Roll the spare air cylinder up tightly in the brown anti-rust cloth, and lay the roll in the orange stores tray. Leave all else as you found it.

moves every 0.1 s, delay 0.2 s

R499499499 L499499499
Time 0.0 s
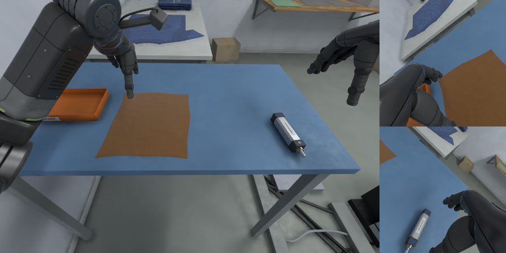C545 R574549332500600500486500599096t515488623i521606624m504606625r487607622l472604602e624512245 L462565355500600500514500401096t515512623i521394624m504394625r487393622l472396602e416564292

hold
R498499498500501502500
R495498498500501506500
R493498498499502510500e503504497
R491498498499503514500e503503495
R488496497498505518500e504505494
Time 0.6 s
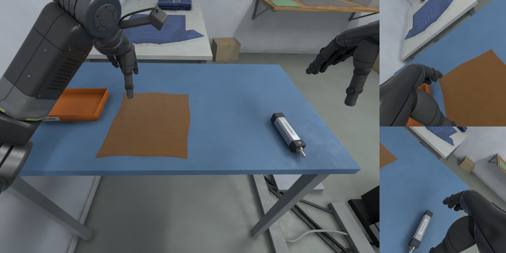C545 R572549332492600499487500599096t515488623i521606624m504606625r487607622l472604602e625514245 L462565355500600500514500401096t515512623i521394624m504394625r487393622l472396602e416564292

R485494497498506522500e506509495
R484492498497507526500e507512494
R483488498496508530500e507514494
R483483500495509534500e508516494
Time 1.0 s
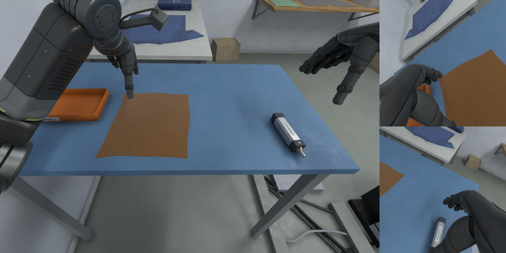C545 R566547332462592498496501600096t515488623i521606624m504606625r487607622l472604602e627517242 L462565355500600500514500401096t515512623i521394624m504394625r487393622l472396602e416564292

R484477502494510538500e509517494
R487472504493511542500e509519494
R492468506491512545500e508521495
R499465510489513547500e508523497
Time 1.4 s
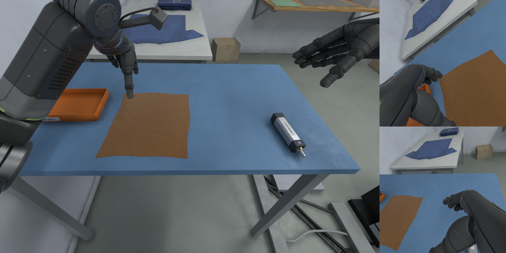C545 R558537333419559500507510599096t515488623i521606624m504606625r487607622l472604602e631524240 L462565355500600500514500401096t515512623i521394624m504394625r487393622l472396602e416564292

R506462514487513550500e508524499
R515463518484513553500e507525501
R524467522481513555500e506527504
R532474526479513556500e505526505
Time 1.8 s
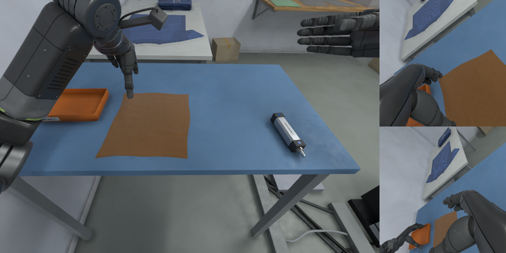C545 R559520339401492513509537593096t515488623i521606624m504606625r487607622l472604602e634533239 L461565355500600500514500401096t515512623i521394624m504394625r487393622l472396602e416564292

R539484530477513557500
R542498533474512558500
R541513535472511557500
R537527535469509556500
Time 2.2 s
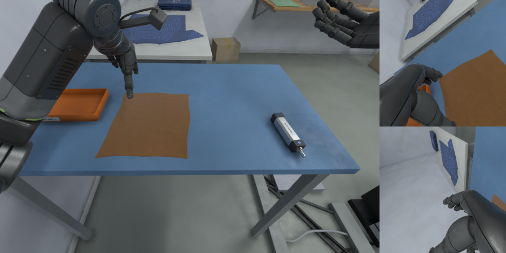C545 R577511353441432543481563575096t515488623i521606624m504606625r487607622l472604602e635544242 L461565355500600500514500401096t515512623i521394624m504394625r487393622l472396602e416564292

R531535531468508555500
R528529519469508553500
R528515501472508550500e501497495
R528503486475508547500e503490484
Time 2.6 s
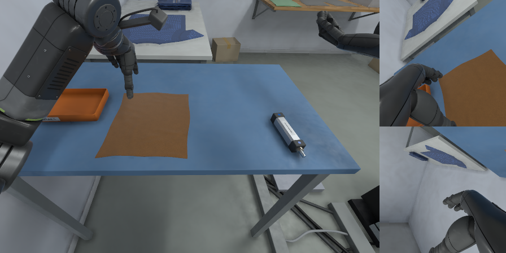C545 R592523367498434575442562553096t515488623i521606624m504606625r487607622l472604602e635550246 L461565355500600500514500401096t515512623i521394624m504394625r487393622l472396602e415564292

R526502479477509546500
R522510482477510543500
R519531493474510536500
R515548505470509528500
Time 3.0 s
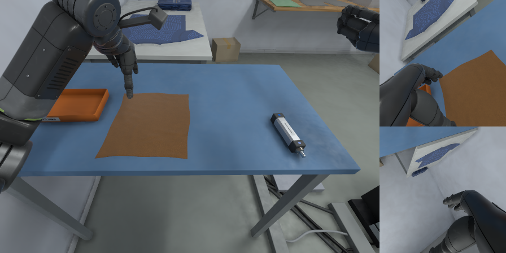C545 R607529362543486589414525545096t515488623i521606624m504606625r487607622l472604602e636547240 L461565355500600500514500401096t515512623i521394624m504394625r487393622l472396602e416564292

R505560509466505523500
R493561504466499519500
R482555496467494517500
R473547490468490516500e493516529
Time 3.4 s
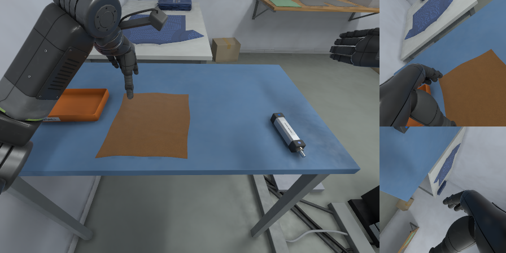C545 R610555364544543579411515542096t515488623i521606624m504606625r487607622l472604602e635552248 L461565355500600500514500401096t515512623i521394624m504394625r487393622l472396602e415564292

R468538486471487516500
R466529483474485515500
R466522481477484513500
R468514480480483512500
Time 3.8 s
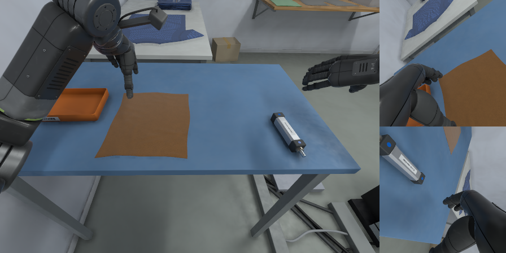C545 R596574358518580557402507520096t515488623i521606624m504606625r487607622l472604602e632558259 L461565355500600500514500401096t515512623i521394624m504394625r487393622l472396602e415564292

R471508481483484512500
R475504482486485511500
R478501483488486510500
R482499485491487508500
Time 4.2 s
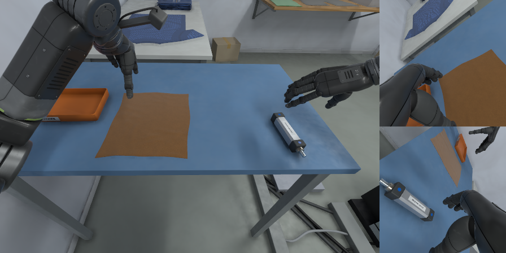C545 R583579349492593536400492497096t515488623i521606624m504606625r487607622l472604602e628562267 L461565355500600500514500401096t515512623i521394624m504394625r487393622l472396602e416564292

R486498488493489507500
R490497491495492505500e496500507
R494497494497495503500
R496498496498497502500
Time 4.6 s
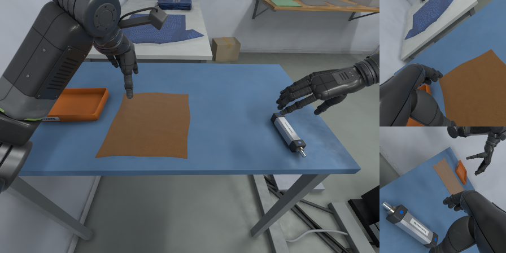C545 R577579344477594523404481482096t515488623i521606624m504606625r487607622l472604602e626564271 L461565355500600500514500401096t515512623i521394624m504394625r487393622l472396602e416564292

hold
R499499499
hold
hold
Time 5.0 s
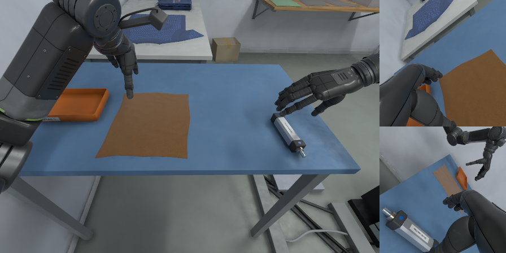C545 R576579343475594521404479480096t515488623i521606624m504606625r487607622l472604602e625564272 L461565355500600500514500401096t515512623i521394624m504394625r487393622l472396602e416564292

hold
hold
R499498498
R499497498
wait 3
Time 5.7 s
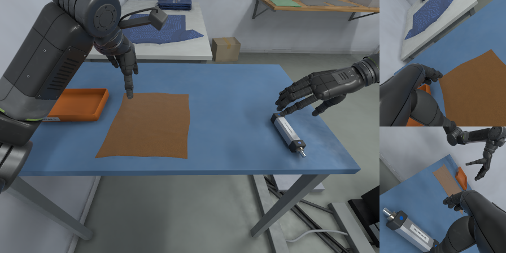C545 R576578343475594521404479480096t515488623i521606624m504606625r487607622l472604602e625564271 L461565355500600500514500401096t515512623i521394624m504394625r487393622l472396602e416564292

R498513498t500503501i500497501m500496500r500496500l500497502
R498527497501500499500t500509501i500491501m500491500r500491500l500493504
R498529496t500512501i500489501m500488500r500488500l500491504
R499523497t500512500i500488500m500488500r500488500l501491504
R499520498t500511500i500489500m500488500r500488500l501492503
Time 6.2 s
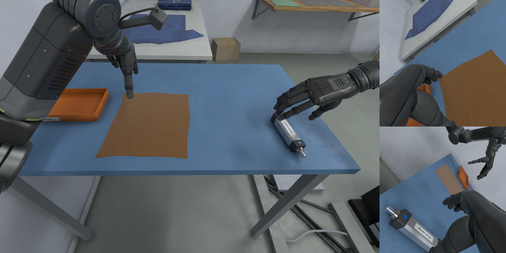C545 R576586342475595521404480480091t515494624i521599626m504600625r488600622l472600605e627565269 L461565355500600500514500401096t515512623i521394624m504394625r487393622l472396602e416564292

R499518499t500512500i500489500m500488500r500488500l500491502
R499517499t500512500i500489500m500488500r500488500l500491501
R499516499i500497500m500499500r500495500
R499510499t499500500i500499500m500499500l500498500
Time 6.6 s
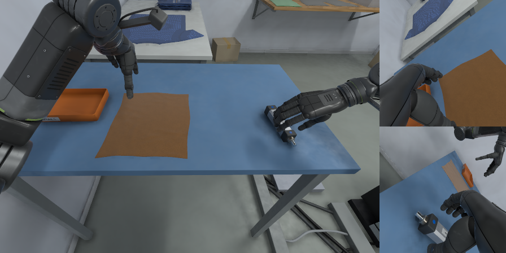C545 R575594342475594522404480480065t515506624i521586626m504587625r488587622l473590609e627567267 L461565355500600500514500401096t515512623i521394624m504394625r487393622l472396602e416564292

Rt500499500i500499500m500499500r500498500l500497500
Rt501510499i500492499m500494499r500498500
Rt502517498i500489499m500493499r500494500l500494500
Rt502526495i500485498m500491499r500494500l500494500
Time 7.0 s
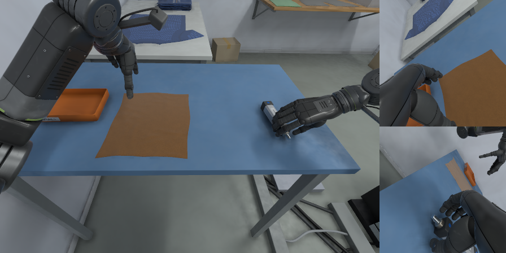C545 R575598342475594522404480480052t514514624i521581626m504581625r488580622l473583609e627568267 L461565355500600500514500401096t515512623i521394624m504394625r487393622l472396602e416564292

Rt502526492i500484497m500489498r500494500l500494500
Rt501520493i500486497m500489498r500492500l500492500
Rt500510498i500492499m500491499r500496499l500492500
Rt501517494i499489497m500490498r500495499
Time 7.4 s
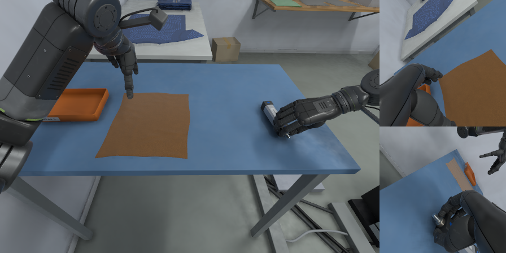C545 R575599342475595521404480480024t516532622i521568624m504574625r488575622l472575609e627568267 L462565355500600500514500401096t515512623i521394624m504394625r487393622l472396602e416564292

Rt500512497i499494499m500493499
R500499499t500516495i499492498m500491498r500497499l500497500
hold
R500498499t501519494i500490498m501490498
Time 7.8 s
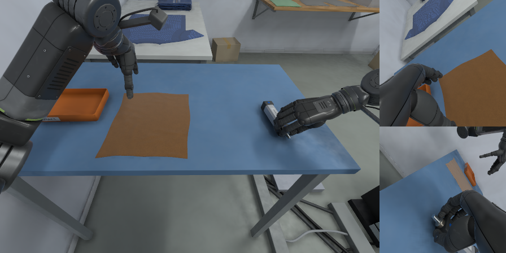C545 R575598342475594522404480480024t516530623i520567624m504572625r487573622l472568609e627568267 L461565355500600500514500401096t515512623i521394624m504394625r487393622l472396602e416564292

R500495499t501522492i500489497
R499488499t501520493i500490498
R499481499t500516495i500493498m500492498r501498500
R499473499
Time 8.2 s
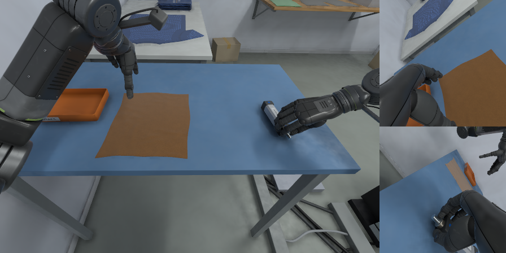C545 R576598342475595521404480480023t517530623i521566625m504572626r487572621l472566609e627568267 L461565355500600500514500401096t515512623i521394624m504394625r487393622l472396602e416564292

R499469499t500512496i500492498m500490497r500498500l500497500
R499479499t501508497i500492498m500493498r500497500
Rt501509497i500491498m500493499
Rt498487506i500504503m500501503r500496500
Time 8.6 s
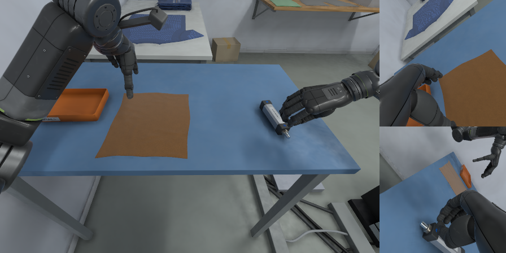C545 R576587342475594522404480480000t517546618i521557623m504561623r488569621l472564609e627566269 L461565355500600500514500401096t515512623i521394624m504394625r487393622l472396602e416564292

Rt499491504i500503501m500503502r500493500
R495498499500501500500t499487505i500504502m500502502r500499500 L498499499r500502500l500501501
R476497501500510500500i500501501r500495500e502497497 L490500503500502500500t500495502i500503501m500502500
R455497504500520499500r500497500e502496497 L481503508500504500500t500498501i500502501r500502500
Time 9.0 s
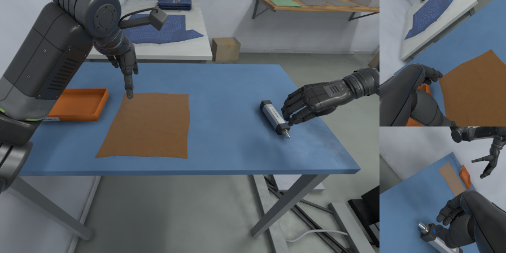C545 R575587342475594522404480480008t516538623i521560624m504561625r488564621l472563609e626566269 L461565355500600500514500401096t515512623i521394624m504394625r487394622l472396602e415564292

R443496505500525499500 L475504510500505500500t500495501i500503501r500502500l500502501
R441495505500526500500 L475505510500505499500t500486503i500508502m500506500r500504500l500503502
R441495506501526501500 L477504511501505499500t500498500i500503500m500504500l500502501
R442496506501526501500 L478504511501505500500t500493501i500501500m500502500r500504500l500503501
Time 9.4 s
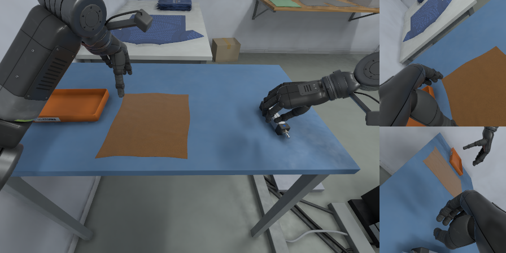C545 R555586345485595527402481512012t515533624i521560626m504560625r488561621l472563609e626566270 L453567359500600499508499400092t515505625i521400626m504397625r488397622l472398604e411565290

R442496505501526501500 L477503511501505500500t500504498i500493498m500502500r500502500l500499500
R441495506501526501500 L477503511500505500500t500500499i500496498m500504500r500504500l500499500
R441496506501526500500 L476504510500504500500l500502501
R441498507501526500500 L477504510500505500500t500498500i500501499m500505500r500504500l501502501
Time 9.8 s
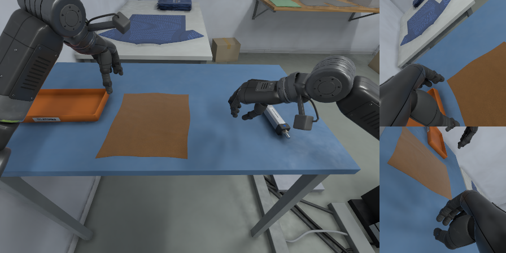C545 R535586347494595531411481542012t515533624i521560626m504560625r488561621l472563609e620567278 L445569364500600500501500400085t515502625i521403627m504400625r488400622l472400604e408566288

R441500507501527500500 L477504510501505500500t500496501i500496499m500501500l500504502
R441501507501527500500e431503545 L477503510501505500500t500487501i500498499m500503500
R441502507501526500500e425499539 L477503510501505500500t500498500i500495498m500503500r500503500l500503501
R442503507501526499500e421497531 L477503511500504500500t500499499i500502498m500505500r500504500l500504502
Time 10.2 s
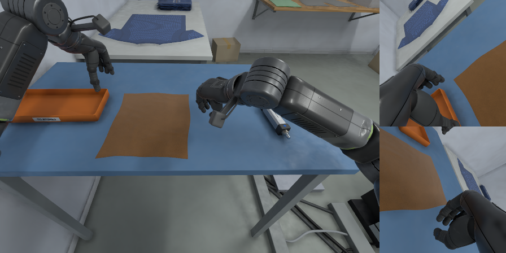C545 R508586351507595530437481575012t515533624i521560626m504560625r488561621l472563609e593571302 L434571369500600500493500400078t515498625i521404627m504405625r488405622l472404607e404566286

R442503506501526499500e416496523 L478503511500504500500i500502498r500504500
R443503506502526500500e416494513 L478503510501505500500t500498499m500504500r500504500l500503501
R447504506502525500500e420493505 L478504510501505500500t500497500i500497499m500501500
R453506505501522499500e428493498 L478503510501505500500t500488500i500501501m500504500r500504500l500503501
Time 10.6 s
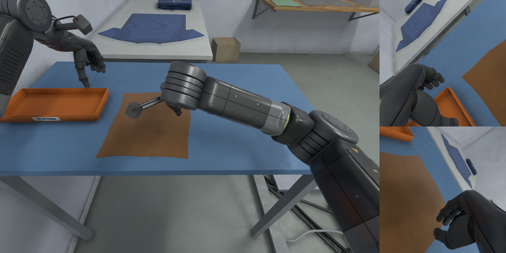C545 R485588354518595526468481593012t515533624i521560626m504560625r488561621l472563609e560569311 L425573374500600500486500401072t515496624i521408626m504410625r488409621l472408608e403564285

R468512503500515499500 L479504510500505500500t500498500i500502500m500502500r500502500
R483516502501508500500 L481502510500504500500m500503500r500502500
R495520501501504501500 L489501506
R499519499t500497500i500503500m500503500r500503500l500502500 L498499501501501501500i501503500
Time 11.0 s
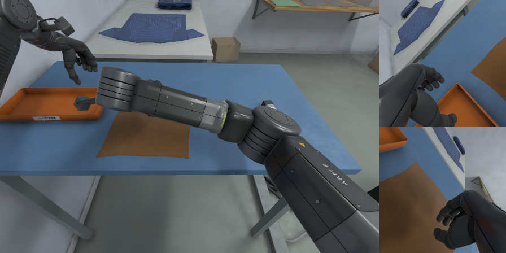C545 R471592356525595521490481598012t515533624i521560626m504560625r488561621l472563609e539568310 L416575379501600500479500402065t515491624i520409626m504413625r488412621l472411609e405561286

R501511499t500492500i500509500m500508500r500509500l500508500 Li500504500
Rt500486500i500514500m500513500r500513500l500512501 Lt500499500i500499500
Rt500486500i500514500m500513500l500514500 Lt500500501i500502500
R501498499m500510500r500509500 Lt500500501
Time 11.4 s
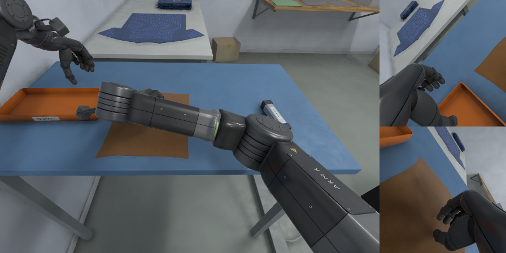C545 R470598356524595521491480598027t515526624i521568626m504568625r488569621l472570609e538572309 L415575379500600500478500402065t515493624i521412626m504414625r488413621l472411609e404560286

Rm500505500
hold
Lt500500499
hold
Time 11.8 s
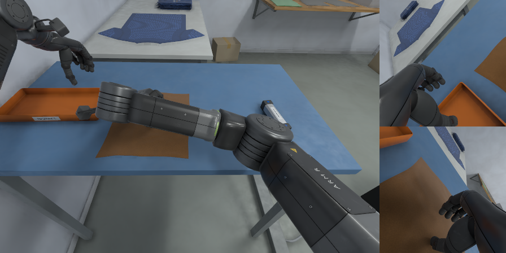C545 R470598356524595521491480598045t515517624i521577626m504577625r488577621l472580609e538571309 L415575379500600500478500402064t515493625i521413626m504414625r488413621l472411609e404560286

R502499499 L502498498
R503499499 L502497498
hold
hold
L502498499
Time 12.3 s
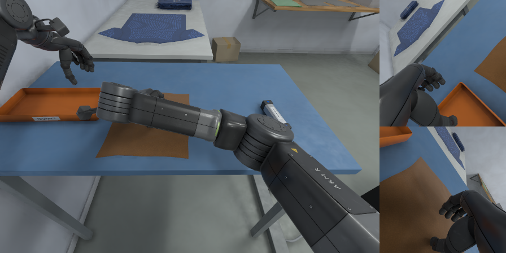C545 R471598356524595521491480598046t515517624i521577626m504577625r488577621l472580609e539572309 L415575379500600500478500402064t515493624i521413626m504414625r488413621l472411609e404560286

hold
R502493500t500496500i500504500m500504500r500504500l500504500 L507501500
R504478502499499501500t500495500i500505500m500505500r500505500l500505500 L520508501
R510469508497498503500t500496500i500504500m500503500r500504500l500503500 L532515503
R521475518494497506500t500496500i500504500m500503500r500504500l501502500 L537517504
R531487529491495509500t500497500i500503500m500503500r500503500l500503500e532494505 L537517504
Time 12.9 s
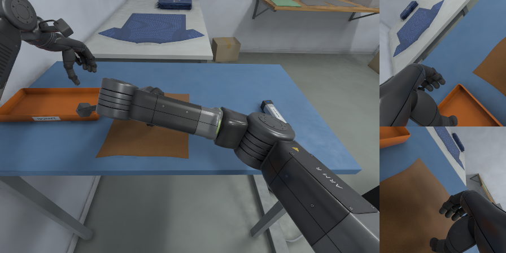C545 R471594356524595521491481598051t515514624i521580626m504580625r488580621l472583609e539570310 L418576379500600501479501402064t515493624i521413626m504414625r488413621l472411609e405562286

R538494536489494511500t500496500i500503500m500504500r500504500l501501501 L537518504
R539498537489494512500t500497500i500503500m500503500l500503500 L535517504
R533504534490494510500m500502500r500502500 L532517502
R525509531493495507500 L529517501
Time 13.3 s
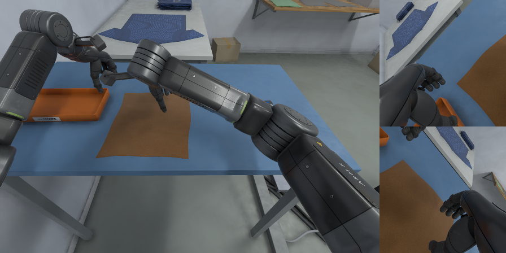C545 R484588369510599508485493599060t515509624i521584626m504585625r488585621l472586609e554568312 L435585382500600500478500402064t515493624i521413626m504414625r488413621l472411609e412568289

R513515526497498504500t500499500m500501500l500501500 L525517499
R505517519l500501500 L520515498
R500510509 L510507498
hold
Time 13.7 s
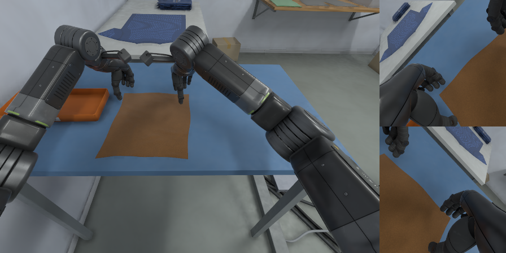C545 R492593381500600499480501598063t515508624i521586626m504586625r488586621l472589609e556569312 L446593383500600500478500402064t515493624i521413626m504414625r488413621l472411609e417573290

hold
R501499499500500500500
hold
hold
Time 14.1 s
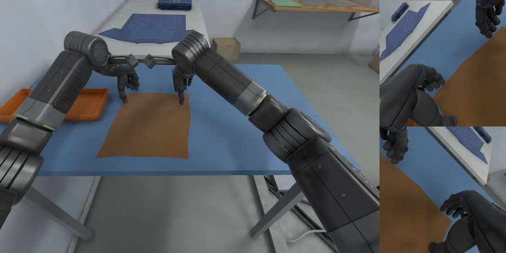C545 R492595383501600500480500598064t515507624i521586626m504586625r488586621l472589609e556569312 L448594382500600501478500402064t515493624i521413626m504414625r488413621l472411609e417573290

hold
R500498498
R499498498 L500499499
hold
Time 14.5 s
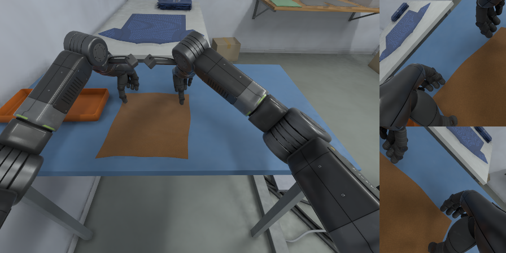C545 R492595383500600499480501598064t515507624i521586626m504586625r488586621l472589609e556569311 L448594382500600500478500402064t515493624i521413626m504414625r488413621l472411609e417573290

hold
hold
R515483491502491501500
R530469484504482501500
R541467480506478501500 L501498498500500500500
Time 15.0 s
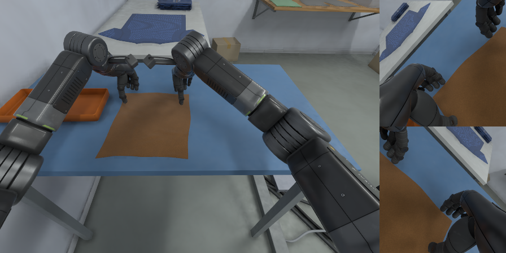C545 R492594382500600500479501598064t515507624i521586626m504586625r488586621l472589609e559570311 L448594383500600500478500402064t515493624i521413626m504414625r488413621l472411609e417573290

R543476477506477500500e554502489
R547486475505475500500e557505483 L500499499
R548493475505474501500
R550496474505474501500
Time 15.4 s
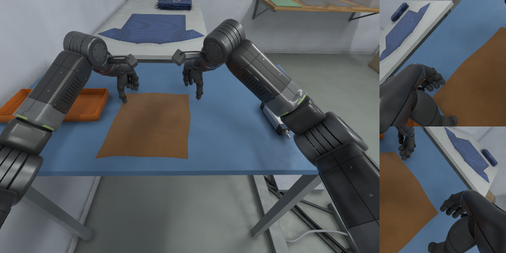C545 R508583375499600508450492586064t515507624i521586626m504586625r488586621l472589609e582571307 L447594382500600500478500402064t515493624i521413626m504414625r488413621l472411609e417573290

R551497474506474501500
R551496474506474501500
R551496474506474501500t500501500l500499500
R551497474505474500500m500499500
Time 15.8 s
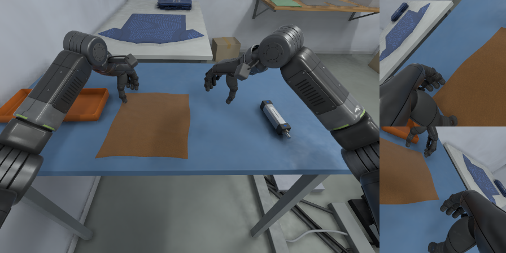C545 R526582366494599514425486565064t515507624i521586626m504586625r488586621l472589609e598574298 L447594383500600500478500402064t515493624i521413626m504414625r488413621l472411609e417573290

R550497474505474500500
R550497474505474501500
R550497474506475501500
R551497475506475500500i500499500
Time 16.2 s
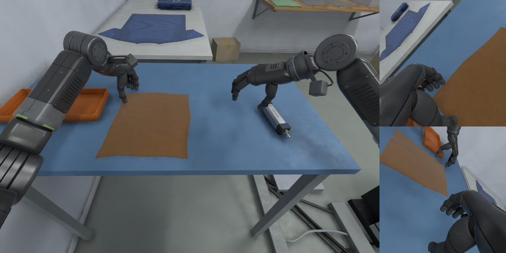C545 R549581355486597520406481527063t515508624i521586626m504586625r488586621l472588609e616574282 L447594383500600500478500402064t515493624i521413626m504414625r488413621l472411609e417573290

R548498476505475500500
R540503479504478500500
R531508483503483500500
R517507490502491500500
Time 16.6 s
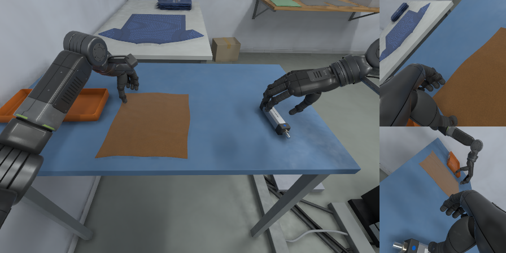C545 R569580345478595522403479491062t515508624i521585626m504586625r488586621l472588609e622573274 L447594383500600500478500402064t515493624i521413626m504414625r488413621l472411609e416573290

hold
hold
hold
hold
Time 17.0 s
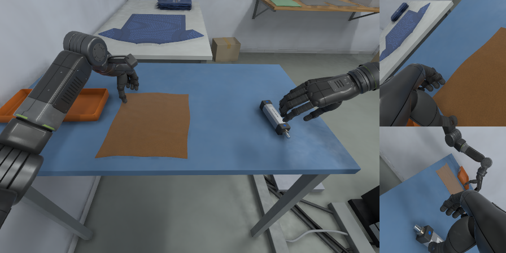C545 R576583342475594522404479479062t515508624i521585626m504586625r488586621l472588609e623573272 L447594383500600500478500402064t515493624i521413626m504414625r488413621l472411609e416573290

hold
R499499499
hold
R499499499
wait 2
R495504517500499500500t500501500m500499500r500499500l500499500e488502518
R490508535t500502500i500499500m500498500r500498500l500498500e475504535
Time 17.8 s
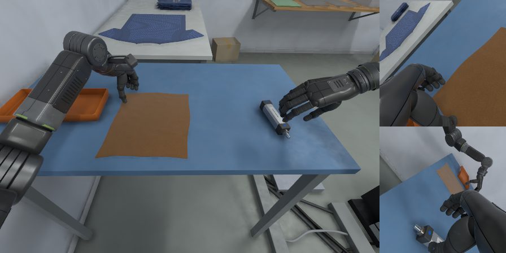C545 R576583342475594522404480479062t515508624i521585626m504586625r488586621l472588609e623573272 L447594383500600500478500402064t515493624i521413626m504414625r488413621l472411609e416573290

R487511541500499500500t500505500i500498500m500499500e470503539
R489513535500499500500t500502500m500498500r500498500l500498500
R494516520t500504500i500498500r500497500l500498500
R498520507t501513499i500494500m500495500r500495500l500495500
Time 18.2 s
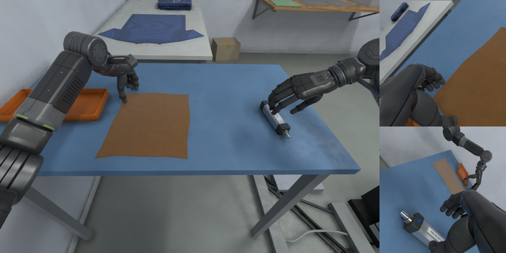C545 R572588357474595520405479478057t515511624i521584626m504584625r488585621l472586609e613574285 L447595383500600500478500402064t515493624i521413626m504414625r488413621l472411609e417573290

R500522500t500504500i500496500
R500521499t500507500i500496500r500497500l500498500
R499513499t499496501i500499500m500498500
Rm500499500
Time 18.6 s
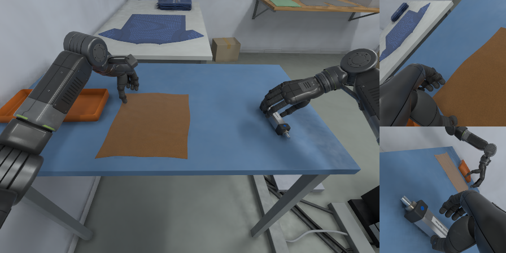C545 R571596359474594520405479478046t516519624i521579626m504580625r488580621l472581609e611577286 L447594383500600500478500402064t515493624i521413626m504414625r488413621l472411609e416573290

R499500499t500495500
Rt500501500i500497500m500497500r500497500l500497500
Rt500503500i500494500m500495500r500495500l500495500
Rm500495500r500495500l500495500
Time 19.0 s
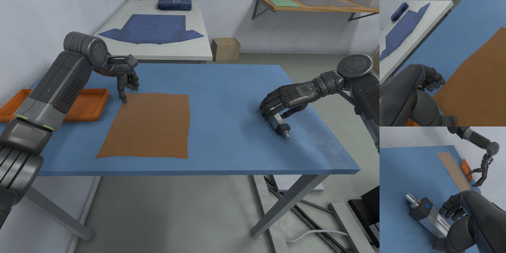C545 R571598359475594521405479478045t515518624i521578626m504578625r488579621l472581609e611578286 L447595383500600500478500402064t515493624i521413626m504414625r488413621l472411609e417573290

Rt500503500i500498500m500499500r500496500l500496500
Rt501512498i500495499m500497499r500494500l500494500
R498500499t502521495i500490498m500495499r500494500l500494500
Rt503529490i500484496m500491498
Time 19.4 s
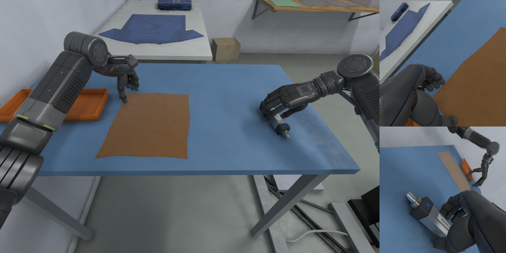C545 R571599359475595521405480478035t515523624i521572625m504574625r488573621l472574609e611578285 L447595383500600500478500402064t515493624i521413626m504414625r488413621l472411609e417573290

Rt503525491r500496499
Rt502525491i499483496m500492498r500495499l500497500
Ri499483495
Rt502525491l500497500
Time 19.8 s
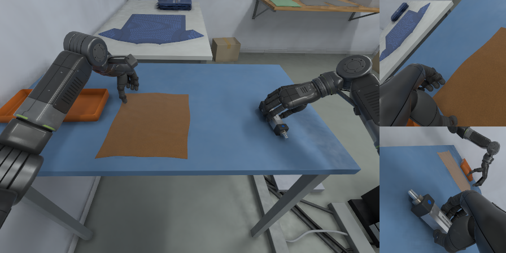C545 R571599359475594521405479478025t516530623i521570625m504570625r488570622l472570609e611578285 L447594383500600500478500402064t515493624i521413626m504414625r488413621l472411609e416573290

R499497499
R500494499
R499488499
R499480499
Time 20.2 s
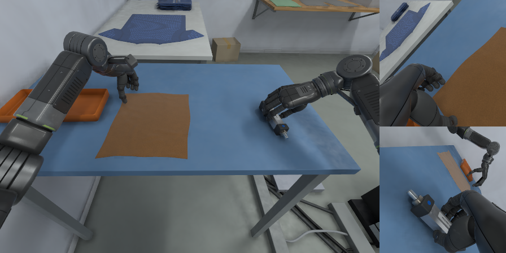C545 R571598359475595521405479478025t516529623i520569625m504569625r487569621l472567609e611578285 L447594383500600500478500402064t515493624i521413626m504414625r488413621l472411609e416573290

R499472498
R499469498
R499477498
hold
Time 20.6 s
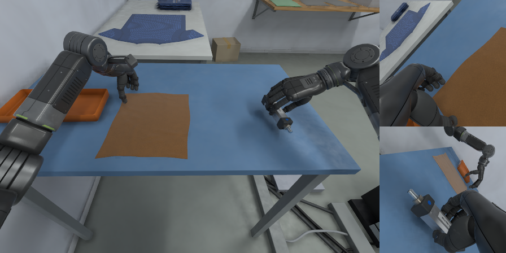C545 R571589359475594521405479478025t516529623i520569625m504569625r487568621l472567609e611574287 L447594383500600500478500402064t515493624i521413626m504414625r488413621l472411609e416573290

hold
Rt501526490i500484496r501496499
R496498499500502500500 L498498498
R477497498500510499500 L491494497
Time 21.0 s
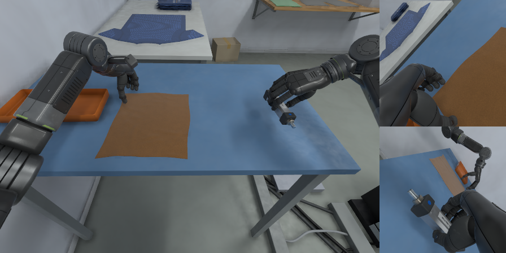C545 R571587359475595521405479478025t516529623i520569625m504569625r487568621l472567609e611574288 L447594383500600500478500402064t515493624i521413626m504414625r488413621l472411609e416573290

R457495497500519499500e508508489 L484489497
R445494495500525500500 L479486496e489491499
R444495495501526500500 L478487496
R444495496501526500500 L479487496
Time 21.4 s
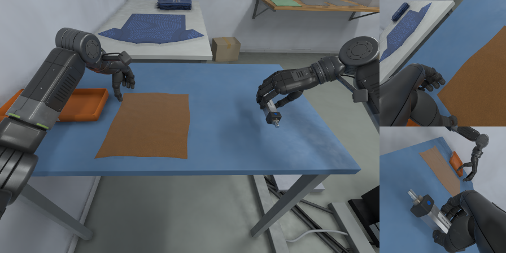C545 R560586359480595524402480496025t516529623i521569625m504569625r488568621l472567609e612575285 L443591382500600500478500402064t515493624i521413626m504414625r488413621l472411609e415572289

R445495496501526501500t500527490m501494498 L480488496
R443495496501526501500 L480487497
R443495496501525501500 L480488497
R443496497501525501500 L480487496
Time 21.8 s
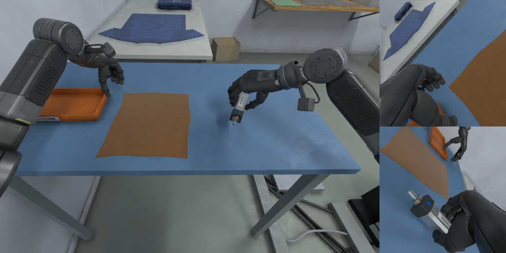C545 R537585358491595530407481532025t516529624i521569625m504569625r488568621l472567609e612577285 L435587381500600500478500402064t515493624i521413626m504414625r488413621l472411609e410569288

R444498497501526500500 L479487496
R444500497500526500500 L479487496500499500500
R443501497501526500500 L480487496
R445502498501526500500 L480487496
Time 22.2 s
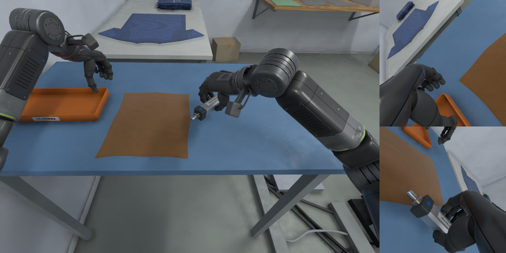C545 R515585357502595532425480564025t516529624i521569625m504569625r488568621l472567609e598579296 L426582380500600500479500402064t515493624i521413626m504414625r488413621l472411609e407566287

R445502498501526500500 L480487496
R445503497500526500500 L481487496
R446503497500525499500 L482488496
R450504498501523499500 L489491497
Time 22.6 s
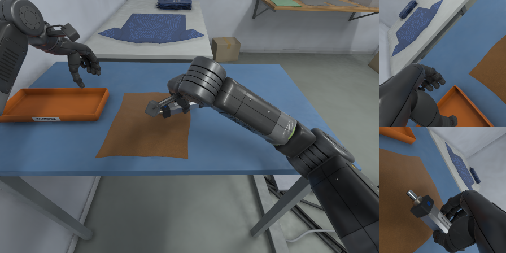C545 R492587356513595529454480586025t516529624i521569625m504569625r488568621l472567609e571580307 L418577379500600500479500402064t515493624i521413626m504414625r488413621l472411609e404563286

R458507498501520499500
R473511498501514500500e461495495
R487515498500507500500e484496498
R497518499500503500500e498498500
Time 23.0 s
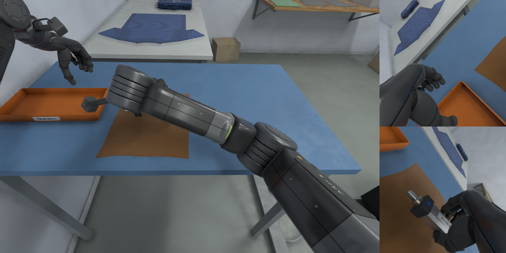C545 R472591355523595523484480597025t516529624i521569625m504569625r488568621l472567609e540577308 L414575378500600500479500402064t515493624i521413626m504414625r488413621l472411609e404561286

R500519499t499520493i500488497m500495499r500497499e502503500
R501511499t500507498i500496499m500498499r500499500
Rt500499500i500501500m500501500r500501500l500501500
R501498499t500499500i500501500m500501500r500501500l500502500
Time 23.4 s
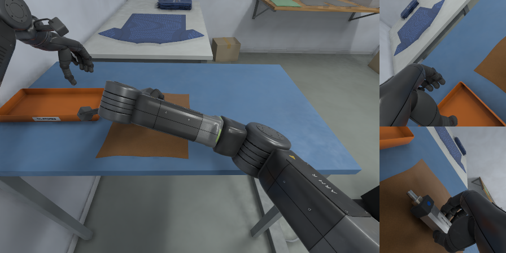C545 R471598355523595523487480597026t515529624i521569625m504569625r488569621l472567609e539577308 L415575378500600500479500402064t515493624i521413626m504414625r488413621l472411609e403561286

Rt500499500i500502500m500502500r500502500l500503500
Rt500499500i500502500m500502500r500503500l500503500
Rt500493500i500506500m500506500r500506500l500507500
Rt500490500i500507500m500508500r500507500l500511500
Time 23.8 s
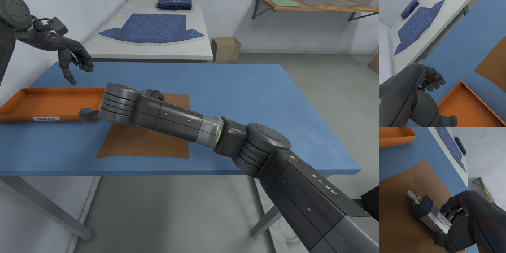C545 R471598355523595523487480597030t515526624i521572625m504572625r488571622l472569609e539577308 L414574378500600500479500402064t515493624i521413626m504414625r488413621l472411609e403561286

Ri500505500m500506500l500509500
R502499499i500501500m500502500
Rm500499500 L502499499
R502499499t500499501
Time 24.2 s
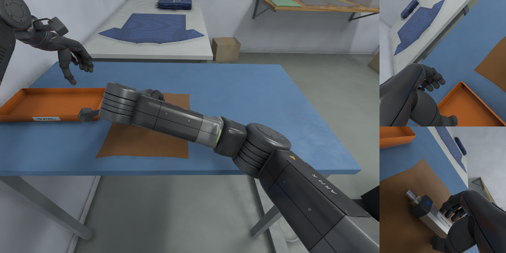C545 R471598355523595523487480597046t515517624i521578625m504579625r488578622l472580609e539577308 L414575378500600500479500402064t515493624i521413626m504414625r488413621l472411609e404561286

hold
hold
hold
R503483501t500494500i500505500m500504500r500505500l500505500 L516506501
R507469505498499502500t500496500i500503500m500502500r500503500l500503500 L530513504
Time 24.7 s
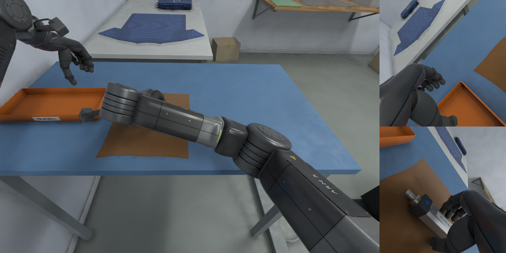C545 R471598355523595523487480597046t515517625i521577625m504578625r488578622l472580609e539577308 L415575378500600500479500402064t515493624i521413626m504414625r488413621l472411609e404561286

R517470516495498505500t500494500i500506500m500506501r500506500l501505500 L538517505
R528483527491496508500t500498500i500502500m500502500r500502500l501501500 L538516505
R537492535489495510500t500496500i500504500m500505500r500504500l501502500 L538517505
R538497538488495511500t500498500i500502500m500502500r500502500l500502500e532497503 L536517505
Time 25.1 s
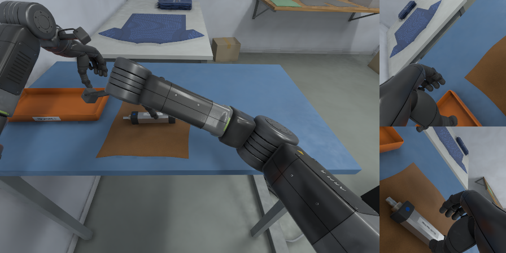C545 R476589360519597518486485598055t515511625i521582626m504582626r488583622l472585609e542573310 L426580380500600500479500402064t515493624i521413626m504414625r488413621l472411609e407564287

R534502537490496511500t500497500i500503500m500504500r500503500l500501500 L533517503
R527505533492497509500i500502500m500502500l500502500 L530517501
R516514528495498505500l500502500 L527517500e511508502
R506518522 L523516499e509507502
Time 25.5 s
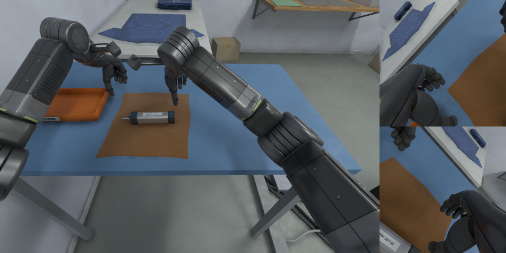C545 R490589376502600501480499598062t515508625i521585626m504586625r488586622l473587609e555572311 L442589382500600500479500402064t515493624i521413626m504414625r488413621l472411609e414570290

R501513512 L514510499
hold
hold
L500498498
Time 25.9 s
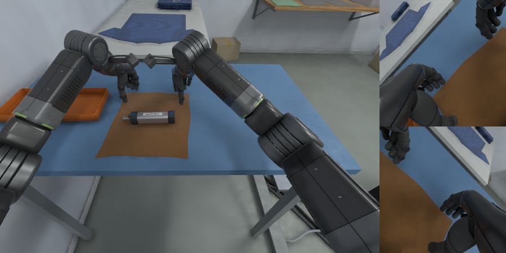C545 R492595383500600499479501598063t515508625i521586626m504586625r488586622l473589609e554573311 L448594382500600500479500402064t515493624i521413626m504414625r488413621l472411609e417572290

hold
hold
R500499499 L499499499
R499499499
hold
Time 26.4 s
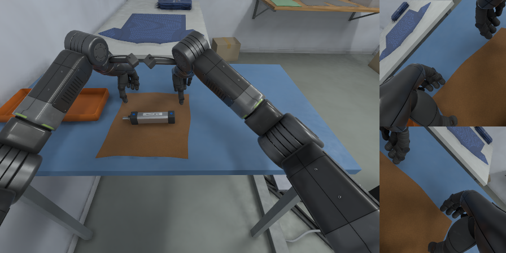C545 R492595383500600500479500598063t515508625i521586626m504586625r488586622l473589609e554573311 L448594382500600500479500402064t515493624i521413626m504414625r488413621l472411609e417573290

hold
hold
R500506499 L500507500
R500513499 L499514500
R500514499 L500515500
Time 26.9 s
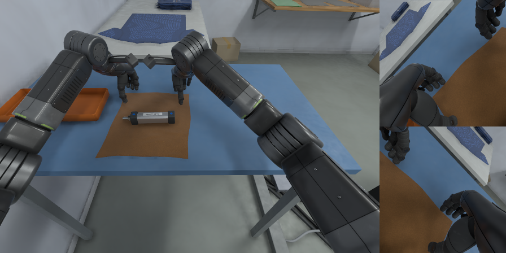C545 R491595383500600500479500598063t515508625i521586626m504586625r488586622l473589609e553573311 L448594383500600500479500402064t515493624i521413626m504414625r488413621l472411609e417573290

R500509499 L500510499
L501505498
hold
L500501499
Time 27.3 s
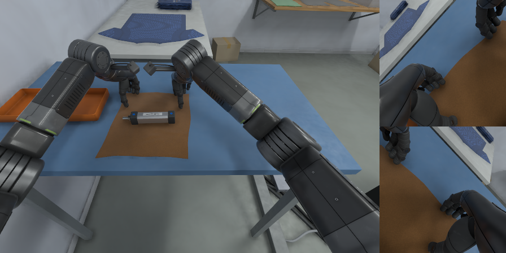C545 R491600383500600500479500598063t515508625i521586626m504586625r488586622l473589609e554576310 L448600383500600501479501402064t515493624i521413626m504414625r488413621l472411609e416576289

hold
Rt500502500i500498500m500497501r500497500l500499500 Lt500496500i500502499m500503500r500503500l500503500
R500502497t500504500i500496500m500495500r500495500l500497500 L500502497t500495500i500504499m500505500r500505500l500505500
R500502495t500507500i500493500m500492500l500495500 L501503494t500494500i500506500m500508500r500507500l500507500
R500503493t500509500i500495500m500495500r500495500l500491500 L501503493t500495500i500506500m500505500
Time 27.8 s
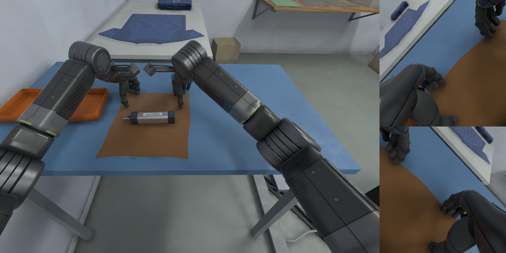C545 R491600383500600500479500598060t515509625i521584626m504585625r488584622l473587610e554576310 L448600383500600501479501402060t515491624i521416625m504416625r488415621l472414609e416576289

R499503493t501505500i500494500m500494500r500493500l500494500 L501503493t501493500i500508500m500506500r500507500l500506500
R499503493t501509500i500495500m500495500r500490500l500492500 L501503493t501490500i500510500m500510500
R499503493t501510500i500493500m500493500r500494500 L501503493t502494500i500503500m500502500r500505500l500505500
R499503493t501511500i500489500m500490500r500491500l500491500 L502503493t502487499i500506500m500503500r500505500l500505500
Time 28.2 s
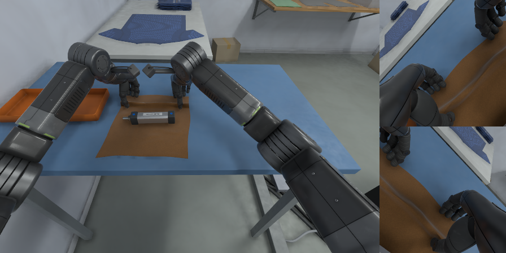C545 R490600381500600500479500598045t514517625i521577626m504577625r488576622l473578610e554577310 L448600381500600501479501402044t514483624i521424625m504424625r488423622l472422609e415577288

R499503493t502502499i500497499m500499500r500497500l500496500 L502503493t503480496i500510498m500504499r500506500l500506500
R499503493t503511498i500493499m500496500r500494500l500494500 L502503493
R499503493t503517496i500490498m500495499r500495500l500495500 L501503492t501487497i500509498m500506499r500505500l500505500
R499502493t502518495i499488498m500493499 L501502492t500493498i500506499m500505500r500505500l500505500
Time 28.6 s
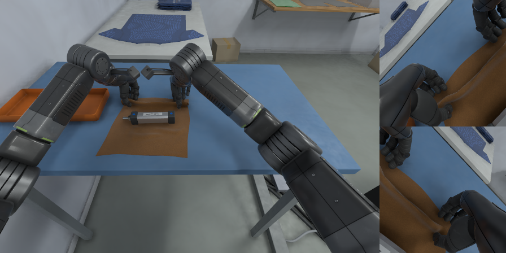C545 R490600378500600500479500598030t514526624i521570625m504571625r488569622l473571610e555578310 L449600378500600501479501402018t516465621i521434624m504430624r488430622l472428609e413579287

R500501493t501513496m500495499r500497500l500497500 L501501492i500505500m500505500r500506500l500505500
R500500495t501507498i500494499m500496500r500497500l500496500 L500500495t500496500i500504500m500504501r500505500l501504500
R500499497m500497500r500497500 L500499497t500497500i500504500m500503501r500504500l501504500
Rt500503499i500496499m500497500r500496500l500497500 Lt500496499i500504499m500503500r500503500l500504500
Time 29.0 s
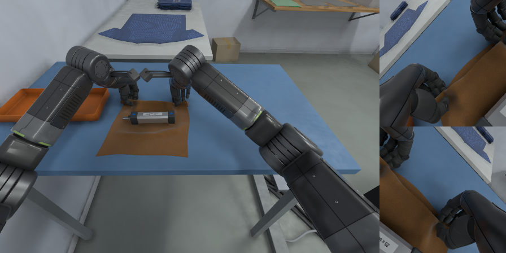C545 R489600376500600500479500598002t517544619i520558623m504563623r488563622l472565610e556579309 L449600376500600501479501402004t516458619i521440623m504436623r488436622l472434609e412580286

Rt500504499i500495499m500497500l500497500 Lt500496499i500504499m500504500r500504500l500504500
Rt500505499m500497500r500497500 Lt500496499i500504499l500504500
Rl500497500 Lm500503500r500503500
Rt500506498i500494498m500497500r500497500 Lt500495498i499505499m500502500r500502500l500502500
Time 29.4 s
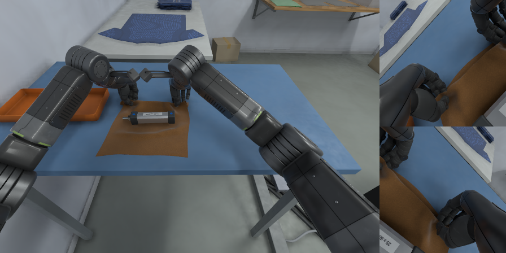C545 R489600376500600500479500598000t517544620i521558624m504560624r488559622l472561610e556579309 L449600376500600500479500402000t516456620i521442623m504441623r488440622l472438609e412580286

R500498499t500507498i499493498l500497500 L500498499i499506499m500502500r500502500l500502500
R501496499i499492498m500498500r500498500 L500496499t501494498m500502500r500502500
R501492498m500498500r500498500 L500492498m500502500r500502500l500502500
R501488496t501508497i500491497r500498500l500498500 L501488496t501493498i500507498m500502500r500502500l500502500
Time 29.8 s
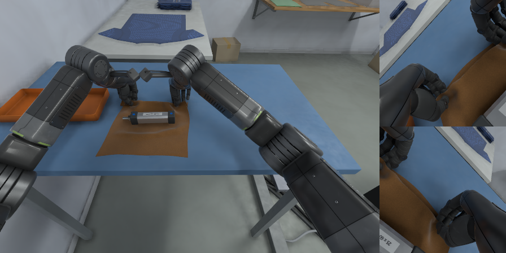C545 R489600376501600500479501598000t517545620i521558624m504557624r488557622l472559610e556578309 L449600376500600500479500402000t516456620i520443624m504442623r488442622l472441609e412580286

R500484492i500491497m500498500r500498500 L501484492m500502500r500502500
R500483488t501509497i500490497 L501483488t501492498i500508498
R500487490m500498500r500499500l500499499 L500487490t501492497m500502499r500502500l500502500
R501494495t501509496m500498499r500499500l500499500 Lt501491497i499509497m500502499
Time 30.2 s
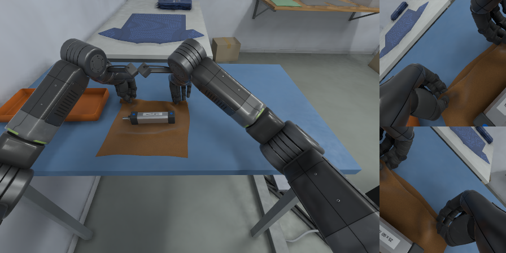C545 R489594373500600500479500598000t516545621i521558625m504555624r488554622l472556610e556577310 L449594373500600500479500402000t516455621i521443624m504444624r488445622l472443609e411578286

R501498499t501510496i499489496r500498500l500498500 Lm500503499r500502500l500502500
Rm500498499 Li499510497
Lt501490496
Ll500501500
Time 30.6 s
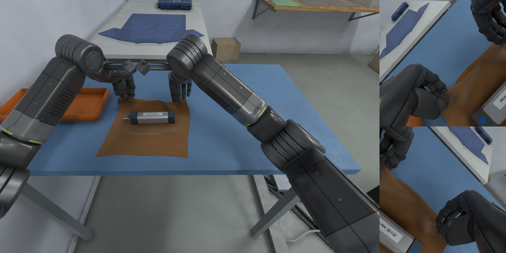C545 R489593372500600500479500598000t516545621i521558625m504554623r488553622l472554609e556576310 L449593372500600500479500402000t516455621i520443625m504445623r488447622l472445609e410578285

Rt501510496 L501498498i500511496m500503499r500501500
hold
hold
hold
Lt501489495
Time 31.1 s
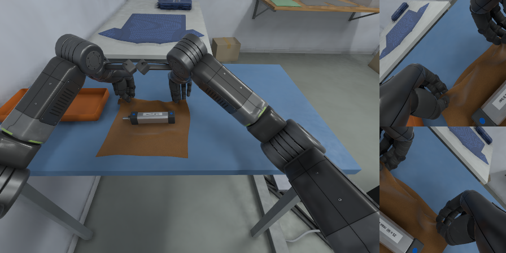C545 R489593372500600500479500598000t516546621i521558625m504554623r488552622l472554609e556576310 L449593372500600500479500402000t516456621i521443625m504446624r488448622l472446609e410578285

Ll500501500
R502495492502500500500 L500494492502499500500
R503489481505500500500 L498488482505500500500
R503487474507500500500e515504498 L497485474507500500500
R503489472508500500500 L497487472508500500500e479508484
R502494472509500500500 L498492472509500500500
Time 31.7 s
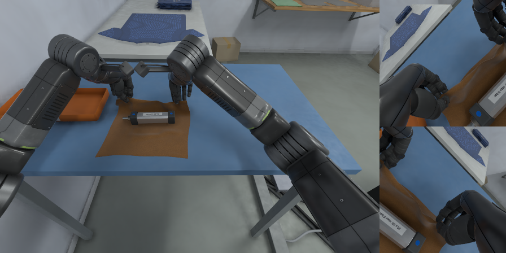C545 R490590367500600504479496598000t516546621i521558625m504554623r488552622l472554609e558577309 L448590367500600505479505402000t516456621i521443625m504446624r488448622l472447609e407579283

R501499472509499500500 L499497472509500500500
R500502472509500500500 L500502472509500500500
R500503474509500500500 L501503473509500500500t501489496
R501504476508500500500 L501505474508500500500
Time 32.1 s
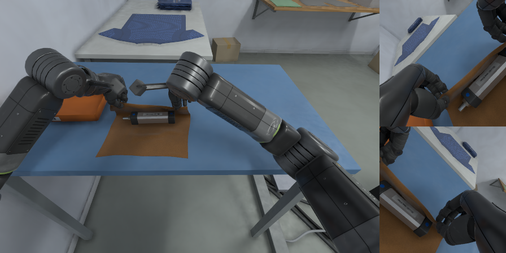C545 R491589355500598519479481596000t516546621i521558625m504554623r488552622l472554609e565582308 L448588355500598520480520404000t516455621i521443625m504446624r488448622l472447609e397586273

R501505477507500500500t501510496 L501505477508500500500
R501503482505500500500t501507497i499491497m500499500r500501500l500501500 L500503482t500493497i499509497m500501500r500499500l500498500
R501501488501500500500t500499500i499495499m500502501r500503500l500503500 L500500488t499500500i499505498m500499500r500497500l500496500
R500497492497500500500t499487503i500504500m500509502r500507499l500507500 L501497492496500500500t499512502i500496499m500492501r500493499l500490500
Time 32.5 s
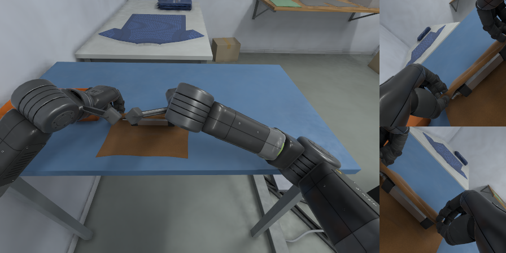C545 R491591347500595530479471593000t516545621i521558625m504554623r488552622l472554609e568586306 L448590346500595531480530407000t516455622i521443626m504446624r488448622l472447609e392592265

R500496493494500500500t499485503i500506500m500508502r500506500 L501496493494500500500t499514503i500494500r500494500
R508487497494500500500t500486502m500508501r500508500l500508500 L502489495495500500500t499514502i500493500m500492501r500492500
R519476502t500494501m500502500l500504500 L502483499497500500500t500506501i500496501m500497501l501497500
R528471512497500500500t500495500i500504500m500504500r500507500l500507500e517481504 L507482504497499500500t500506500i500495500m500495500r500491500l501493500
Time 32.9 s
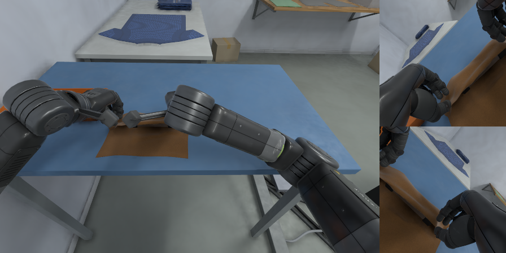C545 R492589344500597524479477595016t515532624i521562625m504562625r488560621l472562609e567585306 L448588343500597525480525405015t515468624i521438625m504438625r488441621l472437609e392590266

R532474522495500500500t500499500i500502500m500502500r500503500l500503500 L514486507495497500500t500502500i500497500m500497500r500496500l500497500
R533478530493500500500t500495500i500505500m500506500r500507500l500507500 L522493511492495500500t500505500i500495500m500494500r500493500l500493500
R534481534492500500500t500498500i500503500m500503500r500503500l500502500 L528499515490493499500t500502500i500498500m500497500r500498500l500498500
R534481536492500500500t500494500i500505500m500506500r500506500l500506500 L531502516489492499500t500506500i500495500m500495500r500494500l500493500
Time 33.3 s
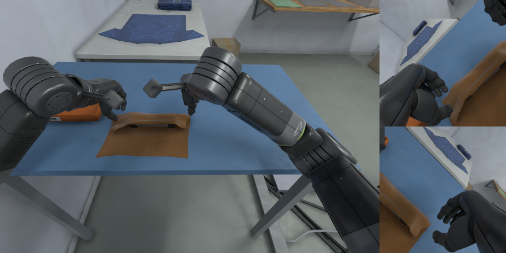C545 R504578352500599517479483596023t515528624i521566625m504566625r488566621l472568609e574578308 L453583346499598518484517403024t515473624i521433625m504433625r488433621l472432609e398585275

R534481537492500500500t500499500i500502500m500502500r500502500l500501500 L532502516488492500500t500502500i500498500m500498500r500498500l500499500
R534481536492500500500t500494500i500505500m500505500r500505500l500506500 L531502515488492500500t500506500i500494500m500495500r500494500l500494500
R534482535492500500500t500490500i500509500m500509500r500509500l500510500 L530502515489492499500t500510500i500490500m500491500r500490500l500491500e534480522
R524487524495500500500t500485500i500514500m500514500r500512500l500515500 L521502510493495499500t500515500i500486500m500486500r500487500l500485500e521483514
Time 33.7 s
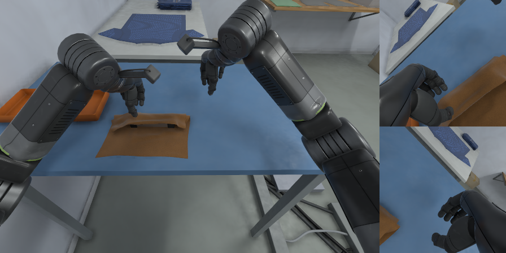C545 R518571368500600504479496598032t515524624i521571625m504571625r488571621l472572610e577570308 L466585353499600500496500400033t515477624i521429625m504429625r488428621l472427610e414580287

R510493510t500483500i500517500m500516500r500514500l500516498 L509499504497498500500t500517500i500483500m500483500r500485501l501486499
Rt500482500i500518500m500517500r500516500l500515496 Lt500516500i500485500m500485500r500485500l501488498
Rt500484500i500513500m500515500r500517500l500512496 Lm500490500
Ri500509500 Ll500495498
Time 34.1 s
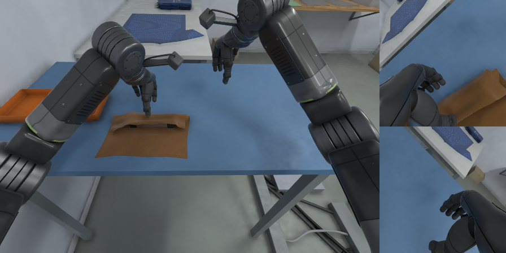C545 R524568374500600499478501598070t515505625i521590626m504589626r488588622l472591608e577566309 L471585355500600493500493400070t515495624i521410625m504410625r488411622l473409609e419575290

Rl500504498 Ll499497499
L499500500l499497499
Rm500501500 L498500500
Rl500502499
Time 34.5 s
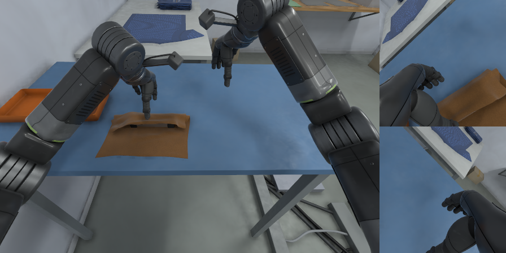C545 R524568374500600500479500598090t515494624i521599626m504599626r488600622l472597606e577566309 L471585355500600493500493400080t515501624i521406625m504406625r488406621l472405607e419575290

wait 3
Lt500501500i501497500m500499500r500503500
Lt500505500i501494500m501495500r500520496l501512503
Lt501509499i502490499m502491500r501545478l505540498
Lt501509499i502495500m502490500r502549455l507556475
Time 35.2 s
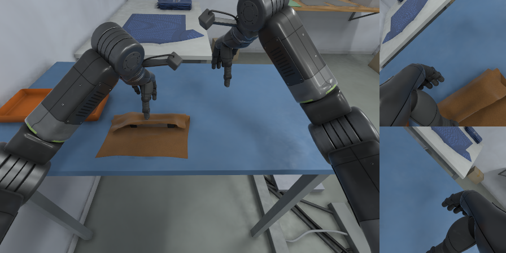C545 R524568374500600500479500598090t515494624i521599626m504599626r488600622l473598606e578566309 L471586356500600493500493400081t514501624i521405625m504406625r488406621l472404607e419575290

Li502496499m502492500r502531452l505541455
Li501498500m501496500r501509470l501517458
Lt500501500r501501491l500500476
Lr500500498l500500494
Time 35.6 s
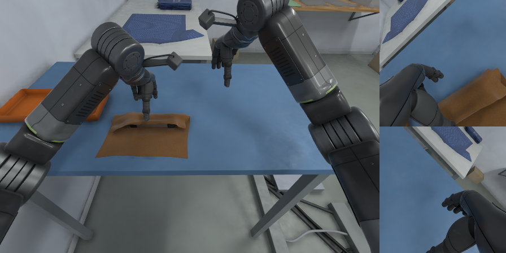C545 R524568374500600500479500598090t515494624i521599626m504599626r488600622l473598606e577566309 L471586356500600493500493400096t515512623i524396625m506394625r490459574l479463575e419575290

L500502498t500497501i500508501m500504500r500501496l501500497
L500512493497500500500t500491501i500513501m500509500r500500496
L499520490494500500500t500487501i500514501m500512500
L499519493495500500500t500488500i500511500m500512500
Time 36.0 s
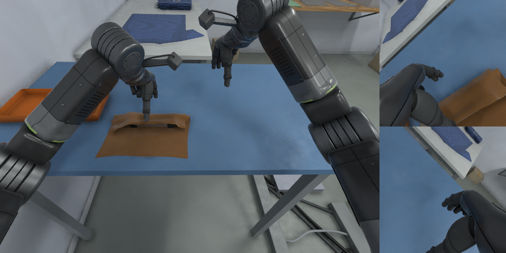C545 R524568374500600500479500598090t515494624i521599626m504599626r488600622l473598606e577566309 L471587355500600493500493400096t515511624i524400625m506396625r490460568l479462561e418576290

L499515497497500500500t500489500i500511500m500512500
L500512499t500488500i500511500m500512500
L500510499t500486500i500511500m500512500
L500506499t500488500i500512500m500512500
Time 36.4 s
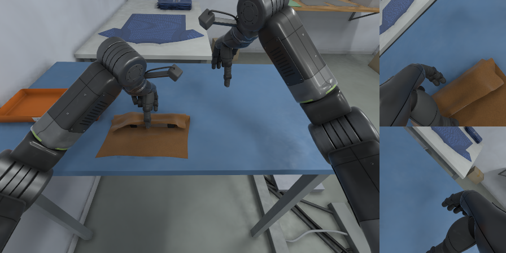C545 R524568374500600500479500598090t515494624i521599626m504599626r488600622l473598606e578566309 L471595353500599486500486401067t515495624i524415626m506411625r490460567l479461560e418580288

L499502499t500490500i500512500m500512500
L499500499t500491500i500513500m500512500
Lt500491500i500512500m500512500
L500497499501500500500t500490500i500507500m500511500
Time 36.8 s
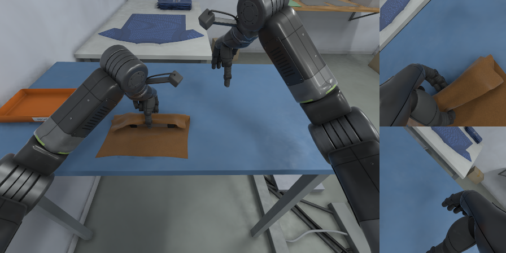C545 R524568374500600500479500598090t515494624i521599626m504599626r488600622l473598606e578566309 L471597353500599486500486401041t515482624i524428626m506425626r490460567l479461560e418581288

L500494501505500500500t500492500i499503499m500506500
L500489506512500500500t500495499i499507499m500503499
L499486510520500500500t501481495i498514496m499510495r500500498l500499498
L499488511529500500500t502470490i497520494m499516493r500500497l501500497
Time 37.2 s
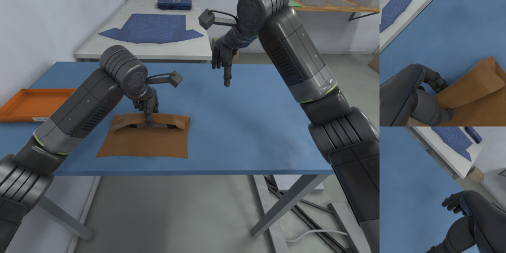C545 R524568374500600500479500598090t515494624i521599626m504599626r488600622l473598606e577566309 L471596353500599489500489401030t515479626i524434627m507434627r490460567l479461560e418581288

L499494508536499500500t503473491r500500497l501500497
L499500500540500499500t501488496i499506498m500505499r500500497l501500497e476532471
L500503492540500499500i499506498m500502500r500500497
L500507487536500500500t501490497i499508498m500503500r500500497l500500498
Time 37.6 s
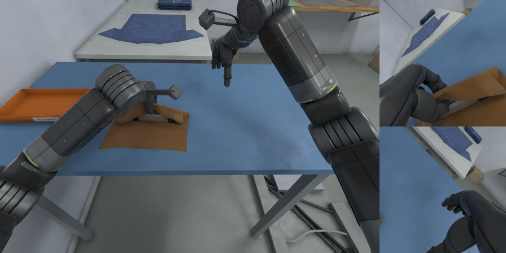C545 R524568374500600500479500598090t515494624i521599626m504599626r488600622l473598606e577566309 L470592359499596527501527404000t515460620i522447623m506447621r490460564l479461557e412587283

L501510487531501500500i499509497m500504499r500500497l500500498
L501513490523501500500t501495499i499508498m500503500l500500498
L501513493514500500500t500500501i499507498m500502500r500499497l500499498e498517481
L500512496505500500500t500505503i499507499m500502500l500499498
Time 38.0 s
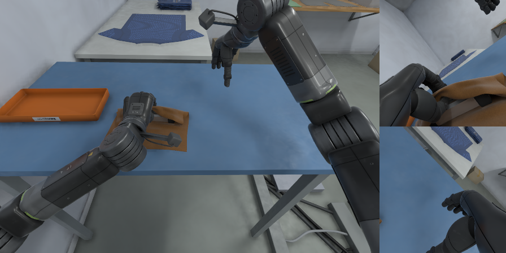C545 R524568374500600500479500598090t515494624i521599626m504599626r488600622l473598606e578566309 L470593358500570572501572430000t516458620i523446625m506447623r490460561l479461555e405602269

L499510499499500500500t500508504i499508498
L499509499496500501500t500513504i499503498m500499499r500500502l501500502
L500508498494500501500t500516506i498499498m500498499l500501504
L500505494490499500500t500523506i499488500m500490500r500501506l500501507
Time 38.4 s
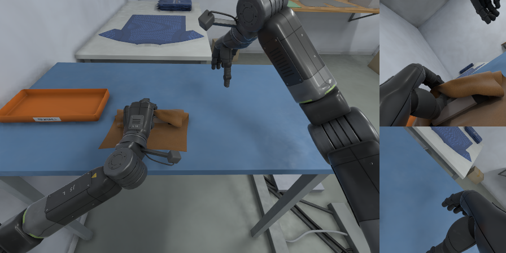C545 R524568375500600500479500598090t515494624i521599626m504599626r488600622l473598606e577566310 L471594356501560580501580440000t516450618i526443627m506443626r490459558l479460552e404606265

L499503490486499500500t499522508i499496499m500496500
L499502488482500501500t499529507i499493499m500493500r500500504
L499502487479500501500t498524506i499499499m500498500r500500502
L500504485476500501500t498535506i500493500m500493500r500500502e503484516
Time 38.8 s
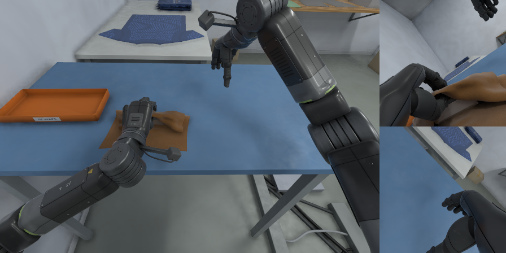C545 R524568374500600500479500598090t515494624i521599626m504599626r488600622l473598606e577566310 L471593353500571571501571429002t517453619i524436626m506436625r490460564l479461559e403602268

L500500487476500500500t499517503i500498500m500498500e506482520
L500490492473500500500t500506500i500493500m500493500e512476526
L500486502469500500500t500497499i500497500m500497500e520470532
L500482516466500501500t500503499i500492500m500492500
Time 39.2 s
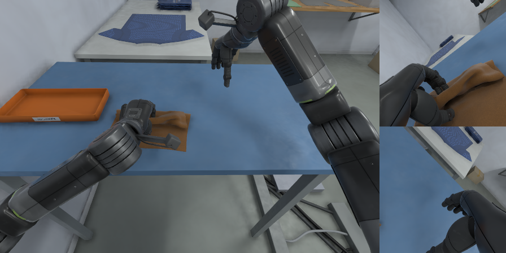C545 R524568374500600500479500598090t515494624i521599626m504599626r488600622l473598606e577566309 L471595347500588548501548412036t515482625i524431625m506431625r490460566l479461559e405597272

L501484522467500500500t500509500i500489500m500489500
L501489515479500500500t500515500i500484500m500484500
L500495504
L499498499500500500500t500507500
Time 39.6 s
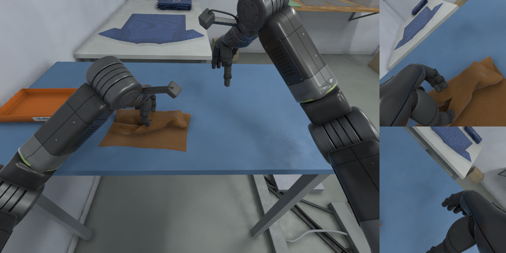C545 R524568374500600500479500598090t515494624i521599626m504599626r488600622l473598606e577566309 L471589351500600499501499400051t515486624i524420625m506420625r490460566l479461559e417581287

hold
L499500499i500499500m500499500
L499505500t500506500i500494500m500494500
L500509500t500502500i500498500m500498500
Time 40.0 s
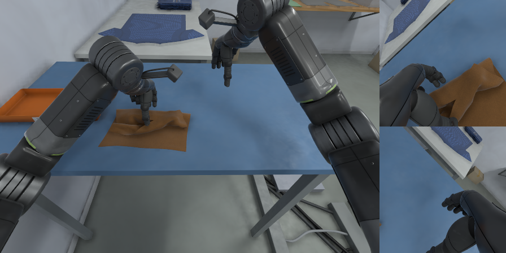C545 R524568374500600500479500598090t515494624i521599626m504599626r488600622l473598606e578566309 L471588351500600497500497400070t515496624i524411625m506411625r490460566l479461559e417581288

L500513499502500500500t500506500i500493500m500493500
L500515499504500500500t500502500i500498500m500498500
L499515500t500505500i500495500m500495500
L499512501500500500500t500496500i500504500m500504500
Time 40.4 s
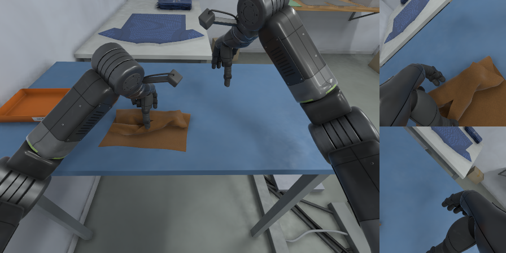C545 R524568374500600500479500598090t515494624i521599626m504599626r488600622l473598606e577566309 L471592351500600498500498400077t515499624i524407625m506407625r490460566l479461559e416583286

L499506503497500500500t500494500i500503500m500503500
L500501505494500500500t501485501i500508501m500507500r500500498l500500498
L500498506493500500500t500498500i500503500m500503500r499500500l501500500
L500498506494500500500t500495500i500507500m500508500l500500501
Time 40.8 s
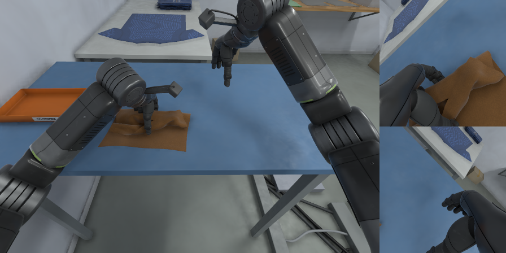C545 R524568374500600500479500598090t515494624i521599626m504599626r488600622l473598606e578566309 L471597352500600497500497400075t515497624i524407625m506407625r490460566l479461559e417585286

L500498505494500500500t500493499i500510499m500511500r500500501l500500501
L499498504495500500500t500490500i500511500m500512500
L500499502t500490500i500512500m500512500
L500499501t500490500i500512500m500512500
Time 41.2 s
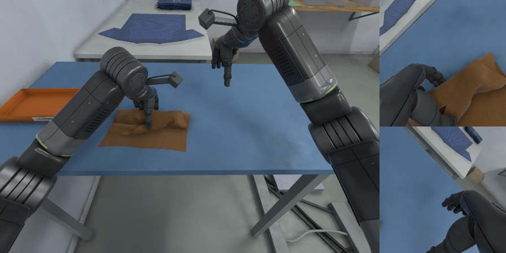C545 R524568374500600500479500598090t515494624i521599626m504599626r488600622l473598606e577566309 L471597355500599487500487401056t515489624i524417625m506418625r490460566l478461560e420582288

Lt500491500i500512500m500512500
L499499500t500490500i500512500m500513500
L499499500501500500500t500490500i500505500m500506500
L499498501504500500500t500492499i500507499m500507499
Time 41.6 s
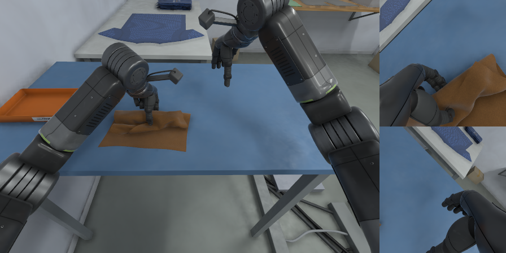C545 R524568374500600500479500598090t515494624i521599626m504599626r488600622l473598606e578566309 L471597356500599486500486401031t515478625i524431626m506431626r490460566l479461560e421581288

L500496505511500500500t500489497i499507498m500507497
L500496509520500500500t502477493i498514496m499514495r500500498l500500498
L499496511529500500500t503465488i497518494m499518492r500500497l501500497
L498496510535500499500t504464487i497518494m499518492
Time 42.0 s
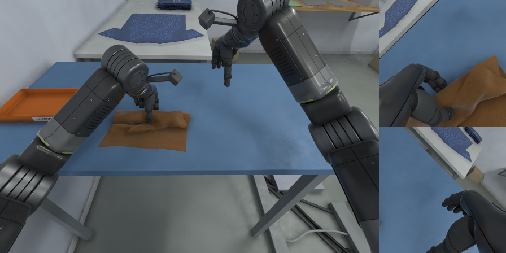C545 R524568374500600500479500598090t515494624i521599626m504599626r488600622l473598606e577566309 L471596358500600497500497400029t515479625i524435626m507434626r490460566l479461559e418584287

L499499501539500499500m499518492r500500497l501499497e476531471
L500501493540500500500r500500497
L500504488537500500500l500500498
L500505487532500500500i498518494r500500497l500500498
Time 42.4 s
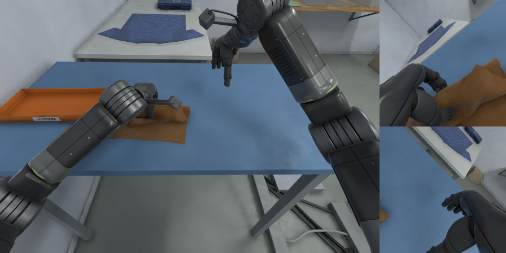C545 R524568374500600500479500598090t515494624i521599626m504599626r488600622l473598606e578566309 L470595362500589546501546411028t515478625i524435626m507435626r490460562l479460556e409596275

L500506489523500500500t503464487i498519494l500500498
L500505492513500500500t503464488i498518494
L500503495t502472492i498513496m499513495r500500501l500500501
L500502495499500500500t501486497i499504498m499504498r500500504
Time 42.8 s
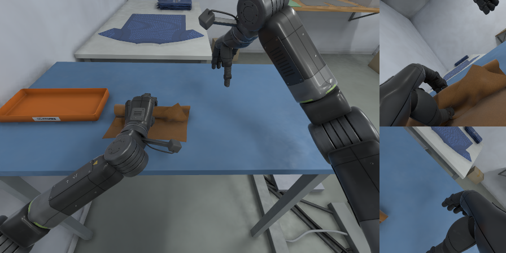C545 R524568374500600500479500598090t515494624i521599626m504599626r488600622l473598606e578566309 L471595360500565576500576435028t515478625i524435626m507435626r491460559l479460554e407606266

L500500493492500500500t500499499i499494499m500495499l500501505e497493505
L500497490487500500500t500496499i499498499m500499499e496488510
L500495487483500500500t500502500i499494500m500494499r500500502l500500504e498485513
L500495485480500500500r500500502l500500502e501485515
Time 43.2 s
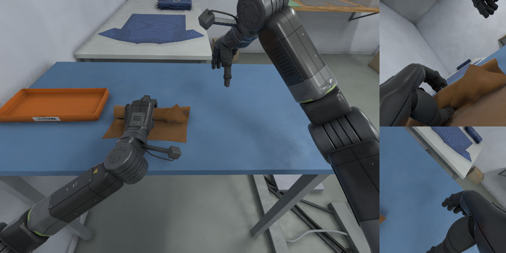C545 R524568374500600500479500598090t515494624i521599626m504599626r488600622l473598606e577566309 L471596357500567574500574433030t515477624i524431625m506431626r491460562l479461556e406605266

L500495484479500500500t500508500i500492500m500490499e503484517
L500494486477500500500t500503500i500498500m500498500r500500502
L499491492474500500500t500507500i500494500m500495500
L499487502469500501500t500503500i500498500m500499501
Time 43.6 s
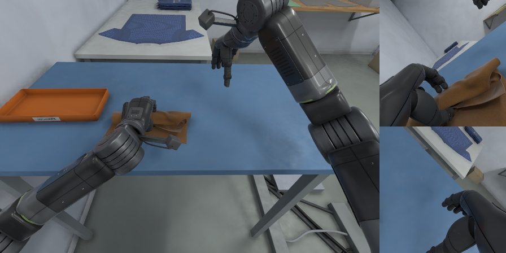C545 R524568374500600500479500598090t515494624i521599626m504599626r488600622l473598606e577566309 L471595350500585552501552415042t515481624i523425625m506424625r491460565l478461559e407599272

L500484515466500501500t500508500i500492500m500492500
L501483523467500500500t500512500i500489500m500489500
L501488516478500500500t500510500m500490500
hold
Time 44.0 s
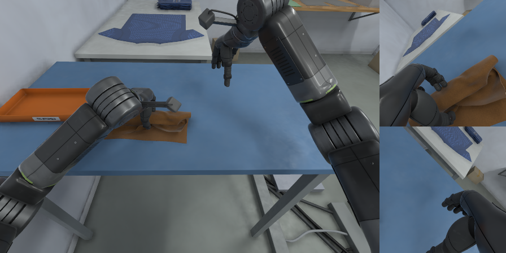C545 R524568374500600500479500598090t515494624i521599626m504599626r488600622l473598606e578566309 L470591351500599516501516401050t515485624i523421625m506421625r491460566l478461559e414589283

hold
R499498498 L499498498501500499500
hold
hold
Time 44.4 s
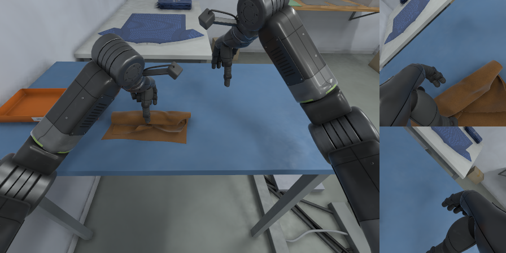C545 R524568374500600500479500598090t515494624i521599626m504599626r488600622l473598606e578566309 L471588354500600496500496400069t515495624i523411625m506411625r491460566l478461559e419581288

L500508501496500500500i500501500m500501500
L499516501493500500500t500496500i500502500m500503500e500497501
L500519500t500494500i500505500m500505500e497500499
L499515499498500500500t500492500i500507500m500507500
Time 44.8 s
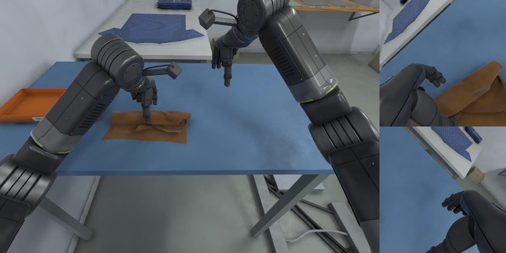C545 R524568374500600500479500598090t515494624i521599626m504599626r488600622l473598606e578566309 L471591354500600493500493400069t515495624i523411625m506411625r491460566l478461559e420581288

L500510499498500500500t500490500i500511500m500511500
L499504500497500500500t500494500i500502500m500503500r499499500
L500501501497500500500t500500501i500501500m500501500
L500500502t500497500i500504500m500504500
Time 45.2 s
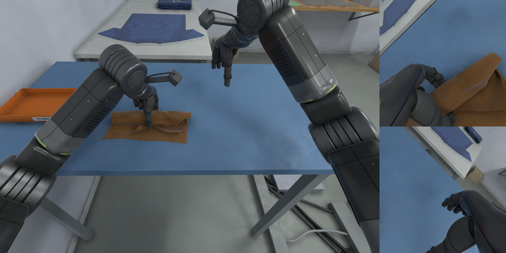C545 R524568374500600500479500598090t515494624i521599626m504599626r488600622l473598606e578566309 L471597354500599488500488401050t515486624i523421625m506421625r491460566l478461559e420582288

Lt500491500i500511500m500511500
Lt500488500i500512500m500512500
L499498499502500500500t500488500i500512500m500512500
L499498500504500500500t500489500i500511500
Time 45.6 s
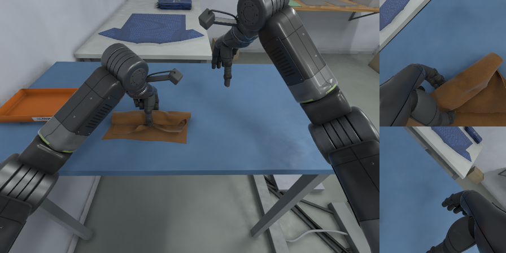C545 R524568374500600500479500598090t515494624i521599626m504599626r488600622l473598606e577566309 L471597355500599486500486401038t515480625i523427626m506427626r490460566l478461559e420582288

L499497504510500500500t500494499i500507499m500506499
L499495509518500500500t500493498
L499495512528500500500t502479494i498511497m499511496r500500498l501500499
L499496511535499500500t503467489i498516495m499516493r500500497l501500497
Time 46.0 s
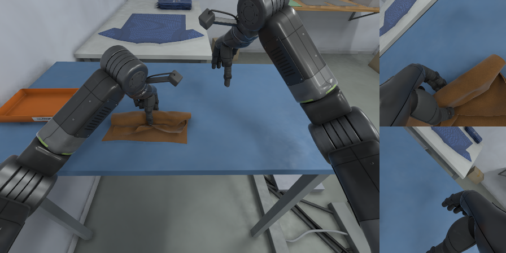C545 R524568374500600500479500598090t515494624i521599626m504599626r488600622l473598606e577566309 L471596357500600496500496400029t514478626i524434626m507433626r490460566l478461559e418584286

L499498502539500500500t504462486i497519494m499519492
L500500493540500500500r500500497
L500503488537500500500m499518492r500500497l501499498e483535463
L500505487532500500500l501499498e488532465
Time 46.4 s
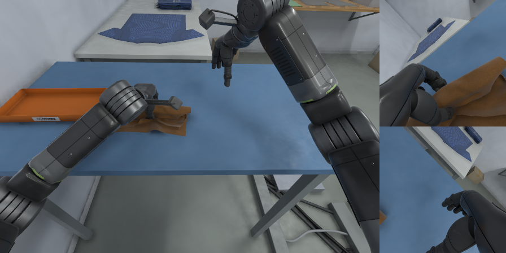C545 R524568374500600500479500598090t515494624i521599626m504599626r488600622l473598606e578566309 L470595362500592538501538408028t515477625i524434626m507434626r490460563l479461557e411593279

L500506489523501500500r500500497l500499498e494524473
L500505492514500500500t504463487l500500498e498517482
L500503495t503470491i498514496m499513495r500499500l501500500
L500502496499500500500t501484496i500506498m499505498r500500502l501501503
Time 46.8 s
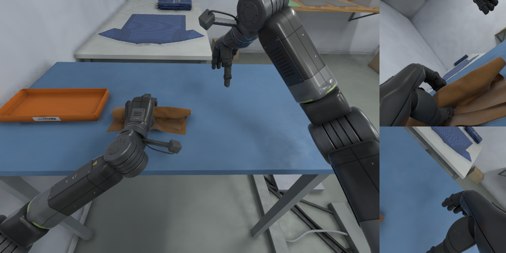C545 R524568374500600500479500598090t515494624i521599626m504599626r488600622l473598606e578566309 L471595359500564577500577436028t515477625i523434626m507434626r490460560l479460554e406607264

L500500494493500500500t500499499i500495499m499495499r500500506l500501504
L499497490487500500500t500496499i500500499m500500499
L499495487483499499500t500502499i500495499m500495499r500499503
L499495486481499500500i500497500m500497500r500500502l500500502
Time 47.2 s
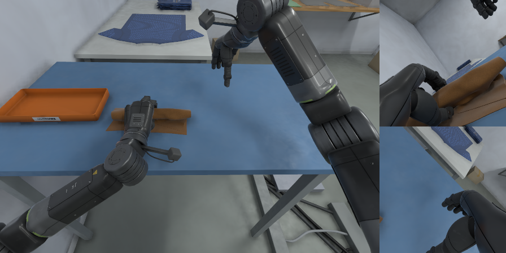C545 R524568374500600500479500598090t515494624i521599626m504599626r488600622l473598606e577566309 L471596356500567575500575433030t515476625i524431626m506431625r490460563l479461557e406606265

L500495485479500500500t500508500i500491500m500491500e502482518
L500494485477500500500t500503500i500498500m500497500
L500491491473500500500t500507500i500494500m500494500
L500488500470500500500t500502500i500499500m500499500
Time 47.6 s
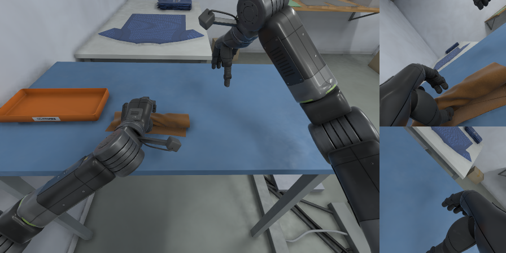C545 R524568374500600500479500598090t515494624i521599626m504599626r488600622l473598606e578566309 L471595350500582557501557418037t515479624i524427625m506427625r490460566l478461559e406602270

L500484514467500500500t500508500i500493500m500493500
L500483523466500500500t500511500i500489500m500489500
L501487517476501500500t500511500i500489500m500489500
L501494505
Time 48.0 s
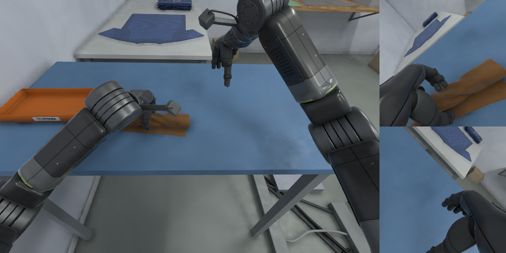C545 R524568374500600500479500598090t515494624i521599626m504599626r488600622l473598606e578566309 L470591351500599511501511401051t515486624i524420625m507420625r490460566l478461559e417585286

hold
hold
hold
hold
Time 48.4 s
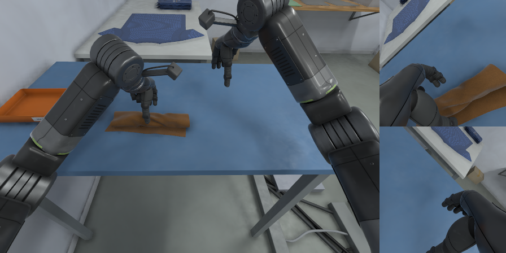C545 R524568374500600500479500598090t515494624i521599626m504599626r488600622l473598606e577566309 L471588353500600496500496400069t514495624i524411625m507411625r490460566l478461559e419582288

L500510500494500500500t501496500i500505500m500505500
L500520500489500500500t501492500i500503500m500503500r500500499e502496502
L500520500492500500500t500497500i500501500m500502500r500499500e499497500
L498513500t500494500i500505500m500505500
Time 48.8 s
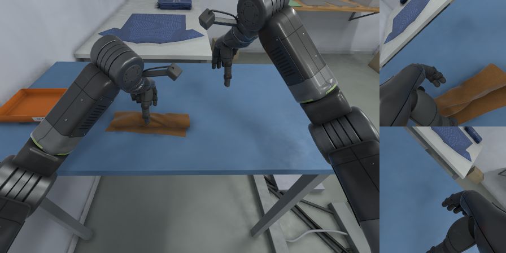C545 R524568374500600500479500598090t515494624i521599626m504599626r488600622l473598606e578566309 L471590353500600494500494400068t515495624i524412625m507412625r490460566l478461559e420582288

L499507499t500491500i500510500m500511500
L499503498500500500500t500489500i500512500m500512500
L500500499t500489500i500512500m500512500r500501500
L500500499t500490500i500512500m500512500
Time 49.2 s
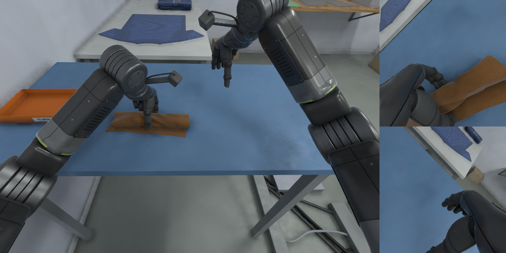C545 R524568374500600500479500598090t515494624i521599626m504599626r488600622l473598606e578566309 L471597353500599486500486401053t515487624i524419626m506419625r490459566l478461559e419583288

Lt500491500i500513500m500512500
Lt500490500i500506500m500508500
L500498499501500500500t500500499i500508499m500507499
L500498500503500500500t501485497i499509498m499508497r500500499l501500499
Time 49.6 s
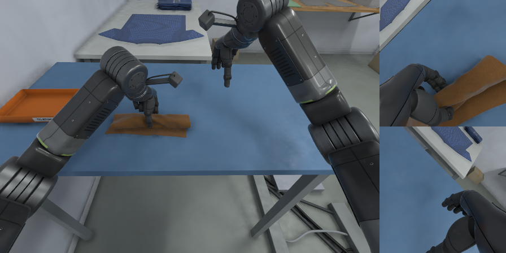C545 R524568374500600500479500598090t515494624i521599626m504599626r488600622l473598606e578566309 L471598353500599486500486401030t515478625i524433626m507432626r490460566l478461559e419583288

L499497503510500500500t502473492i498516495m499514494r500500497l501500497
L499495507518500500500t504462487i497519493m499517492
L499495509528499500500r500500497
L499495508535500500500t504463487r500500497l501500498
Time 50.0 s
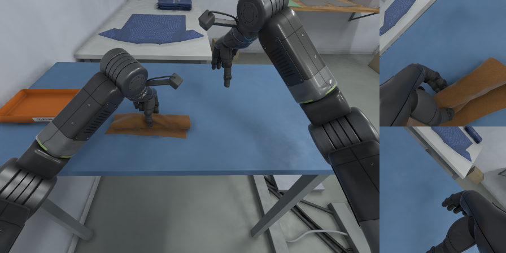C545 R524568374500600500479500598090t515494624i521599626m504599626r488600622l473598606e577566309 L471597354500600493500493400029t514479625i525435626m506434626r490460565l479461558e418584287

L499497500539500500500r500500497l501499498
L499500492540500499500r500500497l500499498
L500503487537500499500m498518493r500500497l500500498e482535463
L500505487532500500500t505463487l500500498
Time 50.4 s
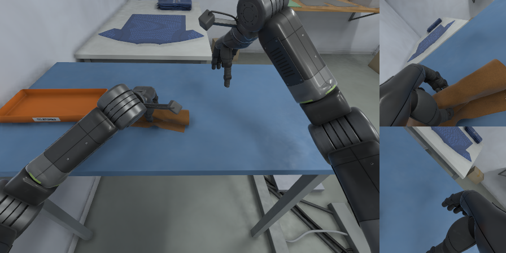C545 R524568374500600500479500598090t515494624i521599626m504599626r488600622l473598606e578566309 L470595359499589545501545411028t514478625i525436626m507434626r490460561l479460555e408598274

L501505490523501500500r500499498l500499498
L501505492514501500500t505464488i496518494m499518492l500500499
L500504495t504470491i497514495m500514494r500500501l500500501
L499502496499499500500t502484497i498505498m500505497r500500504l500501504
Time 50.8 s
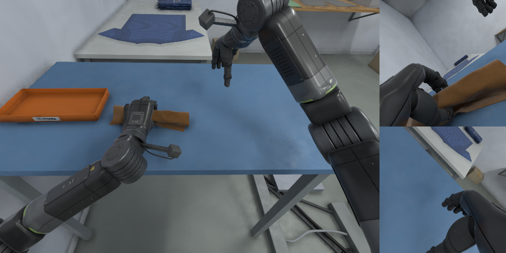C545 R524568374500600500479500598090t515494624i521599626m504599626r488600622l473598606e578566309 L471595356500566575500575434028t513478625i525435626m506434626r491460558l479460553e405606264

L499500494492499500500t502498499i499495499m500495499
L499497491487499500500t501495499i499499499m500500499r499498505l500501506
L499495488483500500500t501502499i500494499m500495499r499499504
L500494486480500500500t501501500i500497500m500497500l500500502e501484517
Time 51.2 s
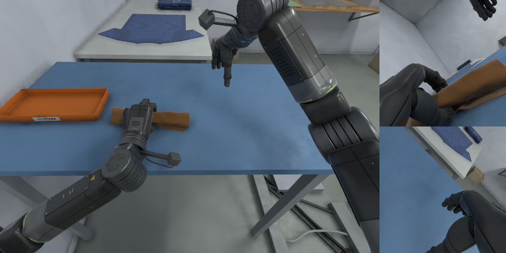C545 R524568374500600500479500598090t515494624i521599626m504599626r488600622l473598606e577566309 L471596353500567574500574433030t514476625i524431625m506431626r491460562l479461556e405607264

L500495484479500500500t501507500i500491500m500491499l500500501e503483519
L500494485478500500500t500503500i500497500m500497500r500501501e506483520
L500492491474500500500t500508500i500494500m500494500e512478526
L500487501469500501500t500503500i500499500m500499500e520471532
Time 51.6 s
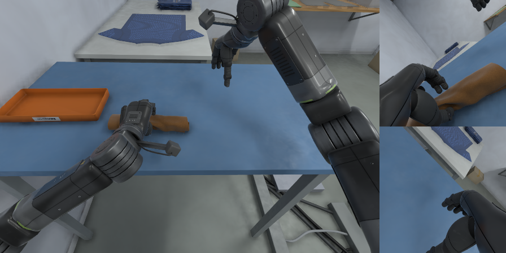C545 R524568374500600500479500598090t515494624i521599626m504599626r488600622l473598606e577566309 L471595346500585553501553415040t515480624i524425625m506425625r490459565l478461559e406600271

L500484515465500501500t500507500i500493500m500493500e528463538
L500483523465500500500t500511500i500489500m500489500
L501488516477500500500t500511500i500489500m500489500
L501493505
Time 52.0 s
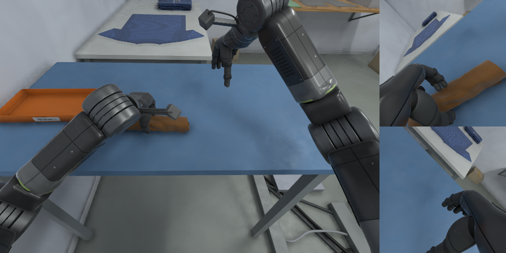C545 R524568374500600500479500598090t515494624i521599626m504599626r488600622l473598606e578566309 L470592347500599517501517401048t515485624i524422625m506421625r490460566l478461560e413591281

L499498499
hold
hold
hold
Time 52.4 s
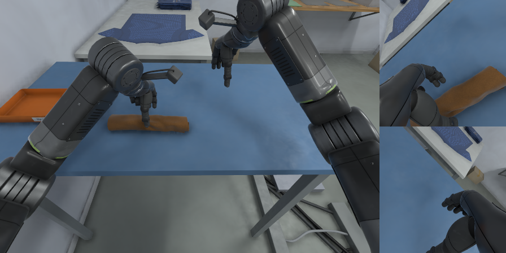C545 R524568374500600500479500598090t515494624i521599626m504599626r488600622l473598606e577566309 L471588350500600496500496400069t515495624i524411625m506411625r490460566l478461560e418583287

L499508499502500499500t500498500i500501500m500501500
L498516498503500499500t500492500i500504500m500503500r500500499l501500499
L498520497503500500500t500497500i500503500m500502500r501500500l501500500
L499516498t500494500i500507500m500507500
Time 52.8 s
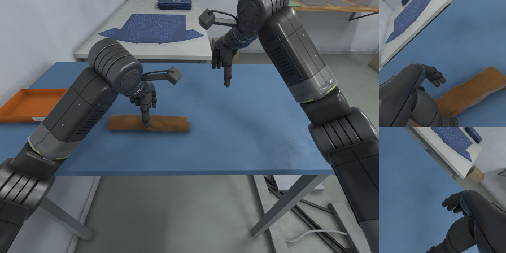C545 R524568374500600500479500598090t515494624i521599626m504599626r488600622l473598606e577566309 L471590350500600498501498400070t515496624i524411625m506411625r490460566l478461560e418584287

L500511499t500491500i500511500m500511500r500500501
L500506499t500489500i500512500m500512500
Lt500489500i500512500m500512500
L499501499t500490500i500512500m500512500
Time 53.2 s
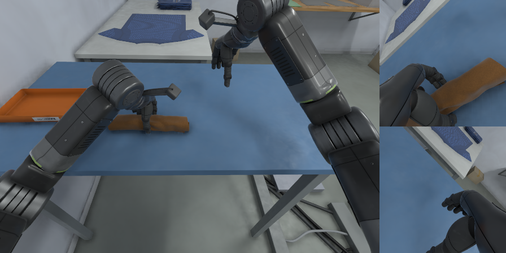C545 R524568374500600500479500598090t515494624i521599626m504599626r488600622l473598606e578566309 L470597350500600500500500400050t515486624i524421625m506420625r490460566l479461560e416589283

L499499499t500491500i500511500m500512500
Lt500491500i500505500m500505500
L500497499t500500499i500506500m500506500
L500497499t500490498i499506499m500506498r500500499l500500499
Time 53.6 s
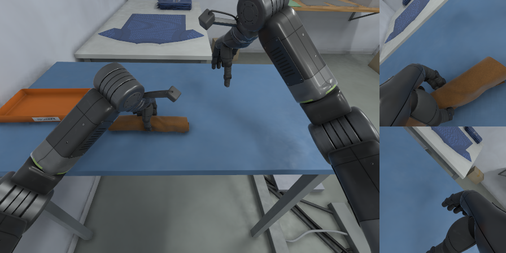C545 R524568374500600500479500598090t515494624i521599626m504599626r488600622l473598606e578566309 L470598350500600500501500400031t515478625i524432626m507431626r490460566l479461560e416590283

L500493500t501480495i498512497m499512496r500500497l500500498
L500488501t502469491i498515495m499514494l501500497
L500482502i498515495m499514494r500500497
L500480503r500500497l501499497
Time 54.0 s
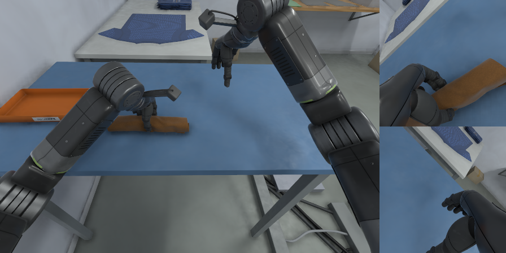C545 R524568374500600500479500598090t515494624i521599626m504599626r488600622l473598606e578566309 L470596350500600500501500400030t515479625i524435626m506434626r490460564l479461558e417588284

L500485502t503469490r500500497
Lr500500497l500500498
L499497499r500500497l500500498
Ll500500498
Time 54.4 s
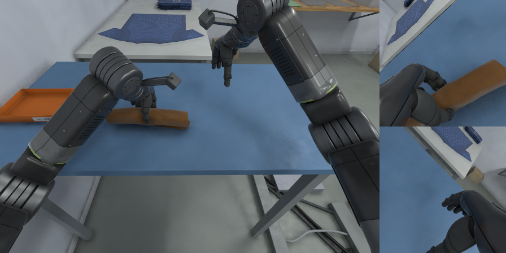C545 R524568374500600500479500598090t515494624i521599626m504599626r488600622l473598606e578566309 L470591351500600500501500400029t515479625i524435626m506434626r490460561l479460555e418585286

Lm499514494r500499497l500499498
Ll500499498
L500498498
Lr499499499l500499499
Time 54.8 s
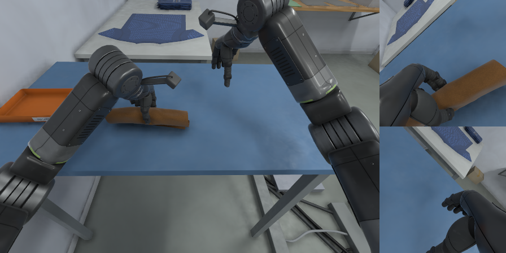C545 R524568374500600500479500598090t515494624i521599626m504599626r488600622l473598606e578566309 L470591351500600500501500400029t515479625i524435626m506434626r490460558l479460553e418585286

hold
Lr500498499l500499499
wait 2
L485487501
L471477504
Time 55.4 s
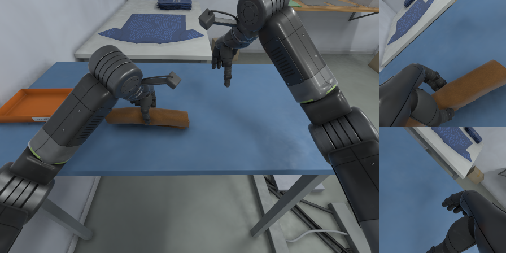C545 R524568374500600500479500598090t515494624i521599626m504599626r488600622l473598606e578566309 L470591351500600500501500400029t515479625i524435626m506434625r490457556l478458551e418585286

L462474505
L460478505
L456484506500499500500
L453491507e475492490
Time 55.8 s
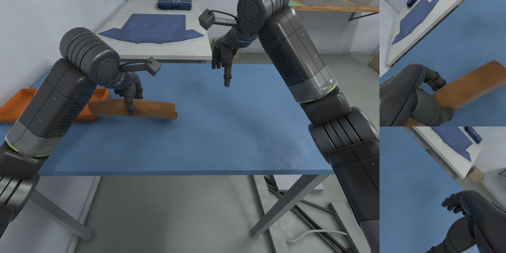C545 R524568374500600500479500598090t515494624i521599626m504599626r488600622l473598606e578566309 L456582353500600500501500400029t515479625i524435626m506434625r490457556l478458551e411581285

L450496507500499500500e474494487
L448498507
L447499507
L447499508
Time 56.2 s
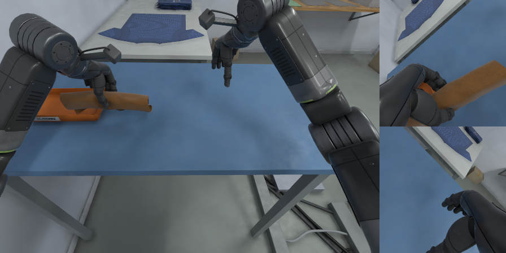C545 R524568374500600500479500598090t515494624i521599626m504599626r488600622l473598606e578566309 L436580357500600500502500400029t515479625i524435626m506434625r490457556l478458551e400578280

L448499508500499500500
L447498508
L447498507
L449498507
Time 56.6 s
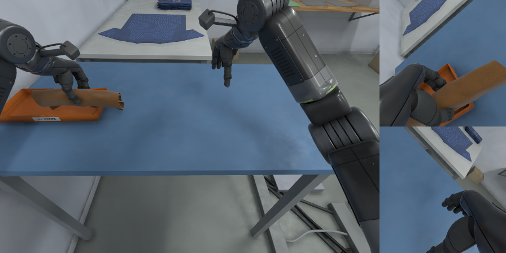C545 R524568374500600500479500598090t515494624i521599626m504599626r488600622l473598606e578566309 L416581360501600500502500400029t515479625i524435626m506434625r490457556l478458551e395577276

L449499507501499500500
L451499507
L470498504
hold
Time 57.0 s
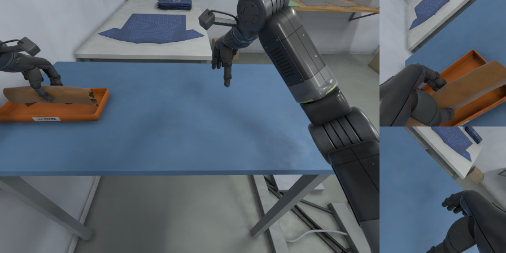C545 R524568374500600500479500598090t515494624i521599626m504599626r488600622l473598606e578566309 L394581363501600500503500400029t515479625i524435626m506434625r490457556l478458551e390573273

hold
hold
hold
hold
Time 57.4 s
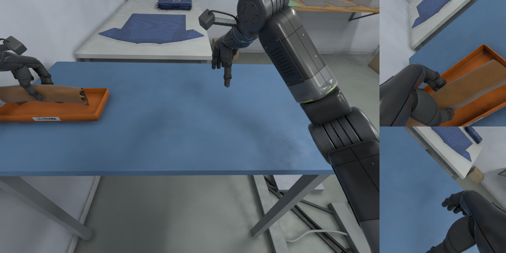C545 R524568374500600500479500598090t515494624i521599626m504599626r488600622l473598606e578566309 L389581364501600500503500400029t515479625i524435626m506434625r490457556l478458551e389571272

hold
L502498499
hold
L502497499
hold
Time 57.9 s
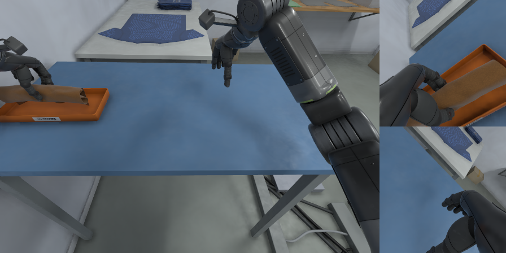C545 R524568374500600500479500598090t515494624i521599626m504599626r488600622l473598606e578566309 L389581364501600500503500400029t515479625i524435626m506434625r490457556l478458551e389572272

hold
hold
L500510501
L499522504
L499526507
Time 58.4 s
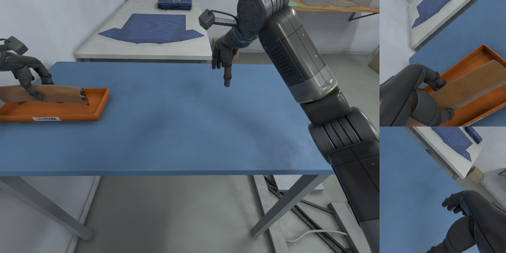C545 R524568374500600500479500598090t515494624i521599626m504599626r488600622l473598606e578566309 L389583365501600501503501400029t515479625i524435626m506434625r490457556l478458551e389572272

L500520508
L501516509
L501513509
L500509509
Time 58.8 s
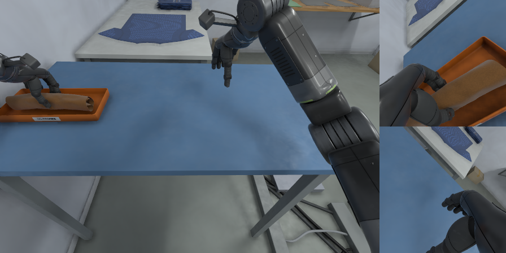C545 R524568374500600500479500598090t515494624i521599626m504599626r488600622l473598606e578566309 L389592367501600500503500400029t515479625i524435626m506434625r490457556l478458551e390575272

L500507507t503469491m500514495
L501502504t502476494i498510497m500509497r499501502l500501501
Lt501489498i499500499m500501499r500501503l501502505
Lt500498500i500494500m500495500r500502508l501502508
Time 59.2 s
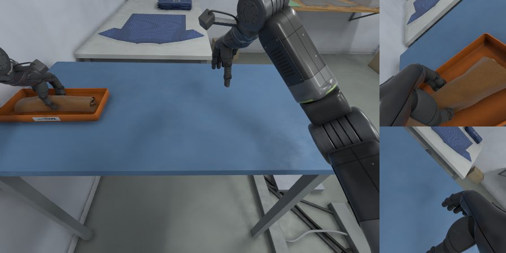C545 R524568374500600500479500598090t515494624i521599626m504599626r488600622l473598606e578566309 L388597372501600500503500400029t515479625i524435626m507434626r490457556l478459551e393576275

Lt500499500i500493500m500494500r500501505
L501499499i500494500
Lt500500499i500497499r500500502l500500502
Li500500499r500500502
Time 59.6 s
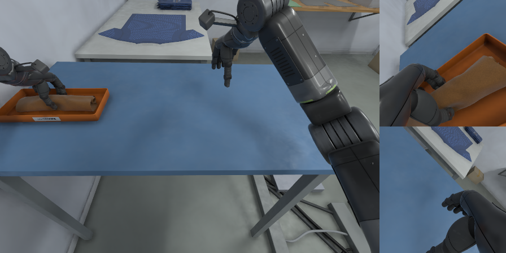C545 R524568374500600500479500598090t515494624i521599626m504599626r488600622l473598606e578566309 L388597372501600500503500400035t515479625i524429626m506429626r490459563l479461558e393576275

Lt501501499i500499500m500499500r500500502
Lt501507499i500494500m500494499r500500502
Lt501513500i500488501m500488500
Lt500511500i500490500
Lm500494500
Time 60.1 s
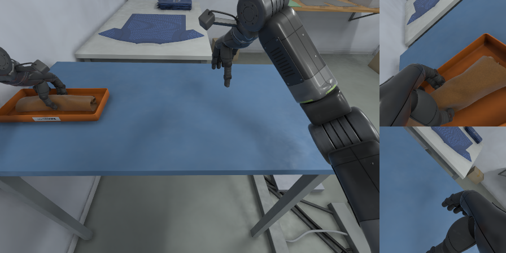C545 R524568374500600500479500598090t515494624i521599626m504599626r488600622l473598606e578566309 L388597372501600500503500400043t515482624i524424625m506424625r490459566l479461560e393576275

hold
hold
hold
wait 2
L501484499t500504500i500495500m500495500
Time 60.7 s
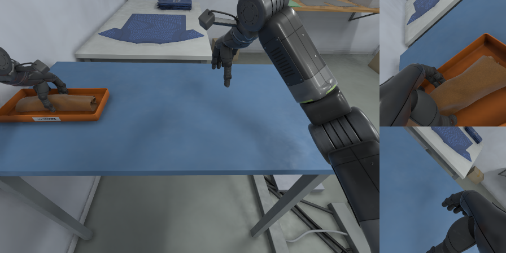C545 R524568374500600500479500598090t515494624i521599626m504599626r488600622l473598606e578566309 L388597372501600500503500400060t515491624i524416625m506416625r490459566l479461560e393576275

L501469498t500501500i500498500m500498500
L501459494t500506500i500493500m500493500
L501459488t500501500i500499500m500499500
L501456480t500507500i500494500m500494500e490482497
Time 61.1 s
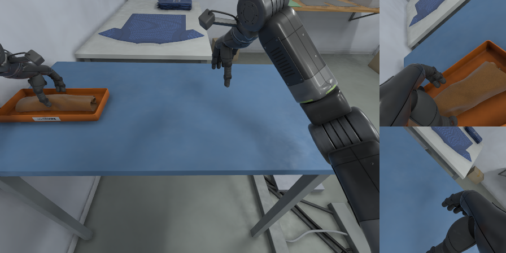C545 R524568374500600500479500598090t515494624i521599626m504599626r488600622l473598606e578566309 L388589371501600500503500400065t515493624i524413625m507413625r490459566l479461560e393573276

L501454474t500502500i500499500m500499500
L501453470t500507500i500494500m500494500
L502456470t500510500i500490500m500490500
L502472480499500500500t500511500m500488500
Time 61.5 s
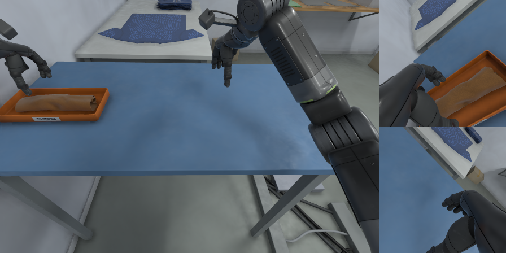C545 R524568374500600500479500598090t515494624i521599626m504599626r488600622l473598606e578566309 L389568361500600501504501400076t515499624i524408625m507408625r490459566l479461560e388565273

hold
L501498499t500503500i500497500
hold
hold
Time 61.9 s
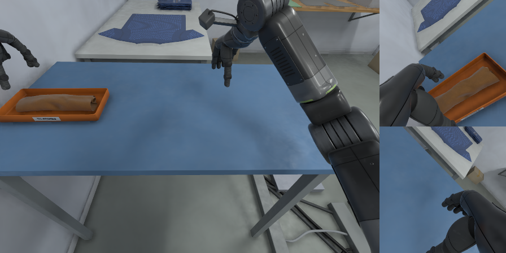C545 R524568374500600500479500598090t515494624i521599626m504599626r488600622l473598606e578566309 L389562357500600500504500400096t515510624i524398625m507397625r490459566l479461560e387562273

hold
hold
hold
hold
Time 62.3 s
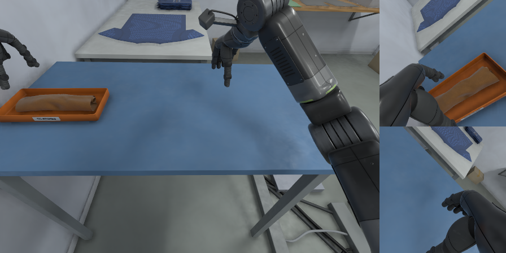C545 R524568374500600500479500598090t515494624i521599626m504599626r488600622l473598606e578566309 L389562357500600500504500400096t515510624i524398626m507396625r490459566l479461560e387562273

hold
hold
hold
hold
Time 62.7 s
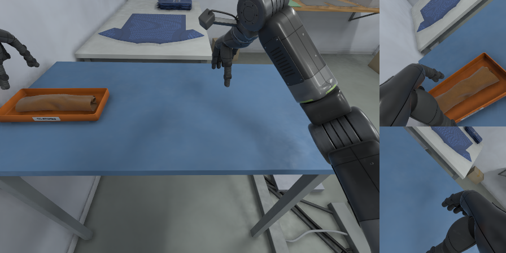C545 R524568374500600500479500598090t515494624i521599626m504599626r488600622l473598606e578566309 L389562357500600500504500400096t515510624i524398626m507396625r490459566l479461560e387562273

hold
hold
hold
hold
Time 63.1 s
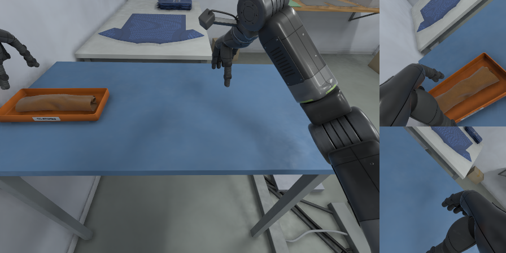C545 R524568374500600500479500598090t515494624i521599626m504599626r488600622l473598606e578566309 L389562357500600500504500400096t515510624i524398626m507396625r490459566l479461560e387562273

done
